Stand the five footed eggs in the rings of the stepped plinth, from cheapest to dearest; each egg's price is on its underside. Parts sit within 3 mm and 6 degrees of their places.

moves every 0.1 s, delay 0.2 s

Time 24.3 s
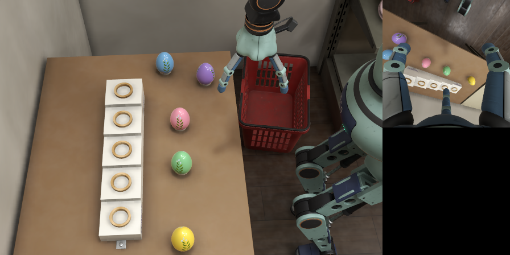C554 R534719445499600500497500400142t500418647i571541647m429541647e605606458

hold
B502502501
B506509504
B511517507
B516524510
B520529512
B521531513
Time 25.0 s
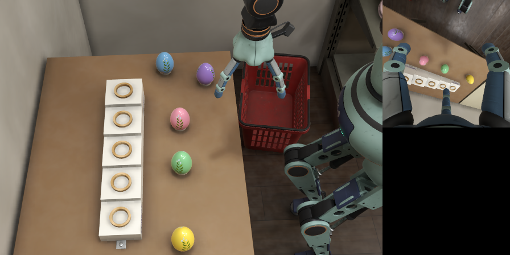C554 R530719438499600500499500400142t500418647i571541647m429541647e600606452

B519528512
B516524511
B511517508
B506508504
hold
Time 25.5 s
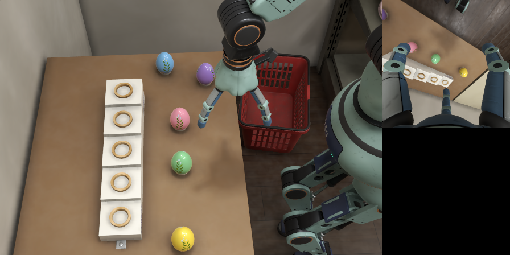C554 R520719419499600500503500400142t500418647i571541647m429541647e591606437

hold
hold
hold
hold
hold
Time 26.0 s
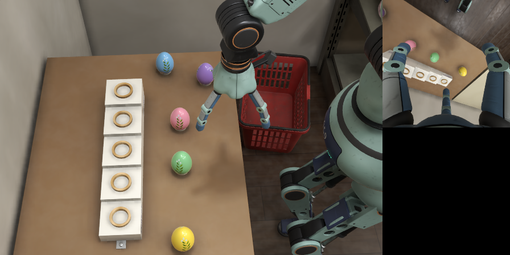C554 R520719419499600500503500400142t500418647i571541647m429541647e590606437

hold
R497504495500501500500t500507500i494497500m506497500
R493510488500502500500t500512500i490494500m510494500
R489517480500505500500t500511500i490494500m510494500
R486522474500507500500t500509499i491495499m509495499
R483527469500509500500t500506500i491495500m509495500
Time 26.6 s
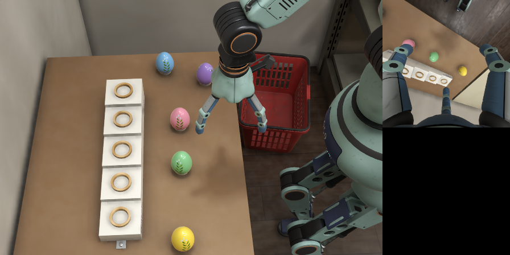C554 R518722416499600500501500400129t500427647i563536647m437536647e585608434

R481529467500511500500t500505500i490495500m510495500
R481530466500512500500t500505500i490494500m510494500
R480531464499513500500t500507500i490494500m510494500
R480531464499513500500t500508500i491495500m509495500
R480530465500513501500t500508500i496498500m504498500
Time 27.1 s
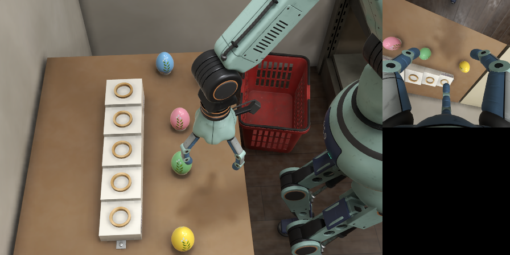C554 R510735400500600501483501401104t500436647i550529647m450529647e569615426

R480530465500512501500t500508500i497498500m503498500
R481529465499511501500t500508500
R482525467499509500500t500505500i488493498m513493498
R483521470499507500500t500503500i499499500m501499500
R487514476499504501500m498501500
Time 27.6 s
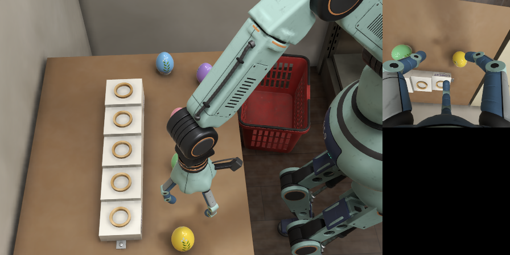C554 R499752381500600501461501408083t500449647i542524647m458524647e553629413

R491508484500502501500t500501500
R496503492
Ri501501500
hold
hold
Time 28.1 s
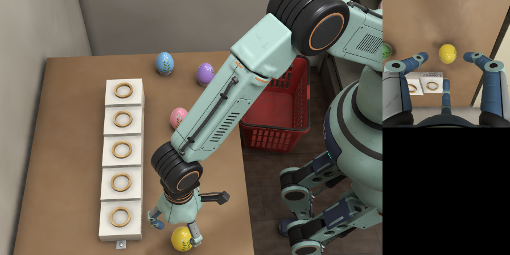C554 R492759369500600501454500411079t500452647i541523647m459524647e547639406

hold
R499510499t500505500i496497500m504498500
R499521499
R500530499499500500500t500505500i496497500m504497500
R500533499t500505500i495498500m504497500
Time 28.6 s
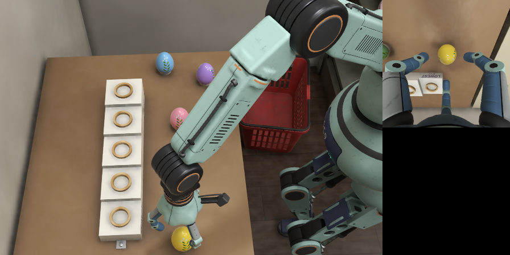C554 R492762369500600500454500411076t500454647i540523647m460523647e546639405

R500530499t500505500i495498500m504497500
R500521500t500505500i495498500m504498500
R501512500t500506500i495497500m505498500
R500505500t500506500i495497500m505498500
Rt500506500i495497500m504498500
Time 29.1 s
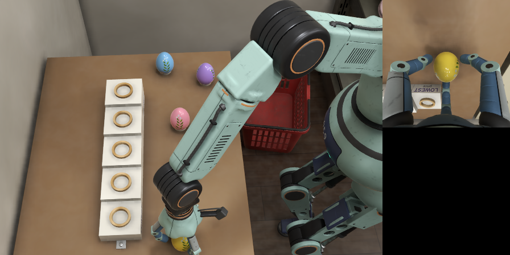C554 R492776369500600499454500411061t500462647i533519647m466520647e541648402

Rt500506500i495497500m504497500
Rt500501500i500499500m504497500
Rm504497500
Rt500505498i495496498m504498499
Rt500510497i488493496m508496497
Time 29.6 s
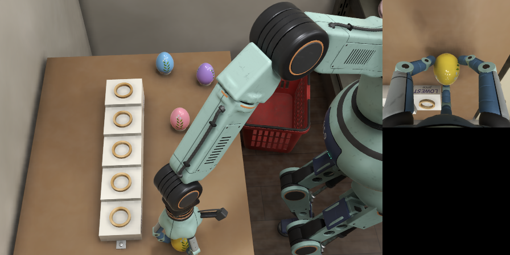C554 R492777369500600499454499411051t500467647i530518647m471516647e540649402

Rt500514496i483491494m512493495
Ri484490494m513492495
R500499500
R500493500
R500484500
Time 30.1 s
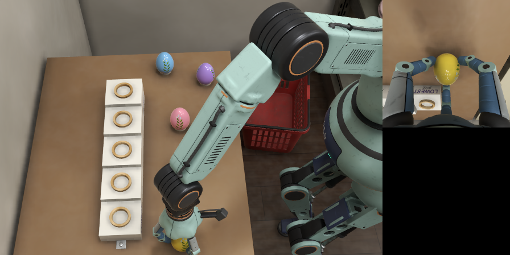C554 R492777369500600499454499411048t500469647i528517647m472516646e540649402

R500472500500501500500
R499461499499502499500
R498452497496504497500
R496448496493506496500
R496447494489507495500
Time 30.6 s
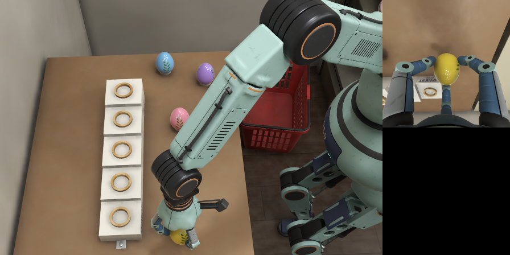C554 R492760368501600497451498413048t500469647i528517647m472516646e546640406

R496448492487507494500
R496448489485507494500
R496449487484507494500
R497450486483506494500
R498452487482505494500
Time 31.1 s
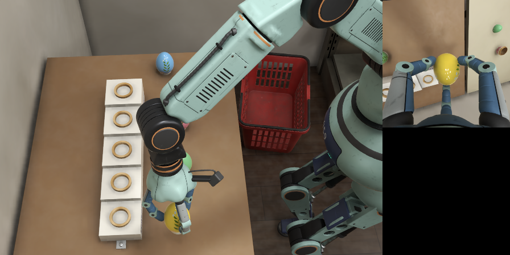C554 R490731363509595472439483423048t500469647i528517647m472516646e552629415

R498452486482505495500
R498452486482505495500
R499453487482504496500
R499451487482503496500
R499452488482503496500i486489494m513493495
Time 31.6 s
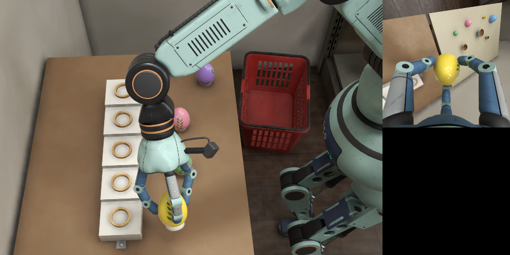C554 R489707355513582444431467436048t500469647i528517647m472516646e556624420

R499451490481503496500
R499449491481502497500
R500451492482502497500
R500450494481502497500
R500448496481502498500
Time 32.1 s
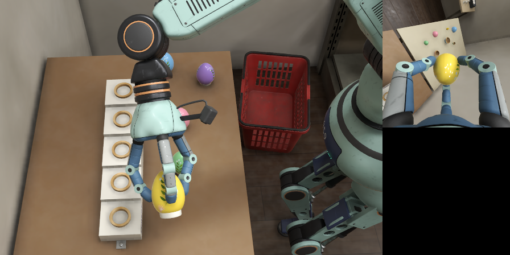C554 R489679348514558419426452453048t500469647i528517647m473516646e560621425

R499449498481502498500
R500449500481501498500
R500450502481501499500
R500449504481501499500
R502448507481500499500
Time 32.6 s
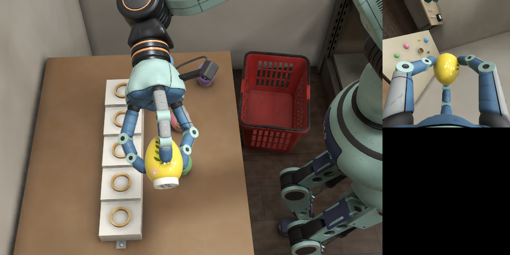C554 R489647347512523403422441476048t500469647i528517646m473516646e564617429

R502451508481500499500
R501454510482500500500
R502458511484500500500
R502469509488500500500
R501479506491500500500
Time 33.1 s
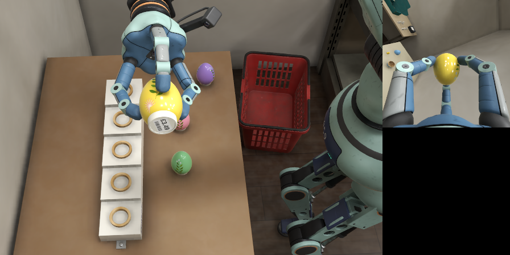C554 R490622351512493401422437495048t500469647i528517646m473516646e566616431

R500490503
hold
R500500500499500500500
hold
hold
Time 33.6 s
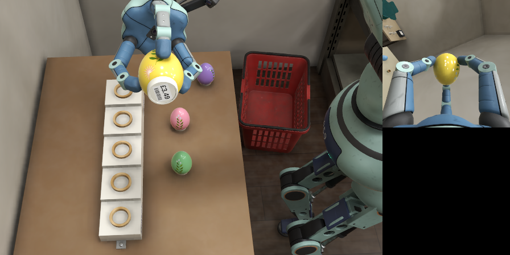C554 R490614353512482402422437502048t500469647i528517646m473516646e567615432

R500508497503500500500
R499518494507500500500
R498530491511500500500
R498539490515500500500
R498547489518500500500
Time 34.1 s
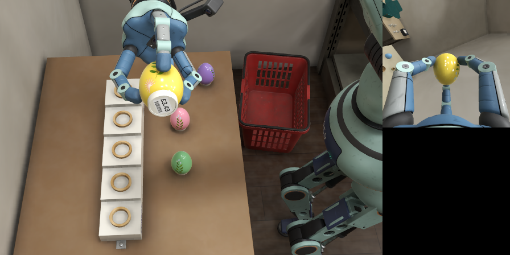C554 R490622351512491401422437496048t500469647i528517646m473516646e566616431

R499551490519500500500
R499552493519499501500
R499553496520499501500
R499552498520499501500i486490495m512492496
R500552500519499502500
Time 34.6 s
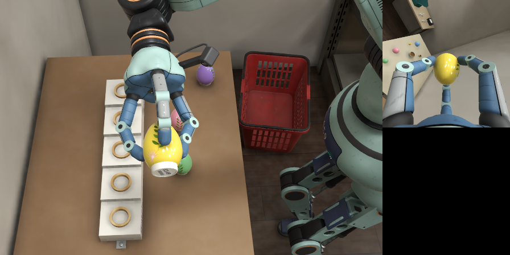C554 R489651347513525404423442474048t500469647i528517646m473516646e563618429

R500553502519499502500
R501553504520498502500
R501551507520498503500
R500552509519498503500
R501551510519497503500
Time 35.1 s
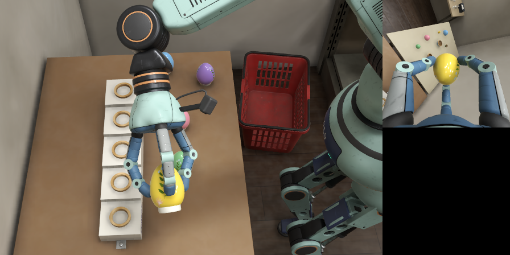C554 R489678348514555417425451455048t500468647i528517647m472516646e560620426

R501550511519497503500
R501550512519497504500
R501549513519497504500
R501550514519496505500
R502549514519495505500
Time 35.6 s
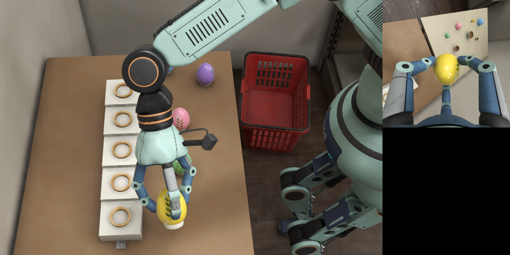C554 R489706355513580442431466436048t500468647i528517647m472516646e556624422

R502549514518495505500
R502550514518495505500
R503551514518494506500
R504552512517493506500
R504552510515492506500
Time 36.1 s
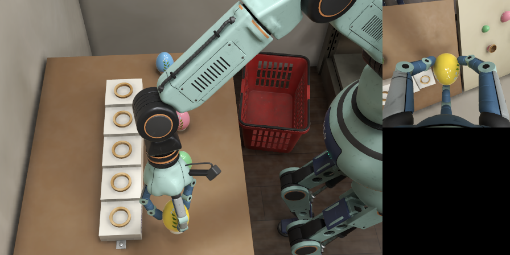C554 R490735363509596474440484422048t500469647i528517647m472516646e551629415

R504553508513492506500
R504553506510494505500
R504551503506495504500
R502541502503497503500
R501532501
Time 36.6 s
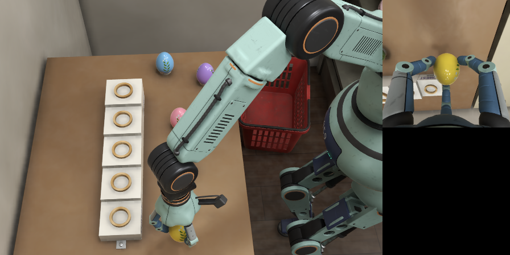C554 R492764368502600498452499412048t500469647i528517647m472516646e545640406

R501521500
R501513501500500500500
hold
R500501500t501513496m511493496
hold
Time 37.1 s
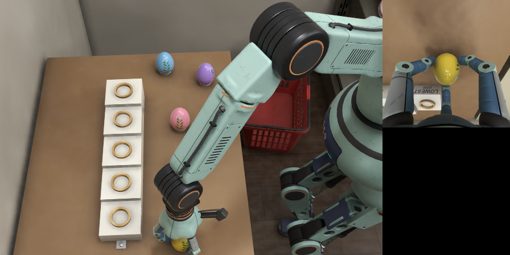C554 R492777369500600499454499411048t500469647i528517647m472516646e540649402

hold
R500501500500499500500t501510497i489492497m508495497
Rt500503499i496497499m503498499
R500501500500499500500t500499500i501500500m499500500
Rt500497500i503501500m497501500
R500500500t500495500i504502500m496503500
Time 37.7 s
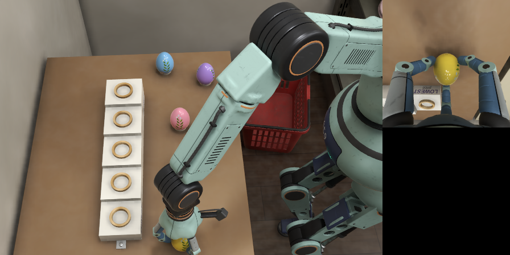C554 R492777369500600500455499411050t500468647i529517647m472516646e540649402

R500498500t500485500i513507500m487508500
R500492500500501500500t500487500i510505500m490506500
R500485500t500492500m493504500
R500474502i502501500m498501500
R500465506
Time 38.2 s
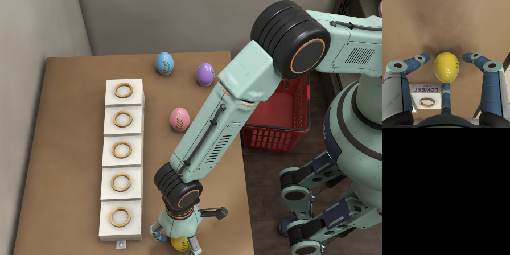C554 R492774369500600500454500411077t500453647i540523647m460523646e541647402

R500465515
R499469525
R498478537
R498487545
R499497549
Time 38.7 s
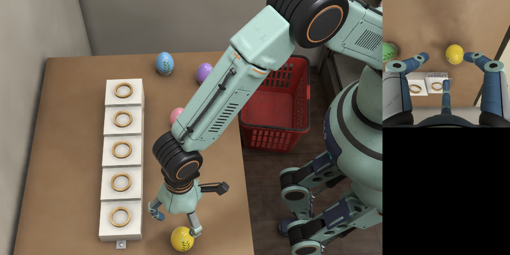C554 R492757380500600499454499411077t500453647i540523647m460523646e547635411

R499503549
R498506549
R498507548
R499508546
R499507541500501500500
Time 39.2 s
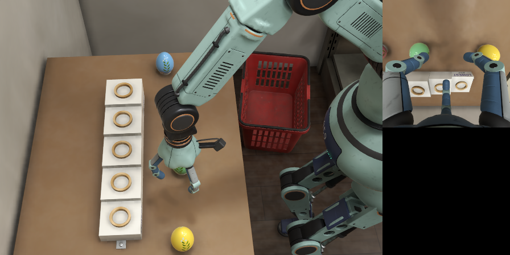C554 R491758407500600499454499411077t500453647i540523647m460523646e547631424

R499504530
R499502520
R500501510
R500500503
hold
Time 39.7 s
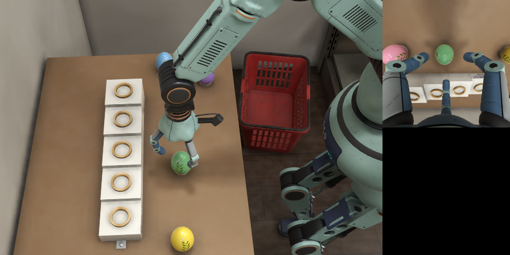C554 R491761421500600499454499411077t500453647i540523647m460523646e546631431

R500500500
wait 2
R500509500t500505500i496497500m504498500
R500519500
R500528500501499500500t500505500i495497500m504498500
R500531500t500506500i495498500m504498500
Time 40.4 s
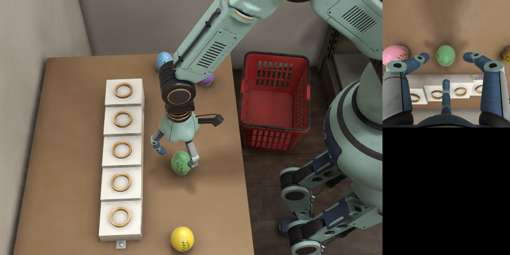C554 R491763422500600499454499411073t500456647i539522647m461522647e545632431

R500527500t500506500i495498500m504498500
R500519500t500506500i495497500m504497500
R501511500t500506500i495497500m504497500
R501506500t500506500i495497500m504497500
Rt500506500i495497500m504498500
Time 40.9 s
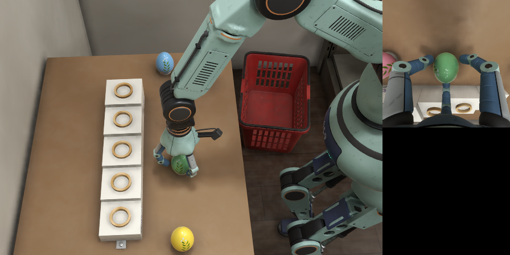C554 R491777422500600500454500411058t500464647i532519647m467519647e538640429

Rt500506500i495497500m504498500
Rt500503499i496498499m503498499
Rt500507497i491495496m509494497
Rt500511496i486491494m514491495
Rt500512496i485491494m515491495
Ri486492495
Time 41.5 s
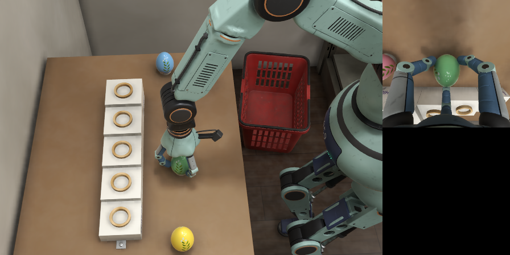C554 R491777422500600500454500411050t500469647i528517647m470518647e537641429

hold
R499498500
R499492500
R500485500
R500473499500501499500
R499462497499502499500
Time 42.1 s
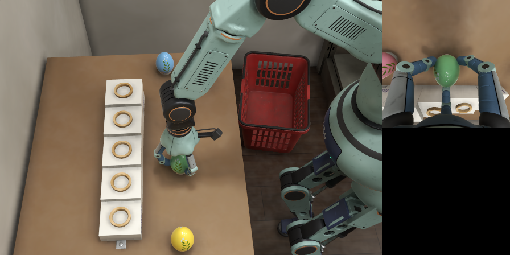C554 R491774422500600500454500411048t500470647i527516646m470517646e539639430

R499454493496504499500
R500451488493505498500
R500451483490506497500
R500453479487507497500
R499454475485507497500
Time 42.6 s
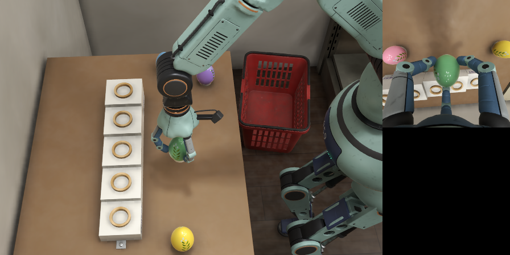C554 R491752417502600493448495414048t500470647i527516646m470517646e549628431

R499455472484507497500
R499456471484506497500
R498456470483505498500
R498458470482504499500
R499458471482503499500
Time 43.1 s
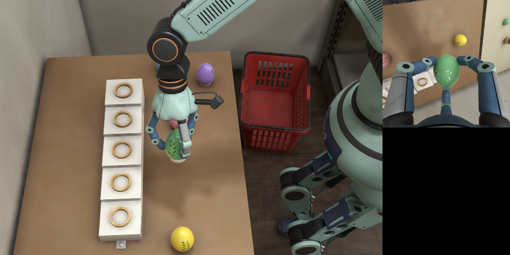C554 R491725401504593463437473427048t500470647i527516646m470517646e560619434

R499457472483503499500
R499457472483503499500
R499456472482502500500
R499456473482501500500
R499456475482501500500
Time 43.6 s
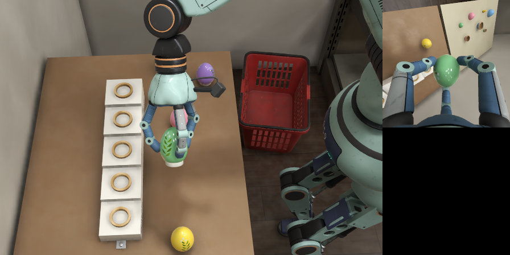C554 R490703386502578438433455441048t500470647i527516646m470517646e566616435

R500455477482501500500
R501453478482501500500
R501454480483501501500
R502453482483501501500
R502452483482500501500
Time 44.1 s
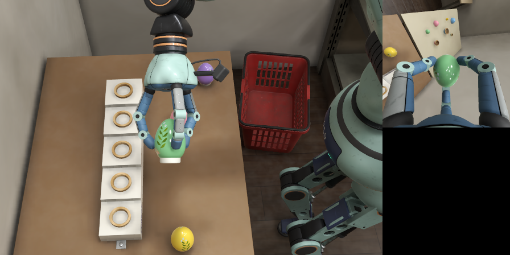C554 R490675371499552414433436462048t500469647i527516646m470517646e572613435

R503451485482499501500
R504451487482499501500
R504450489482500501500
R505451491482500501500
R506450493482499501500
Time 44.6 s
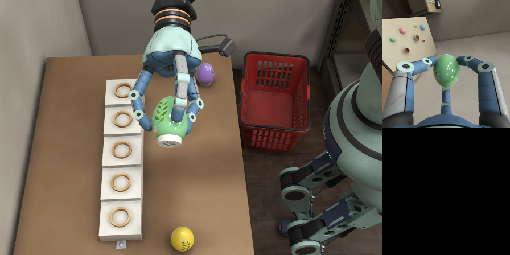C554 R492650363499524403434427482048t500469647i527516646m470517646e575611435

R506451495483498502500
R506454497484498502500
R507459499484499501500
R506468501488499501500
R504478501492499501500i487491495m515492495
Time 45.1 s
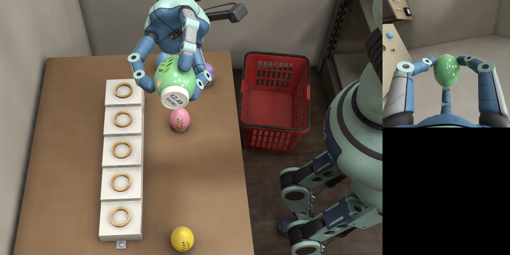C554 R495622360501493400436423504048t500469647i527516646m470517646e578610435

R501490500
R500497500498500500500
R500500500
hold
hold
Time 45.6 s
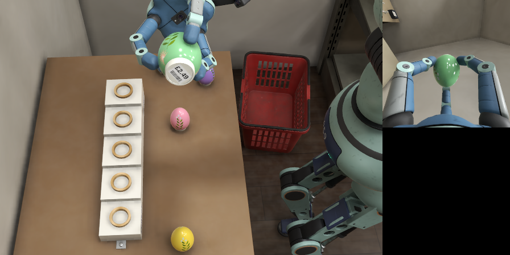C554 R497614360502483402437423512048t500469647i527516646m470517646e580609435

R499508500503500500500
R497518499506500499500
R494530499510501499500
R493540500514502499500
R493547503517502499500
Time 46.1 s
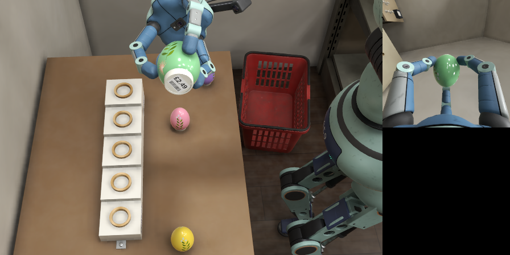C554 R495622360501491400436423506048t500469647i527516646m470517646e578610435

R494550505518501498500
R494552507519501498500
R494552509519501499500
R495552512519501499500
R496550514518501499500i487493496m514491495
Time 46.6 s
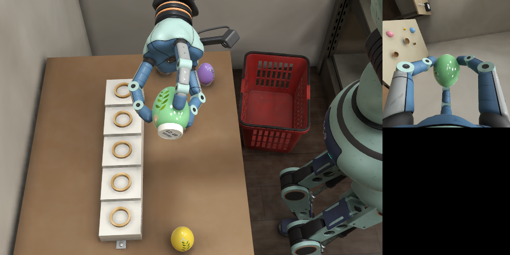C554 R492647362499521402434426485048t500469647i527516646m470517646e576611435

R497550516518500499500
R498550517518500499500
R498548519518500499500
R499548521518499499500
R500548523518499499500
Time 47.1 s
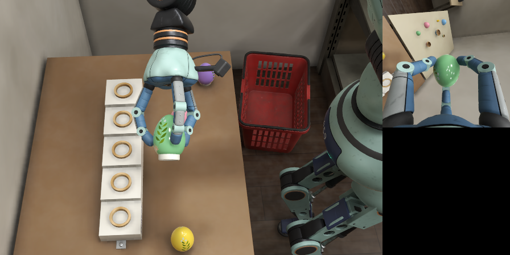C554 R490676371499551414433436462048t500469647i527516647m470517646e572613435

R500546524518499500500
R500546526518498500500
R500544526518498500500
R501545528518498500500
R501544529518498501500
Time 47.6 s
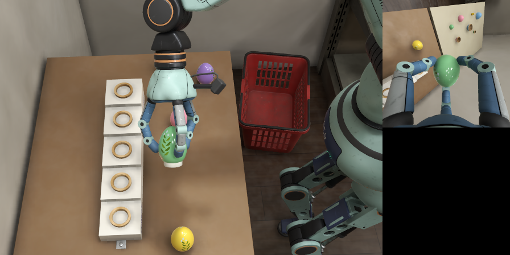C554 R490703385502576436434453442048t500469647i527516647m470517646e566615435

R501544530518497501500
R501543529518496501500
R501543529518496501500
R501543529517495502500
R501545529516494502500
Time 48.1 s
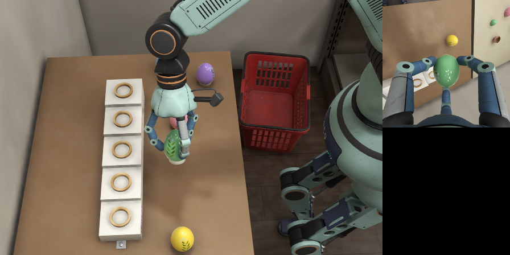C554 R491730404504594467439476425048t500469647i527516647m470517646e558620434

R501546527516494503500
R501548525515493503500
R501548520513492503500
R500550515510493503500
R500548509506495502500
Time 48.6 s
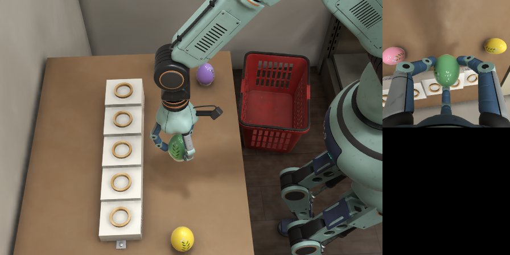C554 R491753418502600492448494414048t500469647i527516647m470517646e550627432

R501541505503498501500
R502532502
R501520500501500501500
R501512500
R501506500
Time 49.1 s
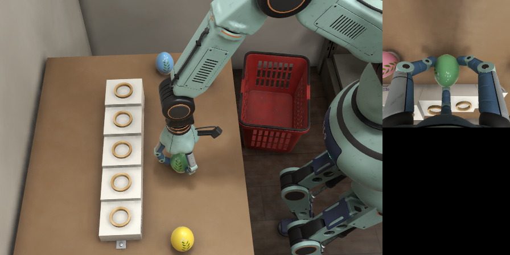C554 R491776422500600500454500411048t500469647i527516647m470517646e538640429

hold
R500500500
hold
Rt500509497i490494496m511493496
R500500500500499500500t500503499i497498499m504498499
Rt500499500i501501500m499501500
R500500500500499500500t500497500i503502500m497502500
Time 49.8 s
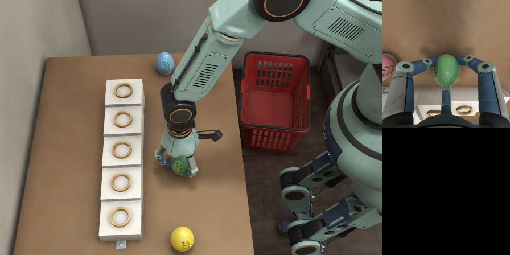C554 R491778422500600501454500411049t500469647i528516647m470517646e537641429

Rt500495500i504502500m496502500
Rt500484500i513507500m487507500
R500498500t500487500i510506500m491505500
R500493500500501500500i507504500m495503500
R500486500
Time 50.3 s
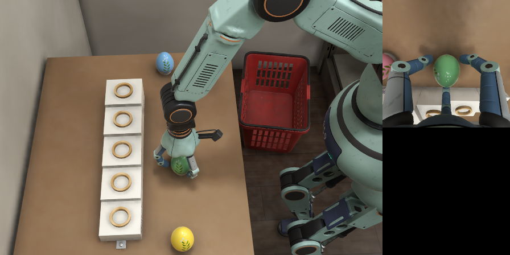C554 R491777422500600501455500411074t500455647i538522647m460523647e537641429

R500476501m501500500
R499467503
R500464510
R500467517
R499478526
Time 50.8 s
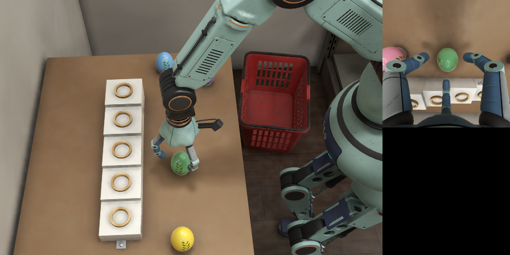C554 R491765423500600501455500411077t500453647i540523647m459523647e543635430

R498488535
R498499542
R497505546
R498508543
R499508536500500500500
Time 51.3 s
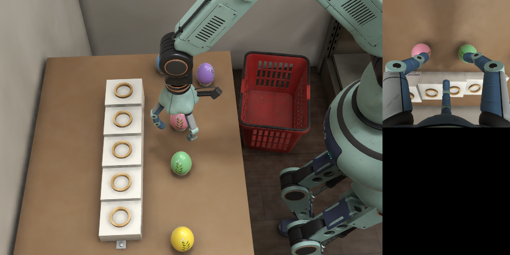C554 R491758441500600500455500411077t500453647i540523647m460523647e548629438

R499506527
R498504519
R499502509
hold
hold
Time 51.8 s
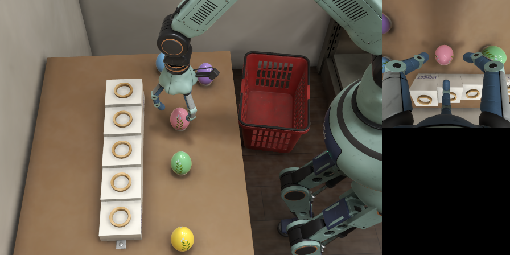C554 R490761457500600500454500411077t500453647i540523647m460523647e546631447

hold
hold
R500509501t500505500i496497500m504497500
R500519502500501500500
R499527502t500505500i496497500m504497500
R499531502t500505500i495497500m504498500
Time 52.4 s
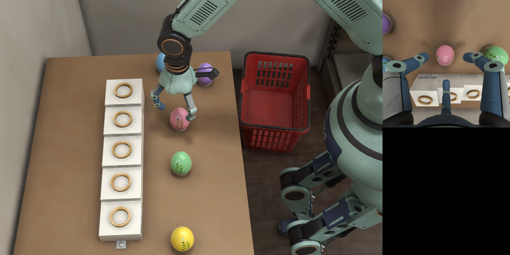C554 R490764457500600500454500411073t500456647i538522647m461522647e543634448

R500526501t500505500i495497500m504498500
R500519500t500506500i495497500m505498500
R500511500t500506500i495497500m504498500
R500505500t500506500i495497500m504498500
Rt500506500i495497500m504497500
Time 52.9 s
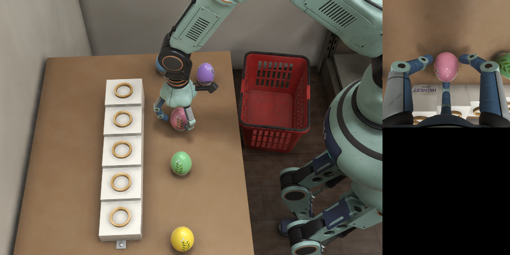C554 R490777458500600500454500411058t500464647i531518647m467519647e537642449

Rt500503500i498499500m504497500
Rt500503499i496498499m503498499
Rt500507497i491495496m508495497
Rt500511496i486491494m513493495
Rt500512496i485491494m515492495
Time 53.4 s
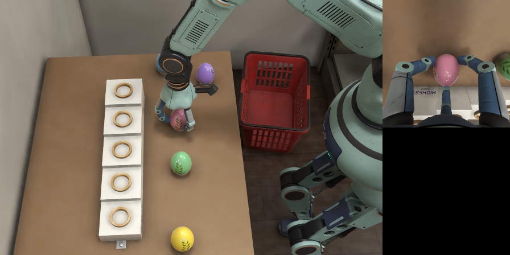C554 R490777458500600500454500411051t500468647i528516647m470517647e537642449

R500500500
hold
R500499500
R500492500
R500484500499501500500
R499472498
R500461495498501499500
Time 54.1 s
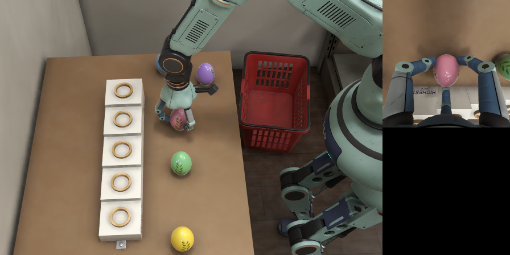C554 R490776458500600500454500411048t500469646i527516646m470517646e537641449

R500455487495503499500
R500453480492506499500
R499454473490507499500
R499456469488506499500
R499458465486506499500
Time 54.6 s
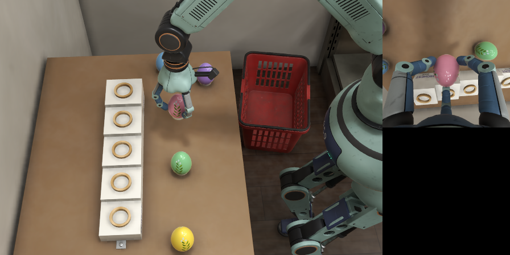C554 R490753451500600491448493415048t500469646i527516646m470517646e550627446

R499460463485505499500
R498461463484504500500
R497461463484504501500
R497462463484503501500
R497462463484502501500
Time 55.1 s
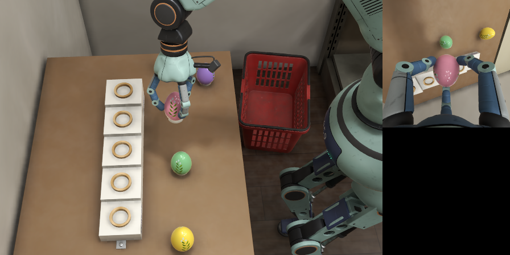C554 R489732433499595469440475424048t500469646i527516646m470517646e558620444

R496462464484502501500
R496461464484502502500
R497461464484502502500
R498461465484501502500
R498460466484500502500
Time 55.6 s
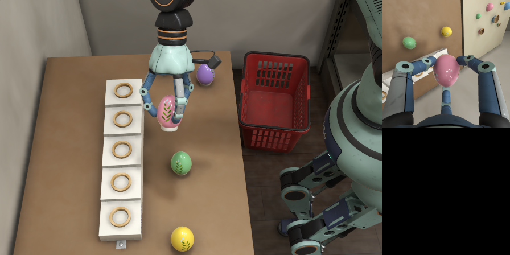C554 R487709410494581441438451439048t500469646i527516646m470517646e567615441

R498458467484500502500
R500457468484500502500
R501457469483500503500
R501456470483499503500
R502456472484499502500
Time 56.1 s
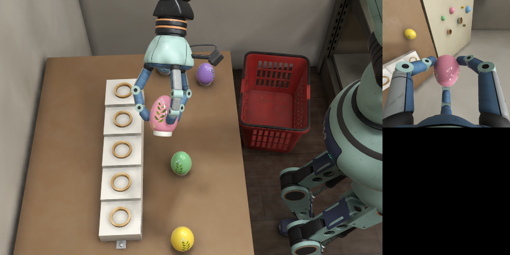C554 R486685391491560421440433456048t500469646i527516646m470517646e572612439

R503455474484499502500i486491495m515493495
R504454474484499503500
R505454476484498503500
R506454478484498502500
R507453480483498502500
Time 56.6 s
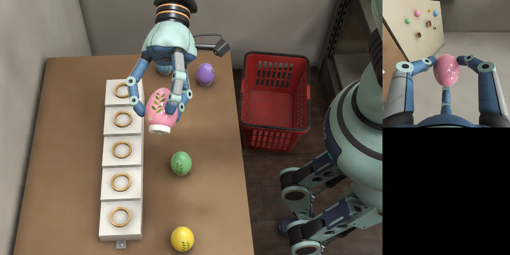C554 R488660375490534406445420477048t500469646i528515646m471517646e577610437

R508452481483498502500
R510451483483497502500
R511452485483497502500
R510455487484497502500
R510459490486498502500
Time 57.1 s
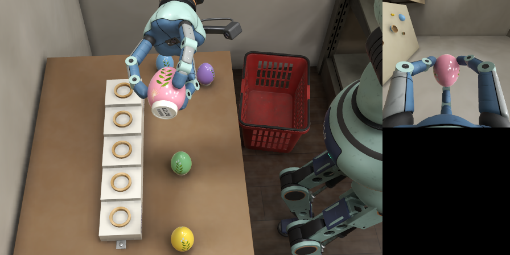C554 R493632364494503400448414500048t500469646i528515646m471517646e581609436

R508468493489498502500
R506479496492498501500
R503490499495499500500
hold
R500500500
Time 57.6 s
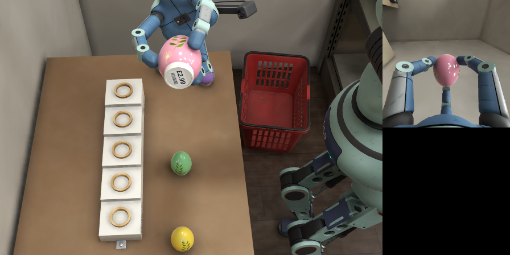C554 R497614360498483402450415516048t500469646i528515646m471517646e583608436

hold
hold
hold
R498508501503501500500
R495517503506501500500
R493527506509502499500
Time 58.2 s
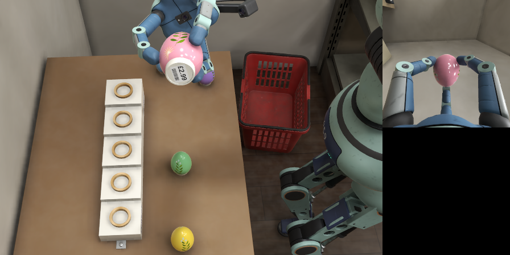C554 R497615360497484401451414516048t500469646i528515646m471517646e582608436

R490536508512502498500
R490542511515502498500i486493495
R489547514516503498500
R490547517516503498500
R492547518516502498500
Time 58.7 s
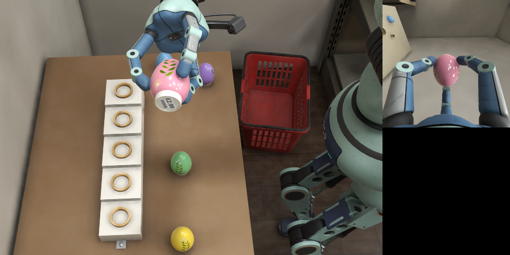C554 R491636366493507400448415498048t500469646i527516646m471517646e579609437

R493547519517502498500
R493546521517502498500
R494545522516502498500
R495545524515502498500
R497544526516501497500
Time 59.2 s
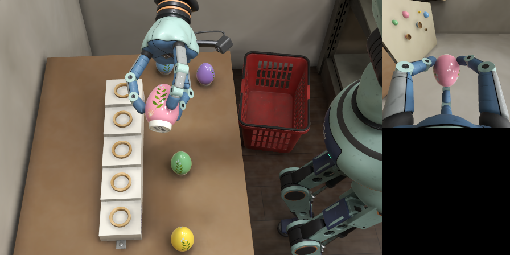C554 R488660376490533406445420477048t500469646i527516646m471517646e576611438

R498543526516501497500
R498544528516501498500
R499542529515501498500
R500540530515500497500
R500541532516500497500
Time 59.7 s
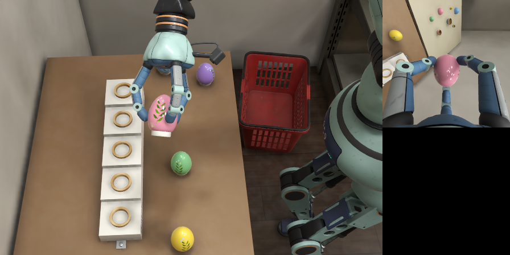C554 R486685391490558419441432457048t500469646i527516646m471517646e572612439

R501540532515500498500
R502540533515500498500
R502539534516499498500
R502538534516498498500
R503537534515498498500
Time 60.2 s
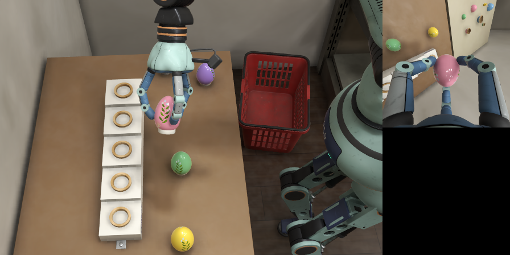C554 R487708409494579439438449441048t500469646i527516646m471517646e567615441

R503536535515498499500
R503537536516498499500
R503536535515498499500
R502537536515497499500
R502537536515496500500
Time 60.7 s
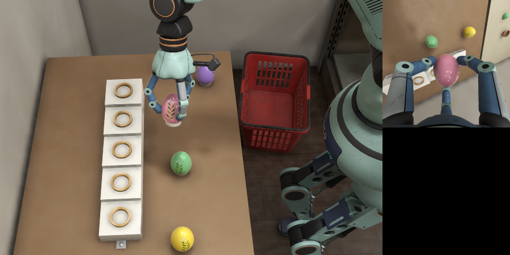C554 R489729429498593463440469426048t500469646i527516646m471517646e560619443

R501538535515495500500
R501540533514494500500
R500542531513494501500
R500544528512494502500
R500544520509495501500
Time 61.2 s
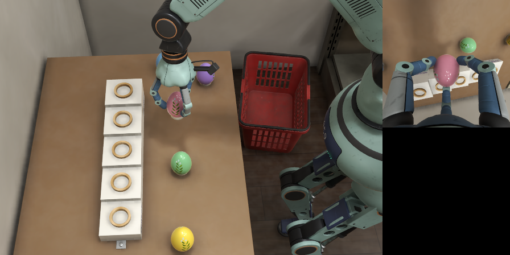C554 R490753451501600490448492415048t500469646i527516646m471517646e549628447

R501545513506496501500
R501538507
R501530503502499501500
R500519500
R500511499500500500500
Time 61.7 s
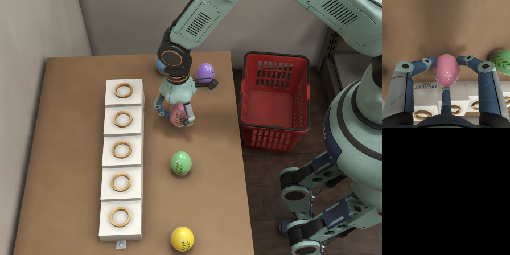C554 R490775458500600500453500411048t500469646i527516646m471517646e538640449

R500505500
hold
hold
Rt500508498i489494497m511494497
R500501500500499500500t500503499i496498499m504498499
Rt500499500i501500500m499501500
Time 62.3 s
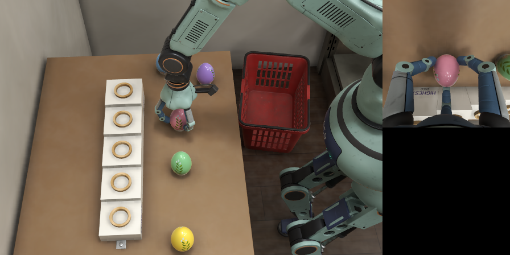C554 R490777458500600500454500411048t500469646i528516646m471517646e537642449

R500500500500499500500t500497500i503501500m497502500
Rt500495500i504502500m496502500
R500498500500500500500t500484500i512507500m488507500
R500491500500501500500t500487500i510506500m491505500
R501483500m494503500
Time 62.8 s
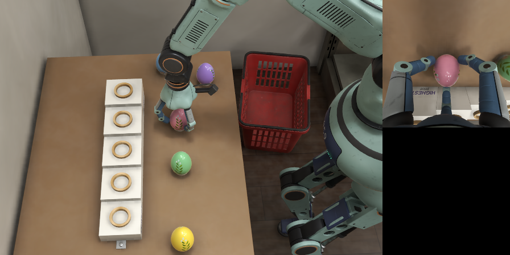C554 R490777458500600500455500411055t500466646i530517647m468519646e537642449

R501473503500501500500t500498500m499500500
R503468507
R508470516
R513478527
R517484538
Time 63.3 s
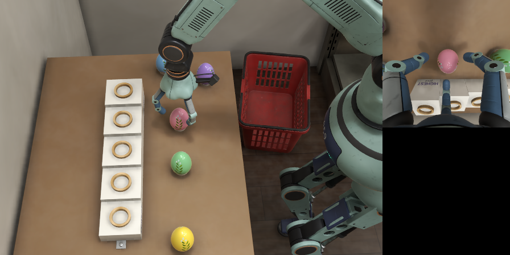C554 R491765460499600500453500412077t500454646i540523647m460523646e545633450

R520487545
R521489548
R522492547
R520499545
R518505540
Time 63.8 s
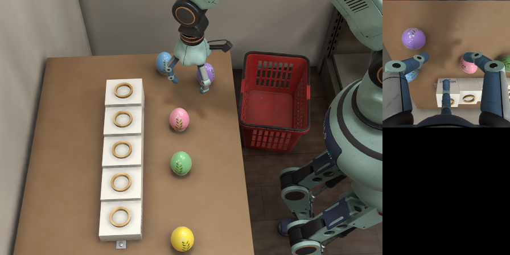C554 R501757482500600500453499412077t500454646i540523647m460523646e553627460

R513510529
R508511517
R504508508
hold
hold
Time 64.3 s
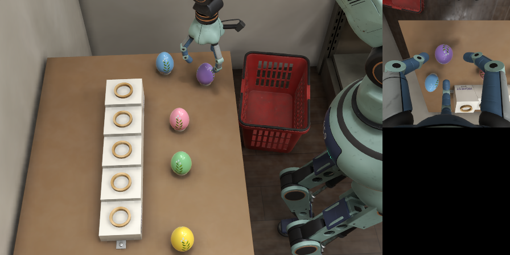C554 R509760498500600500454500411077t500454646i540523647m460523646e554629467

hold
hold
R499509500t500505500i496498500m504497500
R498519500
R498528500t500505500i496498500m504498500
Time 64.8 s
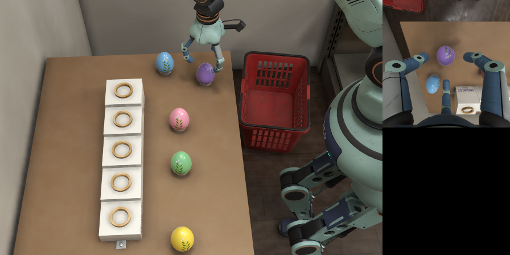C554 R509761499500600500453500411077t500454646i540523647m460523646e553631468

R499531501t500505500i496497500m504498500
R500526501t500505500i496497500m504498500
R500519500t500505500i495497500m504498500
R500511500t500505500i495498500m504498500
R500506500t500505500i495498500m504498500
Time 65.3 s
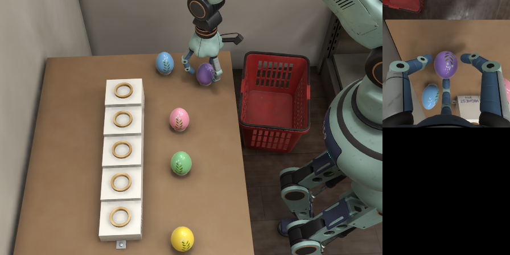C554 R509775499500600500453500412062t500462647i534519647m466520647e546639472

Rt500505500i495497500m504497500
Rt500505500i495497500m504497500
Rt500501500i499499500m501500500
Rt500504499i494497498m506497498
Rt500508497i489493496m511493496
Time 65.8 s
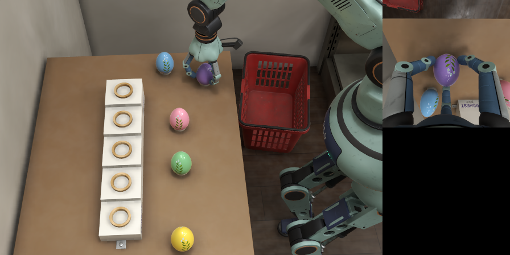C554 R508777499500600500453500411051t500468647i529517647m470517647e545640472

Rt500512496i485491494m515491495
Rt500511496i486492495
hold
R500498500m513492495
R500492500
R500484499
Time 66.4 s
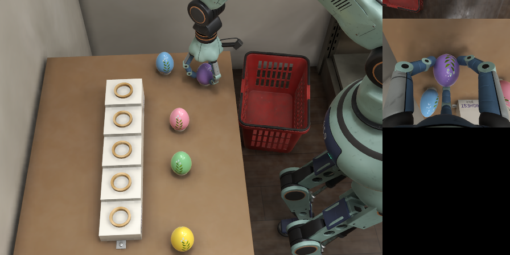C554 R508778499500600500453500411048t500469646i528516646m471517646e545640472

R499471497499500500500
R497461492497501500500
R495457483495502501500
R494456474493504501500
R493459467491504501500
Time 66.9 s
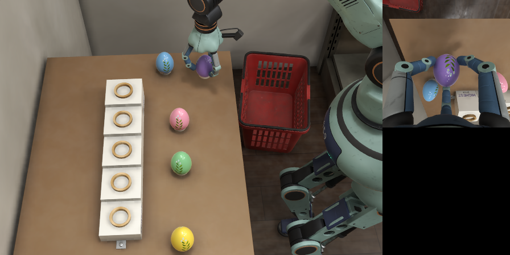C554 R508766497500600498453498412048t500469646i528516646m471517646e550633469

R492461461489504501500
R491465459488504502500
R491467458488504502500
R491467457487503503500
R491467457487502503500
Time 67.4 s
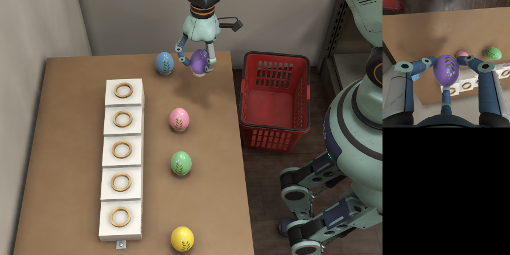C554 R504744479496598482447483417048t500469646i528516646m471517646e561621459

R491468458487501503500
R491468458487501503500
R490467458486501504500
R490467458486501504500
R490467459487500504500
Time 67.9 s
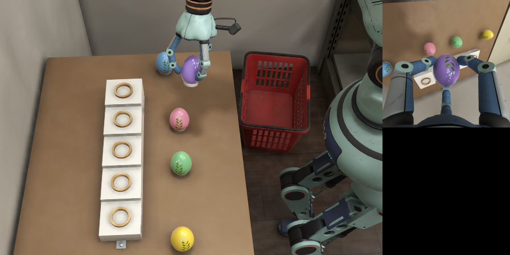C554 R498724453489590459446460426048t500469646i527516646m471517646e570614450

R491466459487500505500
R492465459486500505500
R492464459486499505500
R492464460487499505500
R494464461486499505500
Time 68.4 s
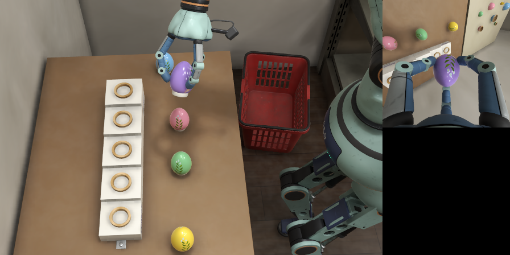C554 R493705430482577439450439438048t500469646i527516646m471517646e576611445

R495462461486498505500
R496462463486498505500
R497461463486498505500
R499460464486498504500
R500460465487497504500
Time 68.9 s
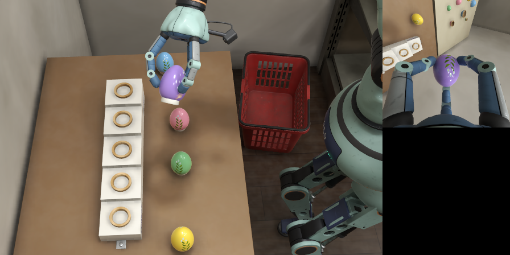C554 R490684408478558422458422454048t500469646i527516646m471517646e581609442

R501459465486497505500
R502459468486497505500
R504457468486497505500
R506456469486497504500
R507457471486497504500
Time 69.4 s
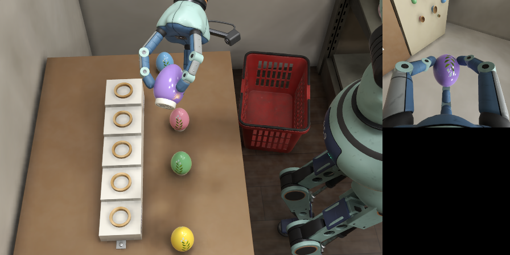C554 R490660388478535409467409473048t500469646i527516646m471517646e586607439

R508455472485496504500m513491496
R510454473485496504500
R511456475485496503500
R512455477485496503500
R513457480486496503500
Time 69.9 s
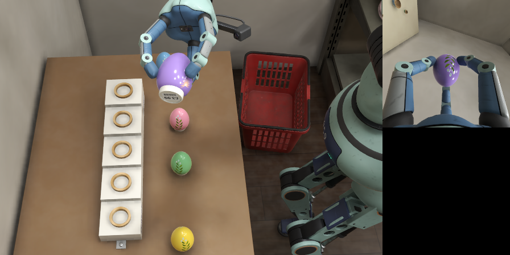C554 R494637373482511402474404494048t500468646i527516646m471516646e589606438

R512462483487496502500
R509471488490497501500
R507480492493498501500
R504489496496499501500
hold
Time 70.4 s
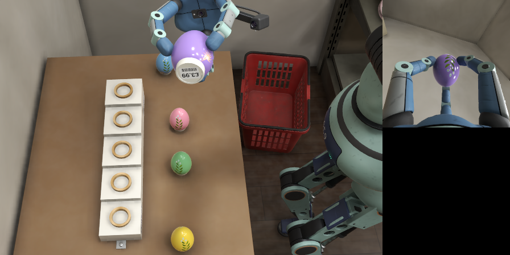C554 R501615363489487401478404515048t500468646i527516646m471516646e592606437

hold
hold
hold
R498507503502501500500
R495516507505501499500
R491526511508502499500
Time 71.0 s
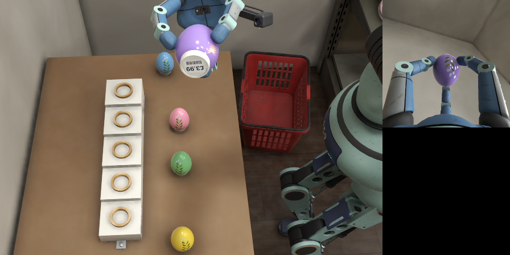C554 R502612362490483402479404518048t500468646i527516646m471516646e592606437

R488534515511503498500
R487541519513504497500
R488544522514504497500
R489544523514504497500
R489545525515504497500i488492495m514492495
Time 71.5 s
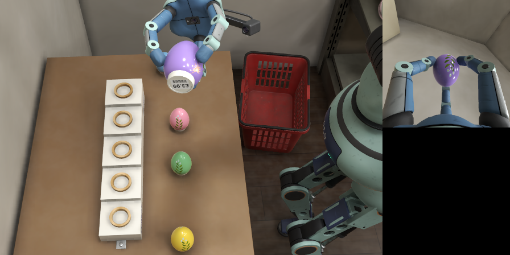C554 R497629369485500401476403504048t500468646i527516646m471516646e590606438

R491544527515504496500
R493542528514504496500
R494542530514503496500
R495541530513503496500
R496541532513503496500
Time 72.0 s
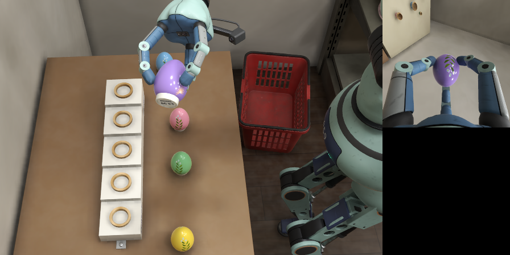C554 R491656385479529407469407478048t500468646i527515646m471516646e585607439

R498540532514503496500
R499539533514503495500
R500539534513502495500
R501538535513502495500
R503538536513502495500
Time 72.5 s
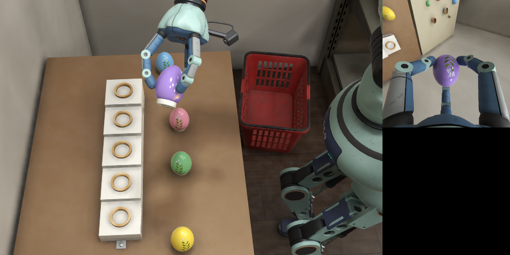C554 R490677401477551417461417460048t500468646i527515646m471516646e582608441

R504537537513502496500
R505535537513502496500
R506536538513501495500
R506536538513501495500
R506534539513501495500
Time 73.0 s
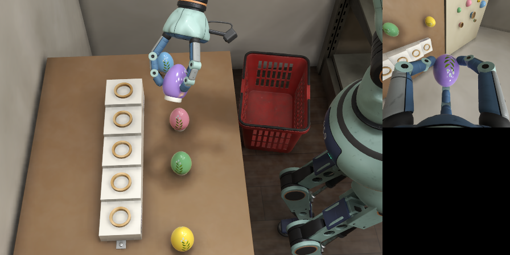C554 R492698422480570431453432444048t500468646i527515646m471516646e577610444

R508533539513501495500
R509532540513500496500
R509532540513500496500
R508532540513499496500
R508532541513499496500
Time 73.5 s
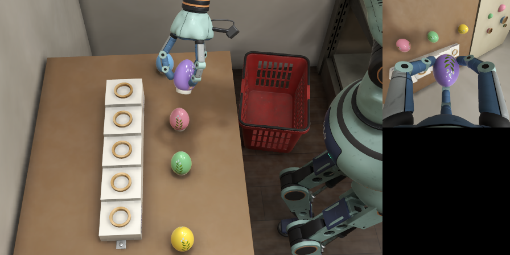C554 R496717444486585450447451431048t500468646i527515646m471516646e571613449

R508531541513499497500
R509531541513499497500
R509532541513498497500
R508532540512497497500
R507532540512497498500
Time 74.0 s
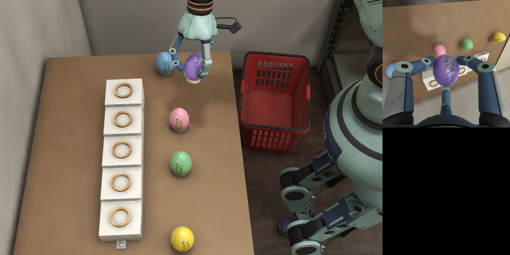C554 R502737470494596473445474420048t500468646i527515646m471516646e563620457

R507533540512497498500
R508536538511496498500
R507539535510495499500
R506543528508496499500
R505543519506497499500
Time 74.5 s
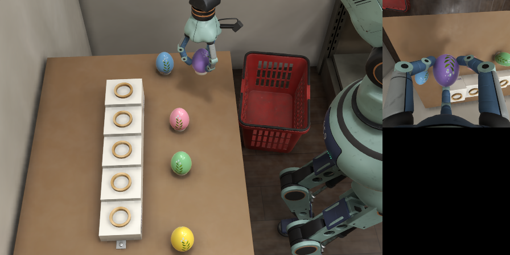C554 R506753489499600490450491414048t500468646i527515646m471516646e556626464

R503537510504498500500
R501530504
R501520500
R501512499
hold
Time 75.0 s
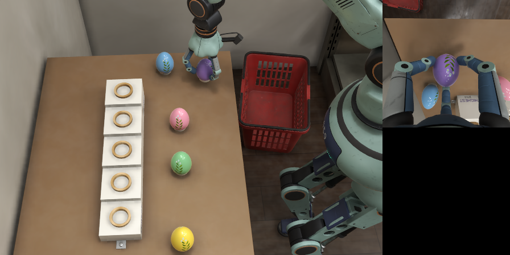C554 R508774499500600499454499411048t500468646i527515646m471516646e547639472

R500501500
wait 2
Rt500508498i491494497m510494497
Rt500503499i497498499m504498499
R500500500500499500500t500499500i501501500m499500500
Rt500497500i502502500m497501500
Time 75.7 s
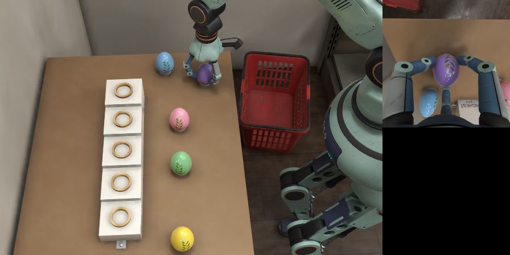C554 R509778499500600500454499411049t500468646i528516646m471516646e545640472

Rt500495500i504502500m496502500
R499498500t500486500i513507500m488507500
R499491500500501500500t500488500i511506500m491506500
R499482500t500492500i507504500m494504500
R498470501t500498500
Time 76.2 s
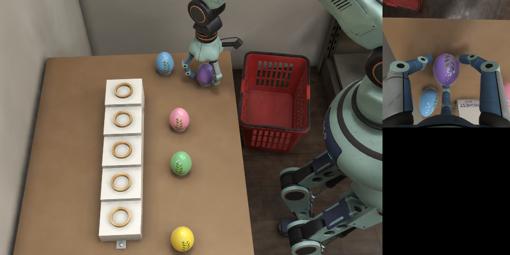C554 R508777499500600500455499411068t500458646i536520647m463521647e545640472

R495461502
R486462505
R476470508
R464486511
R455498514
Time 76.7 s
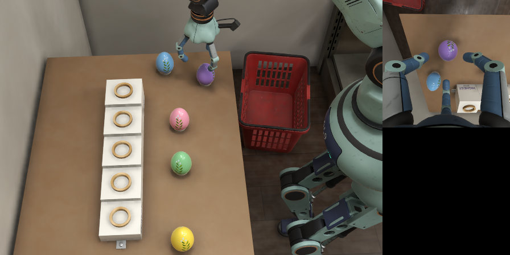C554 R504759501500600500454500411076t500454646i540523647m460523647e552632468

R454507515
R456510514
R466508510
R478505507
R489502504
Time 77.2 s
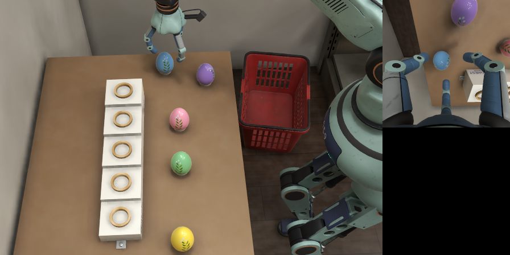C554 R480760508501600499454500411076t500454646i540523647m460523647e541647473

hold
hold
hold
hold
R501509501t500505500i496498500m504498500
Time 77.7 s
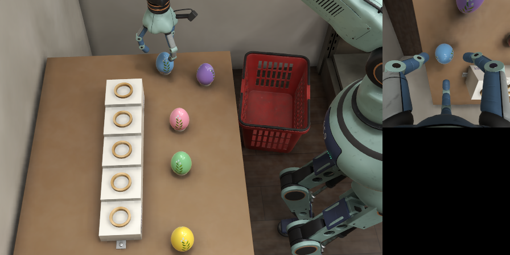C554 R477761509500600500454500411076t500454646i540523647m460523647e539649473

R502519503
R502528503t500505500i496498500m504498500
R502532502501500500500t500505500i496498500m504497500
R501527501t500505500i496498500m504497500
R500519500t500505500i496498500m504497500
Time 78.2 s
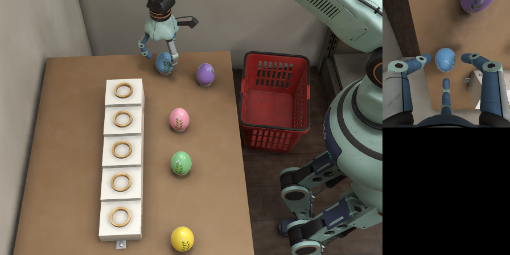C554 R478770510500600500454500411067t500459646i536521647m463521647e538653475

R500511500t500505500i496498500m505498500
R500505500t500505500i496497500m505498500
Rt500505500i496497500m505498500
Rt500505500i496497500m504497500
Rt500499500i495498500m500499500
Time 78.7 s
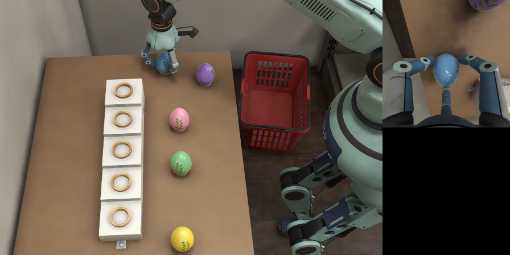C554 R478777510500600500454500411053t500467646i530517647m470518647e535658476

Rt500503499i495497498m505497498
Rt500508497i490494496m511494496
Rt500513496i487492495m516492494
Rm515492495
R500500500
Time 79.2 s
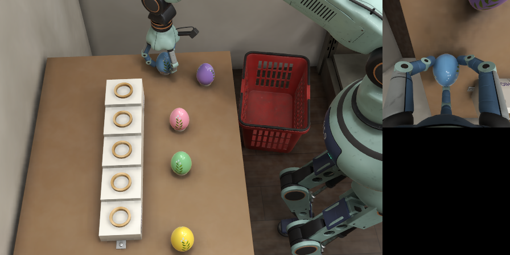C554 R478777510500600500454500411049t500468646i528516646m471517646e535658476

R500499500i487493495
R500493500
R500484500500501500500
R499472497499501500500
R499462492498501500500
R498456484495502500500
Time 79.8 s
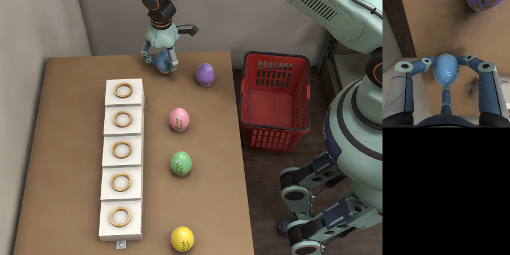C554 R478773510500600500453500412048t500469646i528516646m472517646e537654475

R497456475492503501500
R496460467491503501500
R496461462489503501500
R497464460488503501500
R498465460488503502500
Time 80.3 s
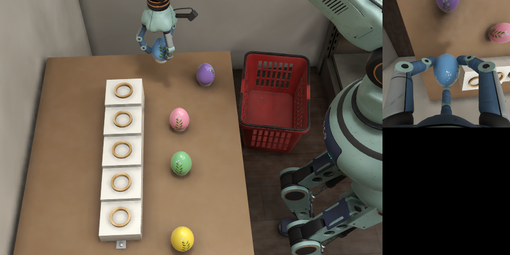C554 R477752500498600490450491414048t500469646i528516646m472517646e542643470

R497466459488502502500
R497467459487501502500
R497467458487501502500
R497466458487501502500
R496466457487501502500
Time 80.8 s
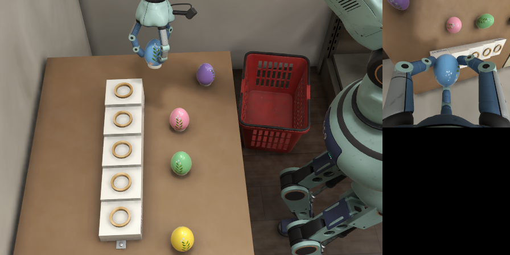C554 R475733477494595470447471420048t500469646i528516646m472517646e548633463

R496468458487501503500
R497468459487500503500m513491495
R497466460487499503500
R497466459488499504500
R498467459488499504500
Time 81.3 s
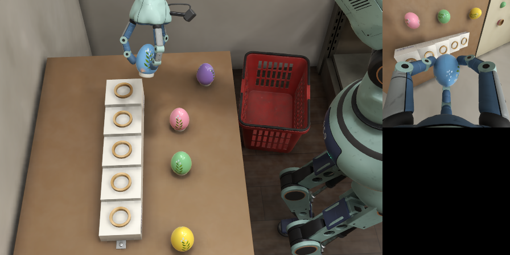C554 R473715453489585449448451430048t500469646i528516646m472517646e554626456

R499465460487499504500
R499465461487499504500
R500465462488498503500
R500464461488498504500
R501464461487498504500
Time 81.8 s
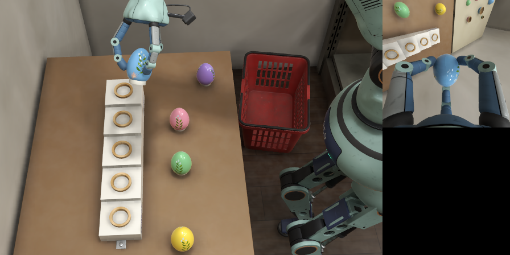C554 R471695431484571431453433442048t500469646i528516646m471516646e560620451

R503463462487498504500
R504462463487498504500
R505462464487498504500
R505463465488497503500
R506461466487497503500
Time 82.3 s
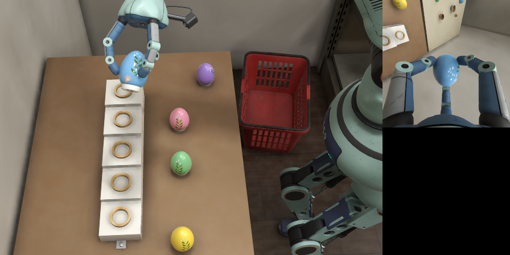C554 R472673407482550415461417460048t500469646i528516646m471516646e566616444

R508460466487497504500
R510460468487497504500
R511459468487497503500
R511459469487497503500
R513460471486497503500
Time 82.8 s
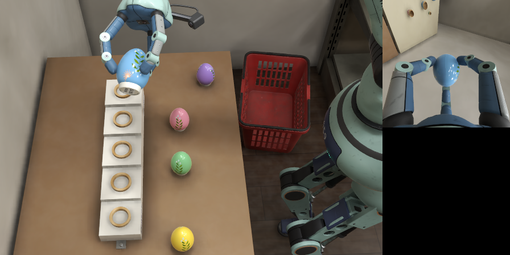C554 R477650388485528405469408478048t500469646i528516646m471516646e571613440

R514458472486497503500
R515458474487496502500
R517458475486496502500m514493496
R517461478487496502500
R516464481488497501500
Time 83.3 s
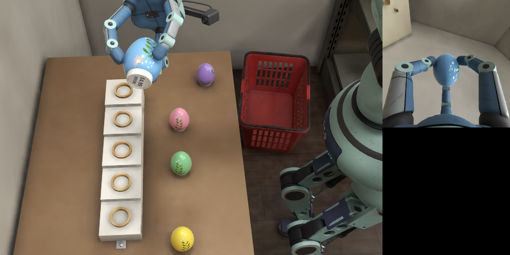C554 R483629373489505401474404498048t500469646i528516646m471516646e576611438

R512473486490497501500
R509481491493498501500
R504490496
hold
hold
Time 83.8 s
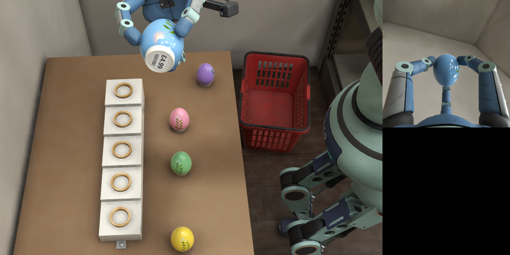C554 R491611364495486401476404515048t500469646i528516646m471517646e580609436

hold
R496507503502500500500
R492515506505500500500
R487524511509501499500
R483531515513502499500
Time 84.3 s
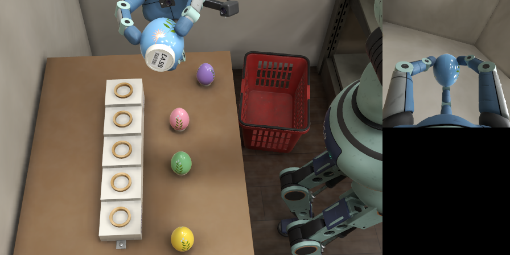C554 R490614365495489401476404512048t500469646i528516646m471517646e579610436

R481537519515502499500
R480540522516502499500
R480541524516502498500
R481541526516503498500
R483540527515503497500
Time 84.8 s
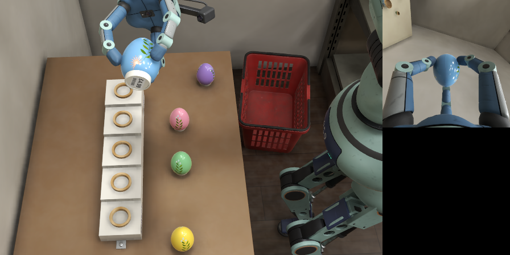C554 R480635376492516402473405487048t500469646i528516646m471517646e571613438

R484539528515502497500
R484539529515502497500
R485538530515502497500
R486538532515502497500
R487537533515502497500
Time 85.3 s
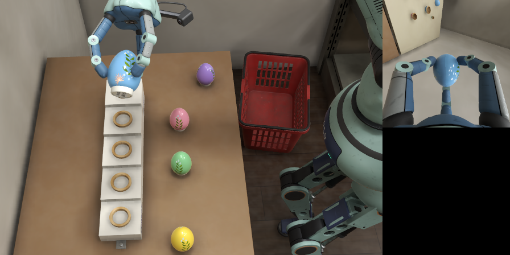C554 R471657392489543410467413463048t500469646i528516646m471517646e563617442

R487537533515502497500
R488536533515503497500
R489536535515503497500
R490536536515502497500
R491535535514502497500
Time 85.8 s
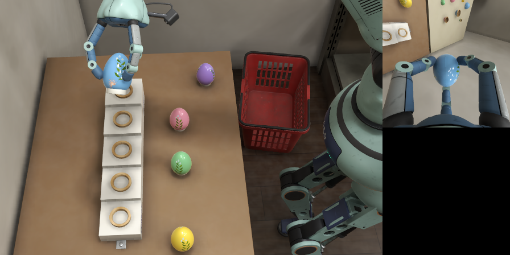C554 R464678411489566426460429442048t500469646i528516646m471517646e556622445

R491535536514502496500
R491534536515501497500
R492535537515501497500
R492535537515501497500
R492534537515501497500
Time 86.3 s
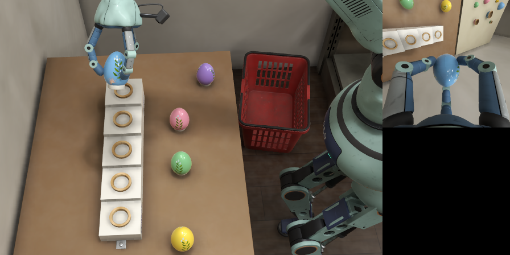C554 R459698432492584446454449427048t500469646i528516646m471517646e548629449

R492535538516501497500
R491535537516501498500
R491534536516500498500
R491536537516499498500
R491535536516499499500
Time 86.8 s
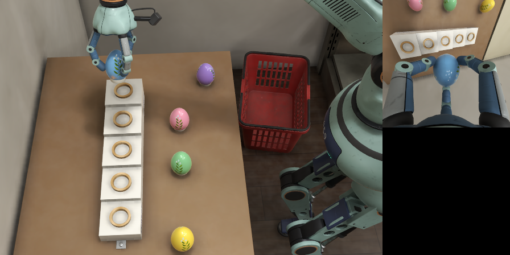C554 R455718453497596472452474416048t500469646i528516646m471517646e540639452

R491536535516499499500
R493535530513499499500
R494534525511499499500
R496528515507499500500
R498520505i488493496m514491495
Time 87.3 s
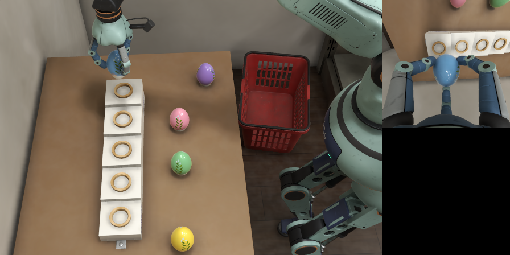C554 R451735470500600495453496412048t500469646i528516646m471517646e534648455

R500511500501500500500
hold
R500500500
hold
hold
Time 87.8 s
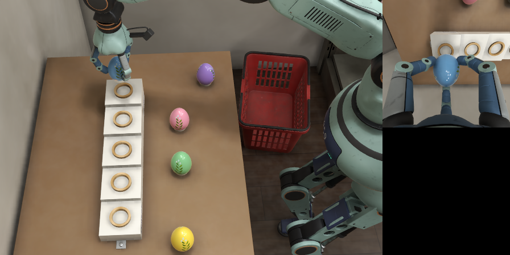C554 R450743473500600500453500412048t500469646i528516646m471517646e531653455

hold
R501505500
R501512501
R501520502
R501525501500499500500
R501523500
R500518500
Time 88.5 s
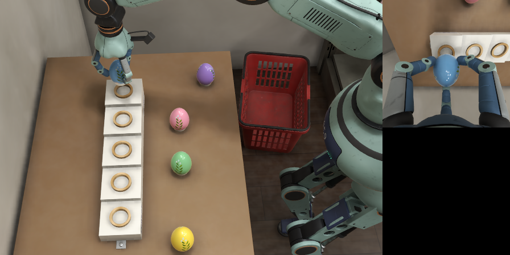C554 R451748474500600500453500411048t500469646i528516646m471517646e530654456

R500512500501500501500
R500509500
R500504500
hold
hold
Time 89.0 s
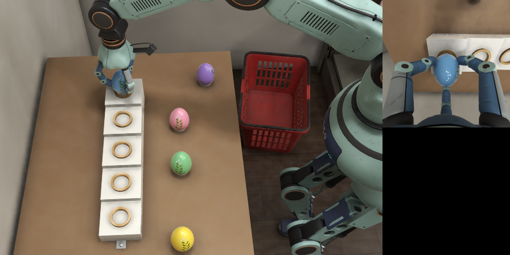C554 R451757474500600501454500411048t500469646i528516646m471517646e528658456

Rt500508497i491494497m511494496
R500500500500499500500t500503499i497498499m504498499
Rt500499500i501501500m499500500
R500500500499499500500t500497500i502502500m497501500
Rt500495500i504503500m495502500
R500498500500501500500t500485500i512507500m488507500
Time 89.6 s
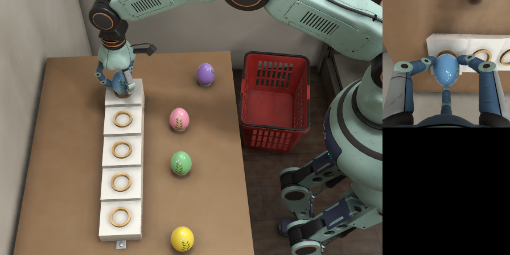C554 R451757474500600501455500411050t500468646i529516646m471517646e528658456

R500492500t500488500i510506500m491506500
R501484500i507504500m494504500
R503473502
R507464503
R516466507
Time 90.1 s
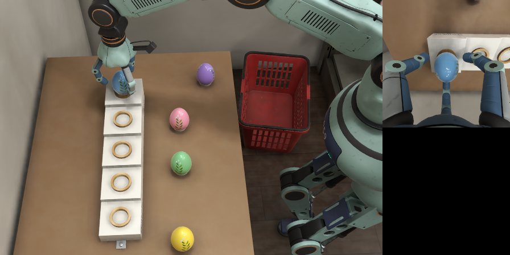C554 R451752474499600500455500411076t500454646i540523646m460523647e530654456

R525474511
R534488516500501499500
R541501519
R545512520
R544519519
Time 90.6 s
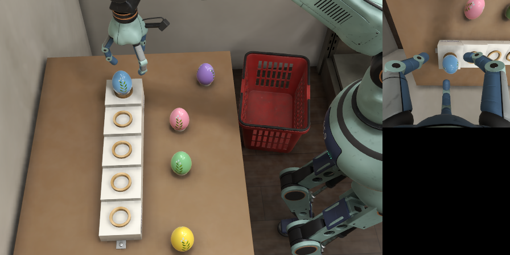C554 R462739479499600500454500411077t500454646i540523646m460523647e539641457

R543524519
R543526519
R542525518
R541525518
R539522517
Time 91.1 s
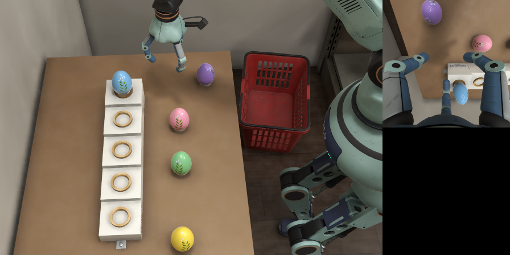C554 R486750489500600500454500411077t500454646i540523646m460523647e548632461

R535518516
R528512513
R519506508
R511503504
hold
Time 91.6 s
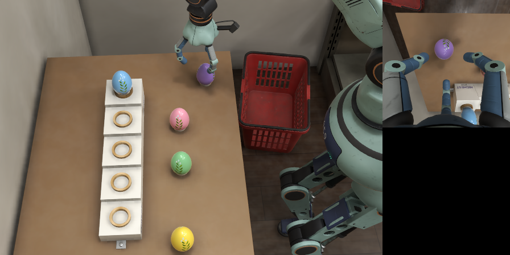C554 R506760498500600500454500411077t500454646i540523646m460523647e552631467

R500500500500500500500
hold
hold
R500509500t500505500i496498500m504497500
R500519500
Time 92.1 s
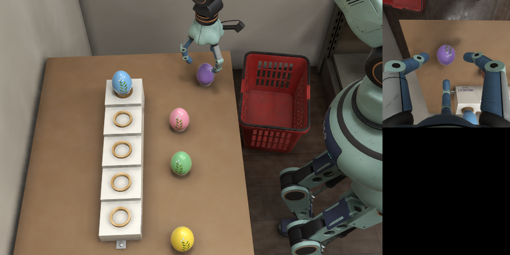C554 R508761499500600500454500411077t500454646i540523646m460523647e553630468

R500527500t500505500i496498500m504497500
R499530500t500505500i496498500m504498500
R500527500t500505500i496498500m504498500
R500519500t500504500i496498500m504498500
R500510500t500504500i496498500m504497500
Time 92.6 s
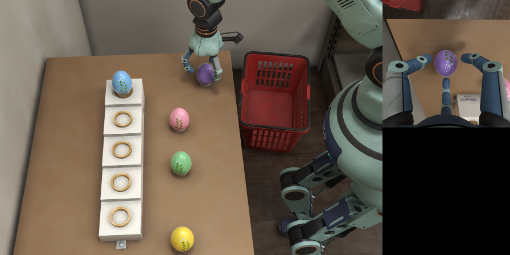C554 R508774499500600500454500411063t500461646i535520646m465520647e546638471

R500505500t500504500i496498500m504497500
Rt500504500i496498500m504498500
Rt500504500i496497500m505498500
Rt500499500i496497500m505498500
Rt500500501i500499500m501499500
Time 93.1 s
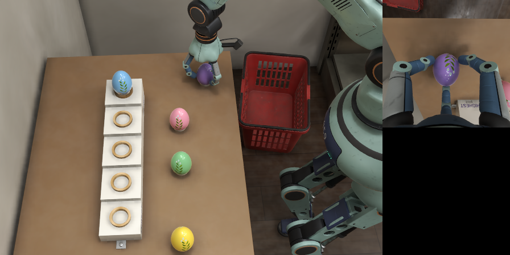C554 R508777499500600500454500411052t500467646i530517646m471517647e545640472

Rt500505499i495497498m505496498
Rt500510497i489495496m510494496
Rt500512496i485493495m514492494
Ri486493496m514492495
R500499500i487493496
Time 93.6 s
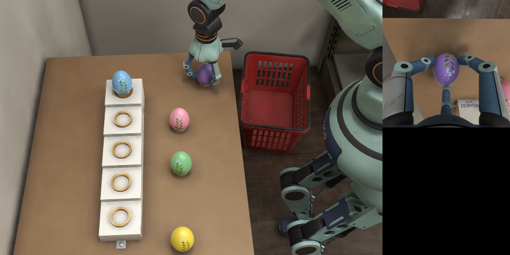C554 R508778499500600500454500411049t500468646i528516646m472516646e545640472

R500492500
R499484499
R494475495500501500500
R488468490
R478467481
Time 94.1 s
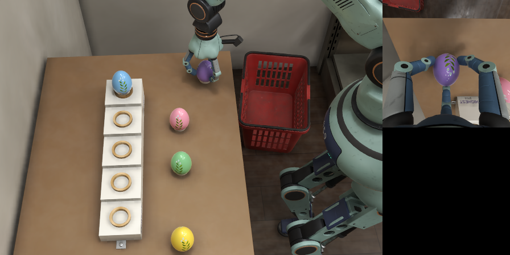C554 R507771498500600500454500411049t500468646i528516646m472516646e548636470

R469471473500501500500
R463474469500502500500
R461476467500502499500
R461478467499502500500
R461480467499502500500
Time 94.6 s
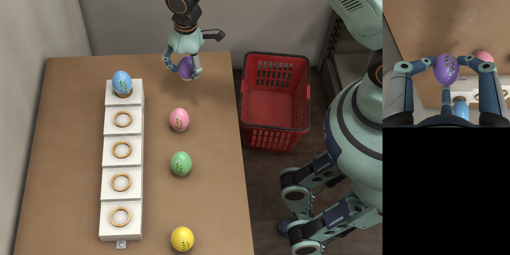C554 R493757486500600501451501413049t500468646i528516646m472516646e549632461

R461481467500502500500m513491495
R460483466500502500500
R460486466499502501500
R460489466499502501500
R461494467
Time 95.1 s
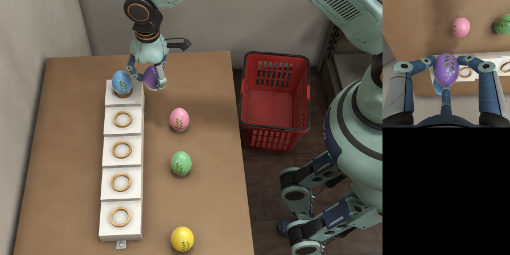C554 R469745465500600500448500415049t500468646i528516646m472516646e541637451

R465500470500501500500
R473505477
R483508486
R492506494
hold
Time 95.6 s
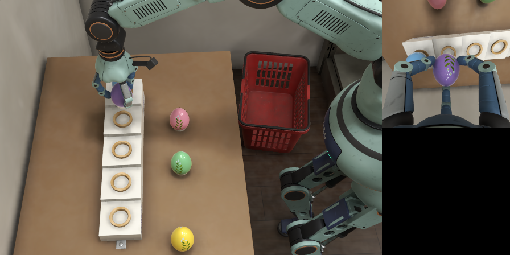C554 R453745452501600500446501416049t500468646i528516646m472516646e533647445

hold
hold
hold
R500505500
R500512500
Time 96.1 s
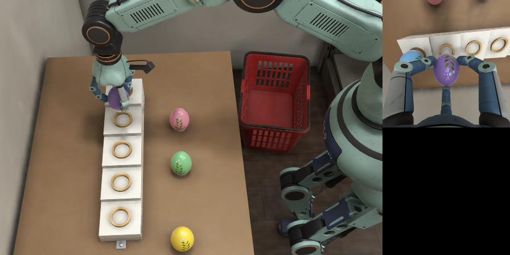C554 R452746451500600500446500416049t500468646i528516646m472516646e531650445

R500519499
R500523499
R500521500500501501500
R500517500
R501512500500500500500
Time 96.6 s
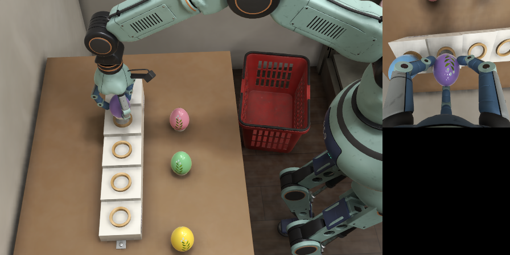C554 R451755451500600500446500416049t500468646i528516646m472516646e529653445

R500508500
R500504500
hold
hold
Rt500506498i494496498m507496498
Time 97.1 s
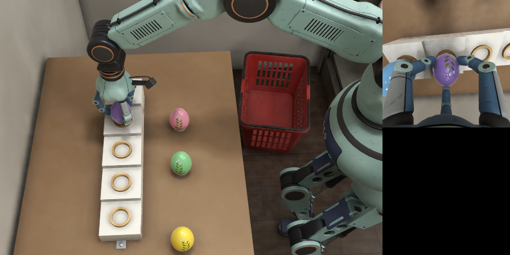C554 R451760451500600500446500416048t500468646i528516646m472516646e528656445

R500500500500499500500t500499500i499500500m501500500
Rt500498500i502501500m498501500
R500500500500499500500t500496500i503502500m496502500
Rt500490500i509505500m491505500
R500498500t500488500i511506500m489506500
R500491500500501500500t500491500i508505500m492505500
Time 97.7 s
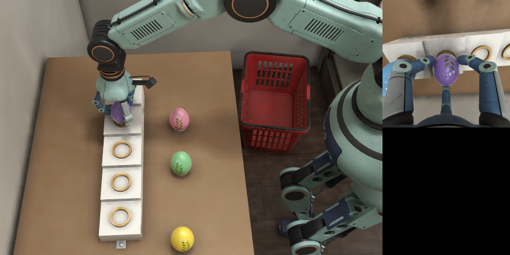C554 R452760451500600500447500415054t500465646i530517646m470517647e528656445

R501482500t500496500
R503470501
R507461502
R515464503
R525474504500499500500
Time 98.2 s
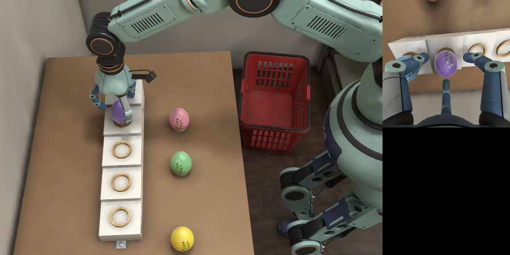C554 R452750451500600500446500416076t500454646i540523646m460523647e532648445

R535491506500498500500
R543507508500497499500
R545520508500496499500
R545528508500496500500
R541532507
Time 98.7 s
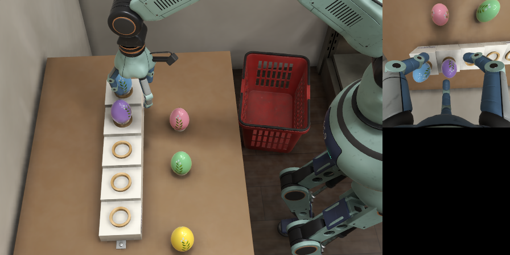C554 R470744454499600500449500414076t500454646i540523646m460523647e544633446

R535531506500498499500
R526526504
R515518503
R507510502
hold
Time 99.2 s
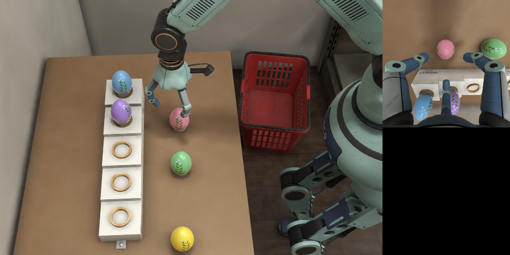C554 R488759457500600500453500412076t500454646i540523646m460523647e545632447

hold
R500500499
hold
R500500500
hold
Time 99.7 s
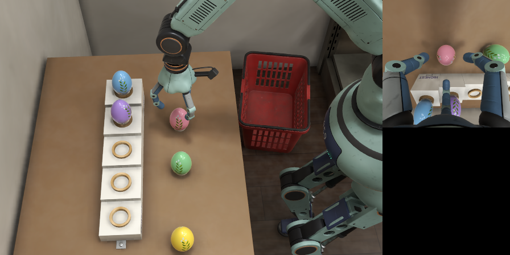C554 R489761457500600500453500412076t500454646i540523646m460523647e545632447

hold
R500509500t500505500i496497500m504497500
R500519500
R500527500500499500500t500505500m504497500
R499530500t500505500i496498500m504498500
R500527500t500505500i496498500m505498500
R500519500t500505500i496498500m505498500
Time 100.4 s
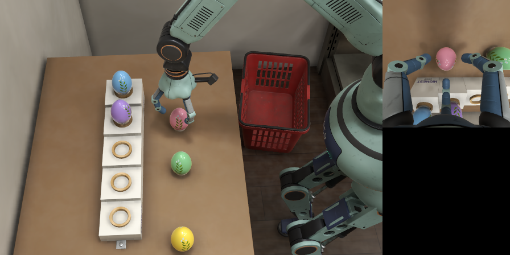C554 R489768457500600500454500411068t500458646i536521646m463521647e541636448

R500511500t500505500i496498500m505498500
R500505500t500505500i496498500m504497500
Rt500505500i496498500m504497500
Rt500505500i496498500m504497500
Rt500501500i499500500m501499500
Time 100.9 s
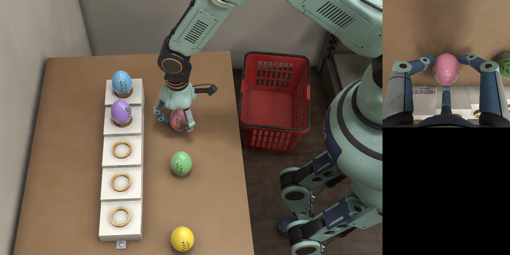C554 R489777457500600500454500411054t500466647i531518646m470518647e537642449

Rt500504499i494496499m506496498
Rt500508497i489493496m512493496
Rt500511496i486491495m515491494
Rm514492495
hold
R500499500
R500493500
R500484499
R497474495
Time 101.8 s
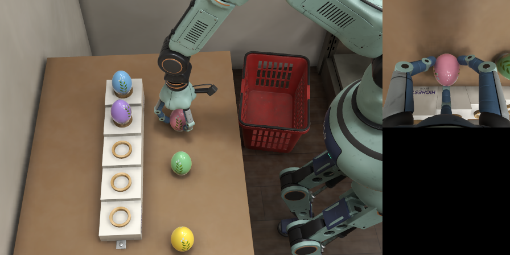C554 R489777457500600500454500411048t500469646i529516646m472516646e537641449

R492468489
R484469478500501500500
R477472467500502500500
R472478459500502500500
R470484457500502500500
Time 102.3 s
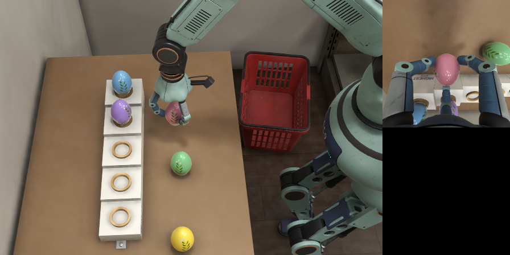C554 R486764452499600500453500412048t500469646i529516646m472516646e542635445

R469488456500502500500
R470491457500503500500
R470492457499503500500
R470493457499502500500
R471495459
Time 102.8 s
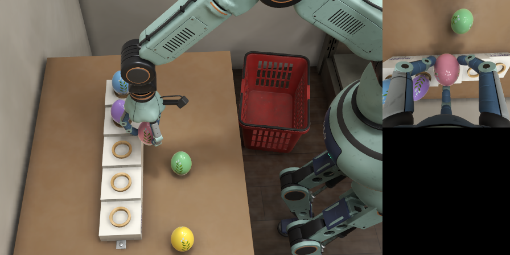C554 R469755429500600501449501414048t500469646i529516646m472516646e538639434

R474496463500501501500
R481497472
R487498481
R493500490
R498500497499501500500
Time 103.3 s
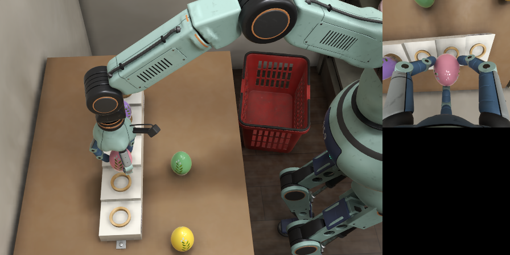C554 R454752407500600501447500415048t500469646i529516646m472516646e531652424

hold
hold
hold
R500506500
R501512500
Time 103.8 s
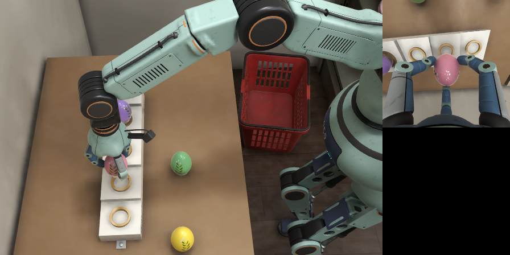C554 R453752406500600500446500416048t500469646i529516646m472516646e530653423

R501519500501500500500
R500523500
R500522500
R500517500
R501513500
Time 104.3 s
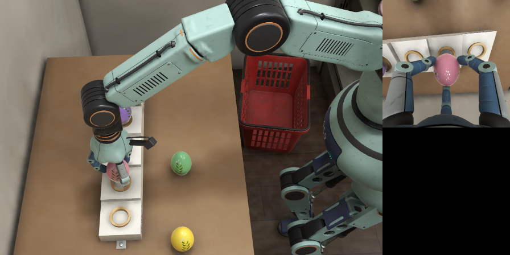C554 R453760406500600500446500416048t500469646i529516646m472516646e529657423

R500508500
hold
hold
hold
R500501500500499500500t500508498i490495497m510494497
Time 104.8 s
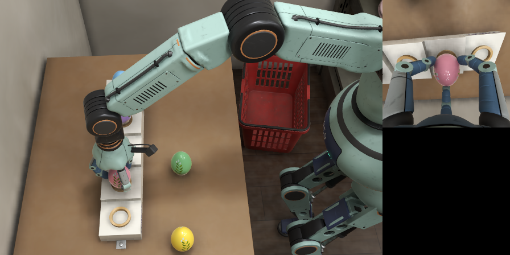C554 R453766406500600500446500416048t500469646i529516646m472516646e527660422

Rt500503499i496498499m504498499
R500501500500499500500t500499500i501500500m499501500
R500501500500499500500t500497500i503501500m497502500
R500500500t500495500i504502500m496502500
R500498500t500485500i512507500m488507500
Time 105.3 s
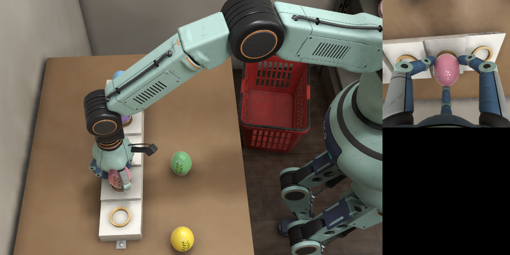C554 R453766406500600500448500415052t500467646i530517646m470517647e527660422

R500491500500501500500t500488500i509506500m490506500
R501482500m493504500
R503470501500501500500i502501500
R506462502
R514464506500499500500
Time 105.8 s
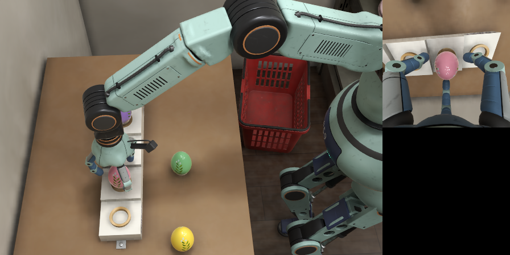C554 R454761406500600500447500415076t500454646i540523646m460523647e528658423

R522474510
R531490514500498500500
R538506517500497500500
R542517518500497499500
R543524518500497499500
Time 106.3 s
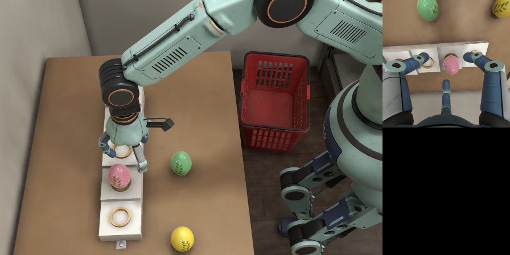C554 R468749412499600500449499414077t500454646i540523647m460523647e540639427

R540525517
R537522516501498499500
R529515513
R520508509
R510503504500500500500
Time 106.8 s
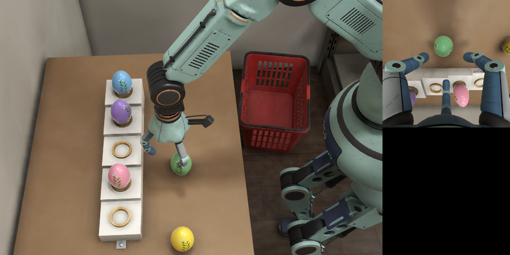C554 R487760420500600501453500412077t500454646i540523647m460523647e544633430

hold
R500500500
hold
hold
R500509500t500505500i496498500m504498500
R500519500
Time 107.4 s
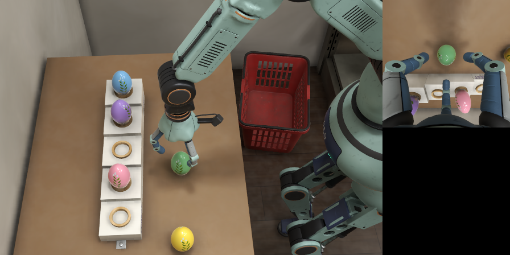C554 R491761422500600501453500412077t500454646i540523647m460523647e546631431

R499528499t500505500i496498500m504498500
R499530499t500505500i496498500m504497500
R500526500499500500500t500505500i496498500m504497500
R500519500t500505500i496498500m504497500
R501511500t500505500i496497500m505498500
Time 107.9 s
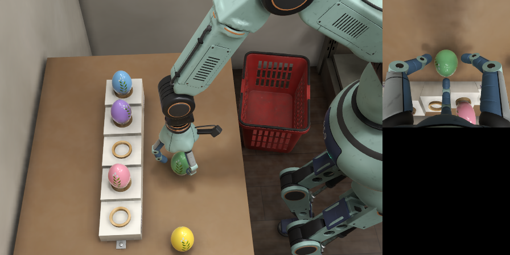C554 R491773421500600500453500412065t500460646i535520647m465520647e540638430

R501505500t500505500i496497500m505498500
Rt500505500i496497500m505498500
Rt500505500i496498500m505497500
Rt500499500i495498500m500499500
Rt500503499i496498499m504497499
Rt500507498i491495497m510494497
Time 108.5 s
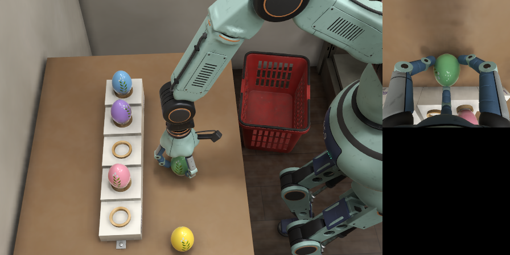C554 R491778421500600500453500412051t500468647i530517647m471518647e537641429

Rt500512496i487492495m516492494
Rt500512496m515492494
hold
R500499500i487493495m513491495
R500493500
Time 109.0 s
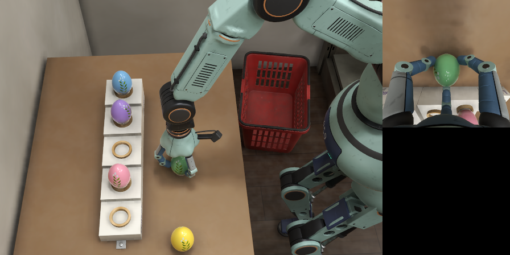C554 R491778421500600500453500412049t500469646i528516646m472517646e537641429

R499485500
R497475497
R494466493
R488461486500501499500
R481462479500502499500
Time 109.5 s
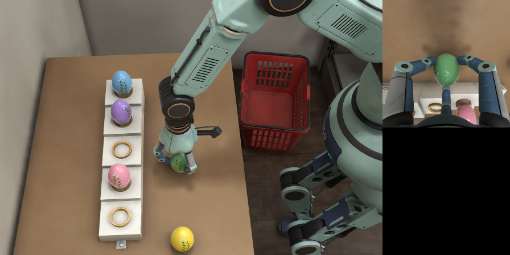C554 R490771421500600500453499412048t500468646i528516646m472517646e540638430

R473467472500503500500
R470475469
R467482465500502500500
R465489463500503500500
R465495463500503500500
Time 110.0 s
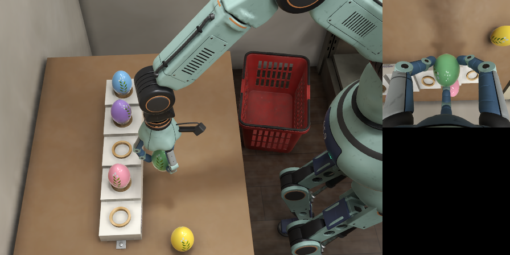C554 R477752407500600500450500414048t500468646i528516646m472517646e542636424

R465500463
R468506466499502501500
R472511471
R479512479
R487511487
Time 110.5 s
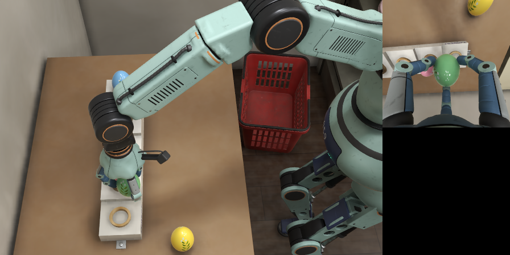C554 R460751389501600500446500416048t500468646i528516646m472517646e534650416

R494506494
hold
R500500500
hold
hold
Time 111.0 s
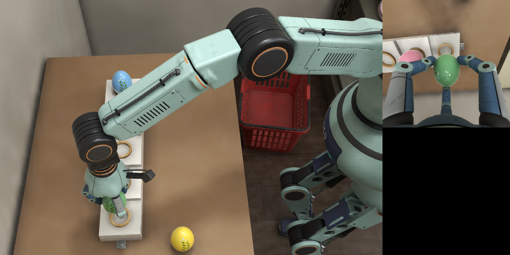C554 R454755383500600500445500416048t500468646i528516646m472517646e530661412

hold
R501505501
R501512501501501500500
R500519501
R500524500
R501523501
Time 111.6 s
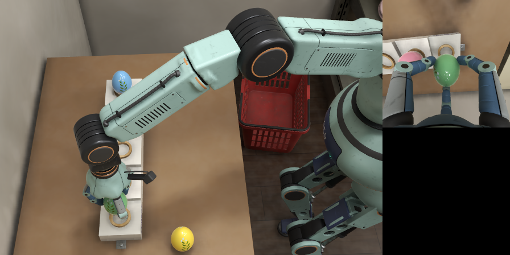C554 R454759383500600500445500417048t500468646i528516646m472517646e529663411

R500518500
R500512500
R500508500
hold
Rm513490495
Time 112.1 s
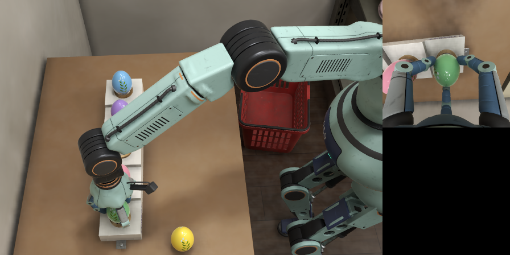C554 R454769383500600500445500417048t500468646i528516646m472517646e527668411

hold
hold
R500501500t500506498i494496498m507495498
R500501500500499500500t500501500i500499500m501500500
Rt500498500i502501500m498501500
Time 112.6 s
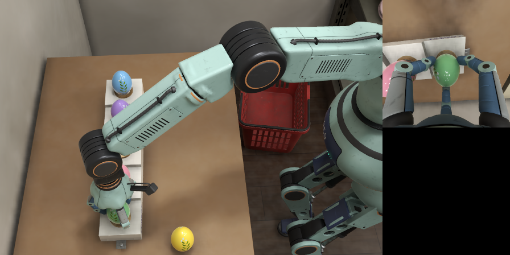C554 R454769383500600500445500417049t500468646i528516646m471516646e527668411

R500501500500499500500t500496500i503502500m497502500
R500500500t500489500i509505500m491505500
R500498500t500487500i511507500m489506500
R500491500500501500500i508505500m492505500
R501483500t500496500m496502500
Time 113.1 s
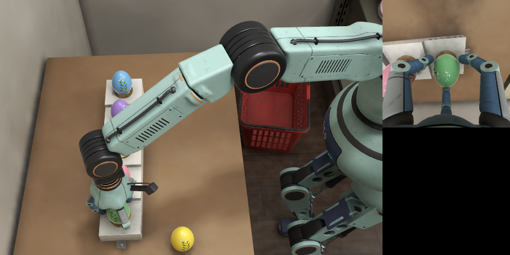C554 R454769383500600500446500416068t500458646i536520646m464521647e527668411

R502471499
R506463498
R514465495
R522472492500498499500
R531487489500497499500
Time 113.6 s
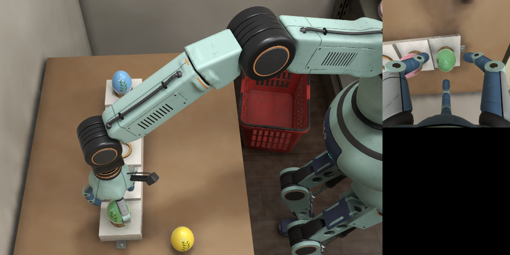C554 R457754382499600500445500416076t500454646i540523646m460523647e532656411

R540500485500497500500
R545512484501497500500
R545519484501496499500
R542521484500496499500
R537518486
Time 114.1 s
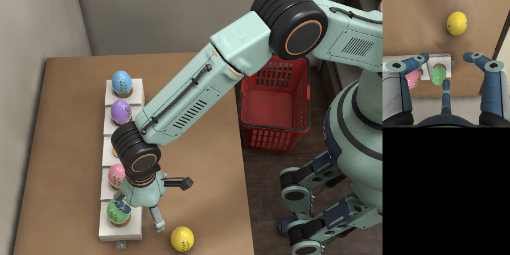C554 R479755374500600501451501413076t500454646i540523646m460523647e542643408

R529512490500499500500
R520507493500499500500
R510503496
hold
R500500500
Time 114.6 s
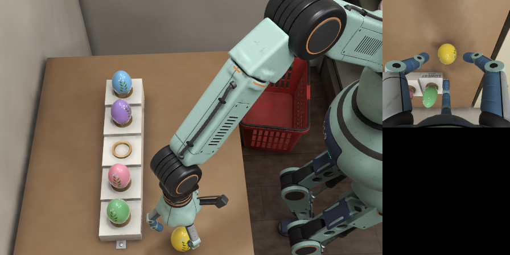C554 R492761369499600501453500412076t500454646i540523646m460523647e546640405

hold
hold
R500509500t500505500i496498500m504498500
R500518500
R500526500t500505500i496498500m505498500
R500531500t500505500i496498500m505498500
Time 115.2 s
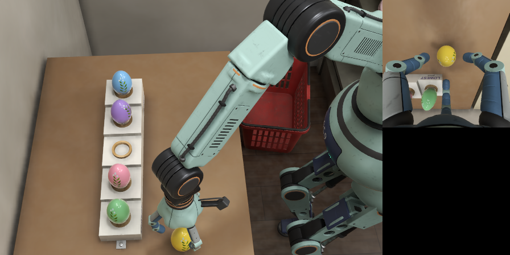C554 R492765369500600501453500412070t500457646i538522646m462522647e544642404

R500527500499499500500t500505500i496498500m504497500
R500519499t500505500i496498500m504497500
R500510500500500500500t500505500i496498500m505497500
R500505500t500505500i496498500m505497500
Rt500505500i496498500m505497500
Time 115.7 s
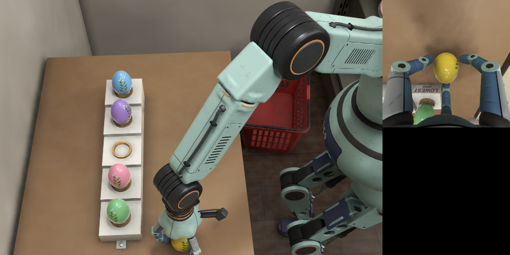C554 R492777369500600500454500411059t500464647i533519646m467519647e541649402

Rt500502500i496498500m505497500
R500500500t500499500i499499500m500500499
Rt500504499i495497499m506497498
Rt500509497i490494497m511494496
Rt500513496i486492495m515491495
hold
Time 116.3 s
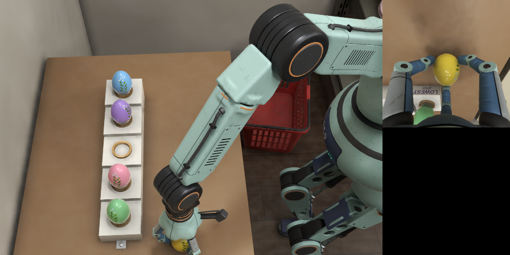C554 R492777369500600500454500411050t500467647i529517647m472517647e540650401

hold
R500492500
R500483501
R501474506
R502467514
R500467528500501500500
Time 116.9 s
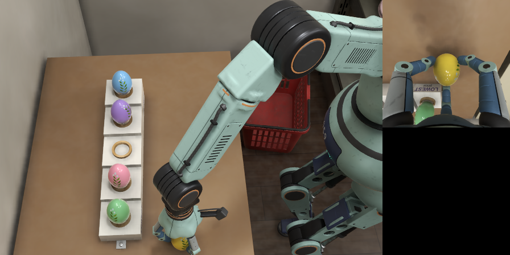C554 R492774369500600500454500411049t500468646i529517646m473516646e541647402

R495471540500502499500
R488477547500502499500
R481482547500502500500
R475485547500502500500
R472488546500502500500
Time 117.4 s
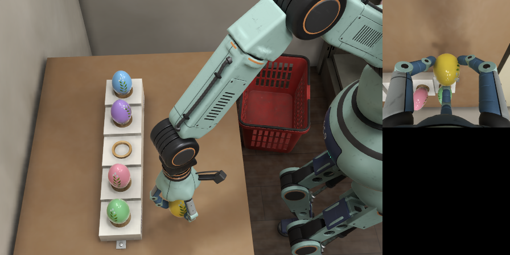C554 R490758385500600500452500412048t500468646i529517646m473516646e546635414

R470490544501502500500
R467491543501502500500
R464492539500502500500
R462494536500502500500
R460495532
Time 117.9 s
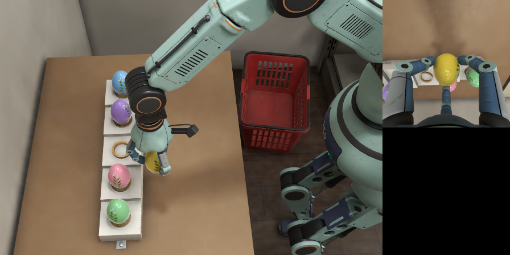C554 R475751411500600500448500414048t500468646i529517646m473516646e542636426

R462497526501501501500m513491495
R469498518
R478499510
R489499504
R497500502
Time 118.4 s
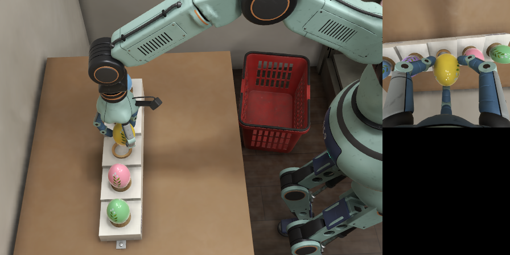C554 R454749427501600500446500416048t500468646i529517646m472516646e531649434

hold
hold
hold
R500505500
R500512501500501500500
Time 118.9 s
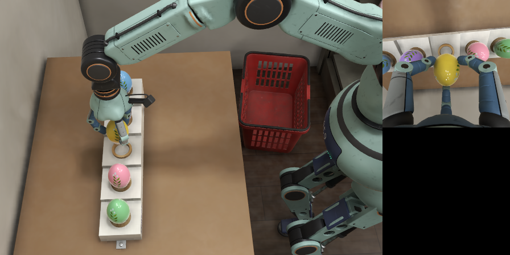C554 R452749428500600500446500416048t500468646i529517646m472516646e531650434

R500519501
R500523501
R500521501
R500517500
R500512500
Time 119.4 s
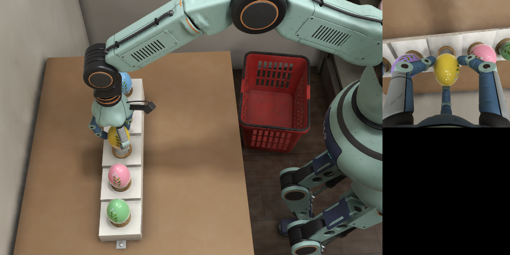C554 R452758429500600500446500416048t500468646i529517646m472516646e528655434

R500508500
hold
R500500500
hold
hold
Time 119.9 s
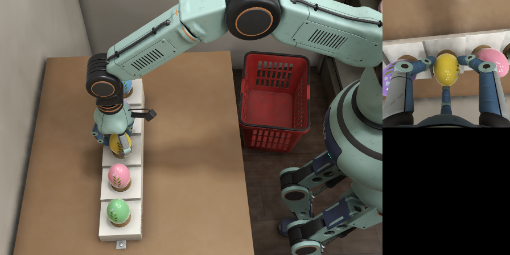C554 R452763429500600500446500416048t500468646i529517646m472516646e527657434

R500500500t500505499i493496498m506495498
R500500500499499500500t500501500i499500500m501500500
Rt500498500i502501500m498501500
R500500500500499500500t500496500i504502500m497502500
Rt500489500i509505500m491505500
R500498500500501500500t500487500i511506500m489506500
R500492500t500491500i507504500
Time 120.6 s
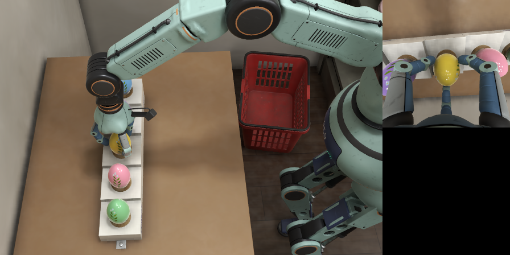C554 R452763429500600500447500415055t500465647i532518646m470518647e527657434

R501485500500501500500
R502474500m498501500
R504465500
R511460500
R520461501
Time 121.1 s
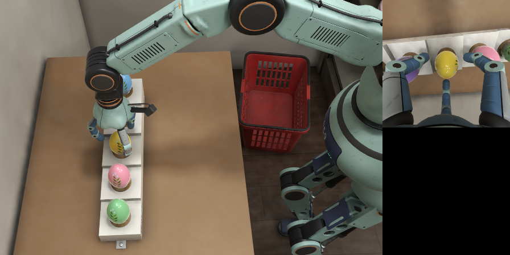C554 R453756429500600500446500416076t500454647i540523647m460523647e529653434

R531468502
R539475502
R542482502
R539488502
R530494501
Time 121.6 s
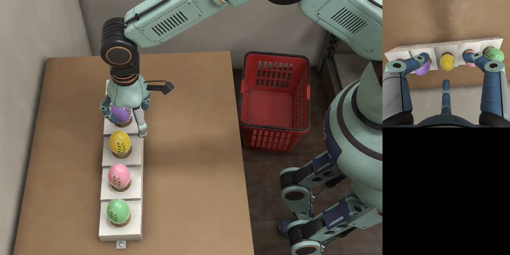C554 R468737429499600500446499416076t500454647i540523647m460523647e546630435

R520497501
R510499500
R503500500
hold
hold
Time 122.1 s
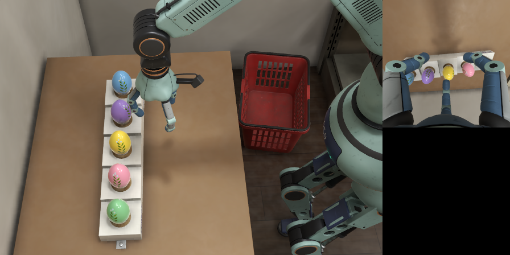C554 R480734429500600500446500416076t500454647i540523647m460523647e553624435

hold
hold
hold
hold
hold
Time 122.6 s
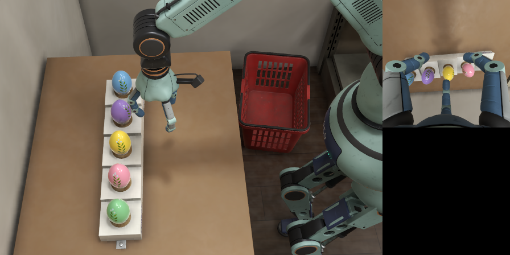C554 R480734430500600500446500416076t500454647i540523647m460523647e553624435

hold
hold
hold
hold
hold
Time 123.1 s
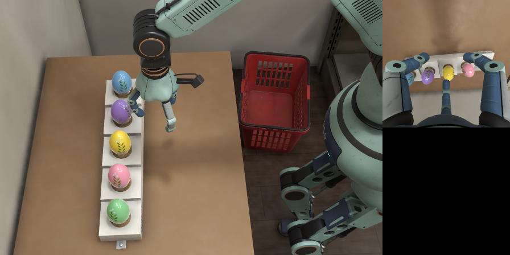C554 R480734430500600500446500416076t500454647i540523647m460523647e553624435

done
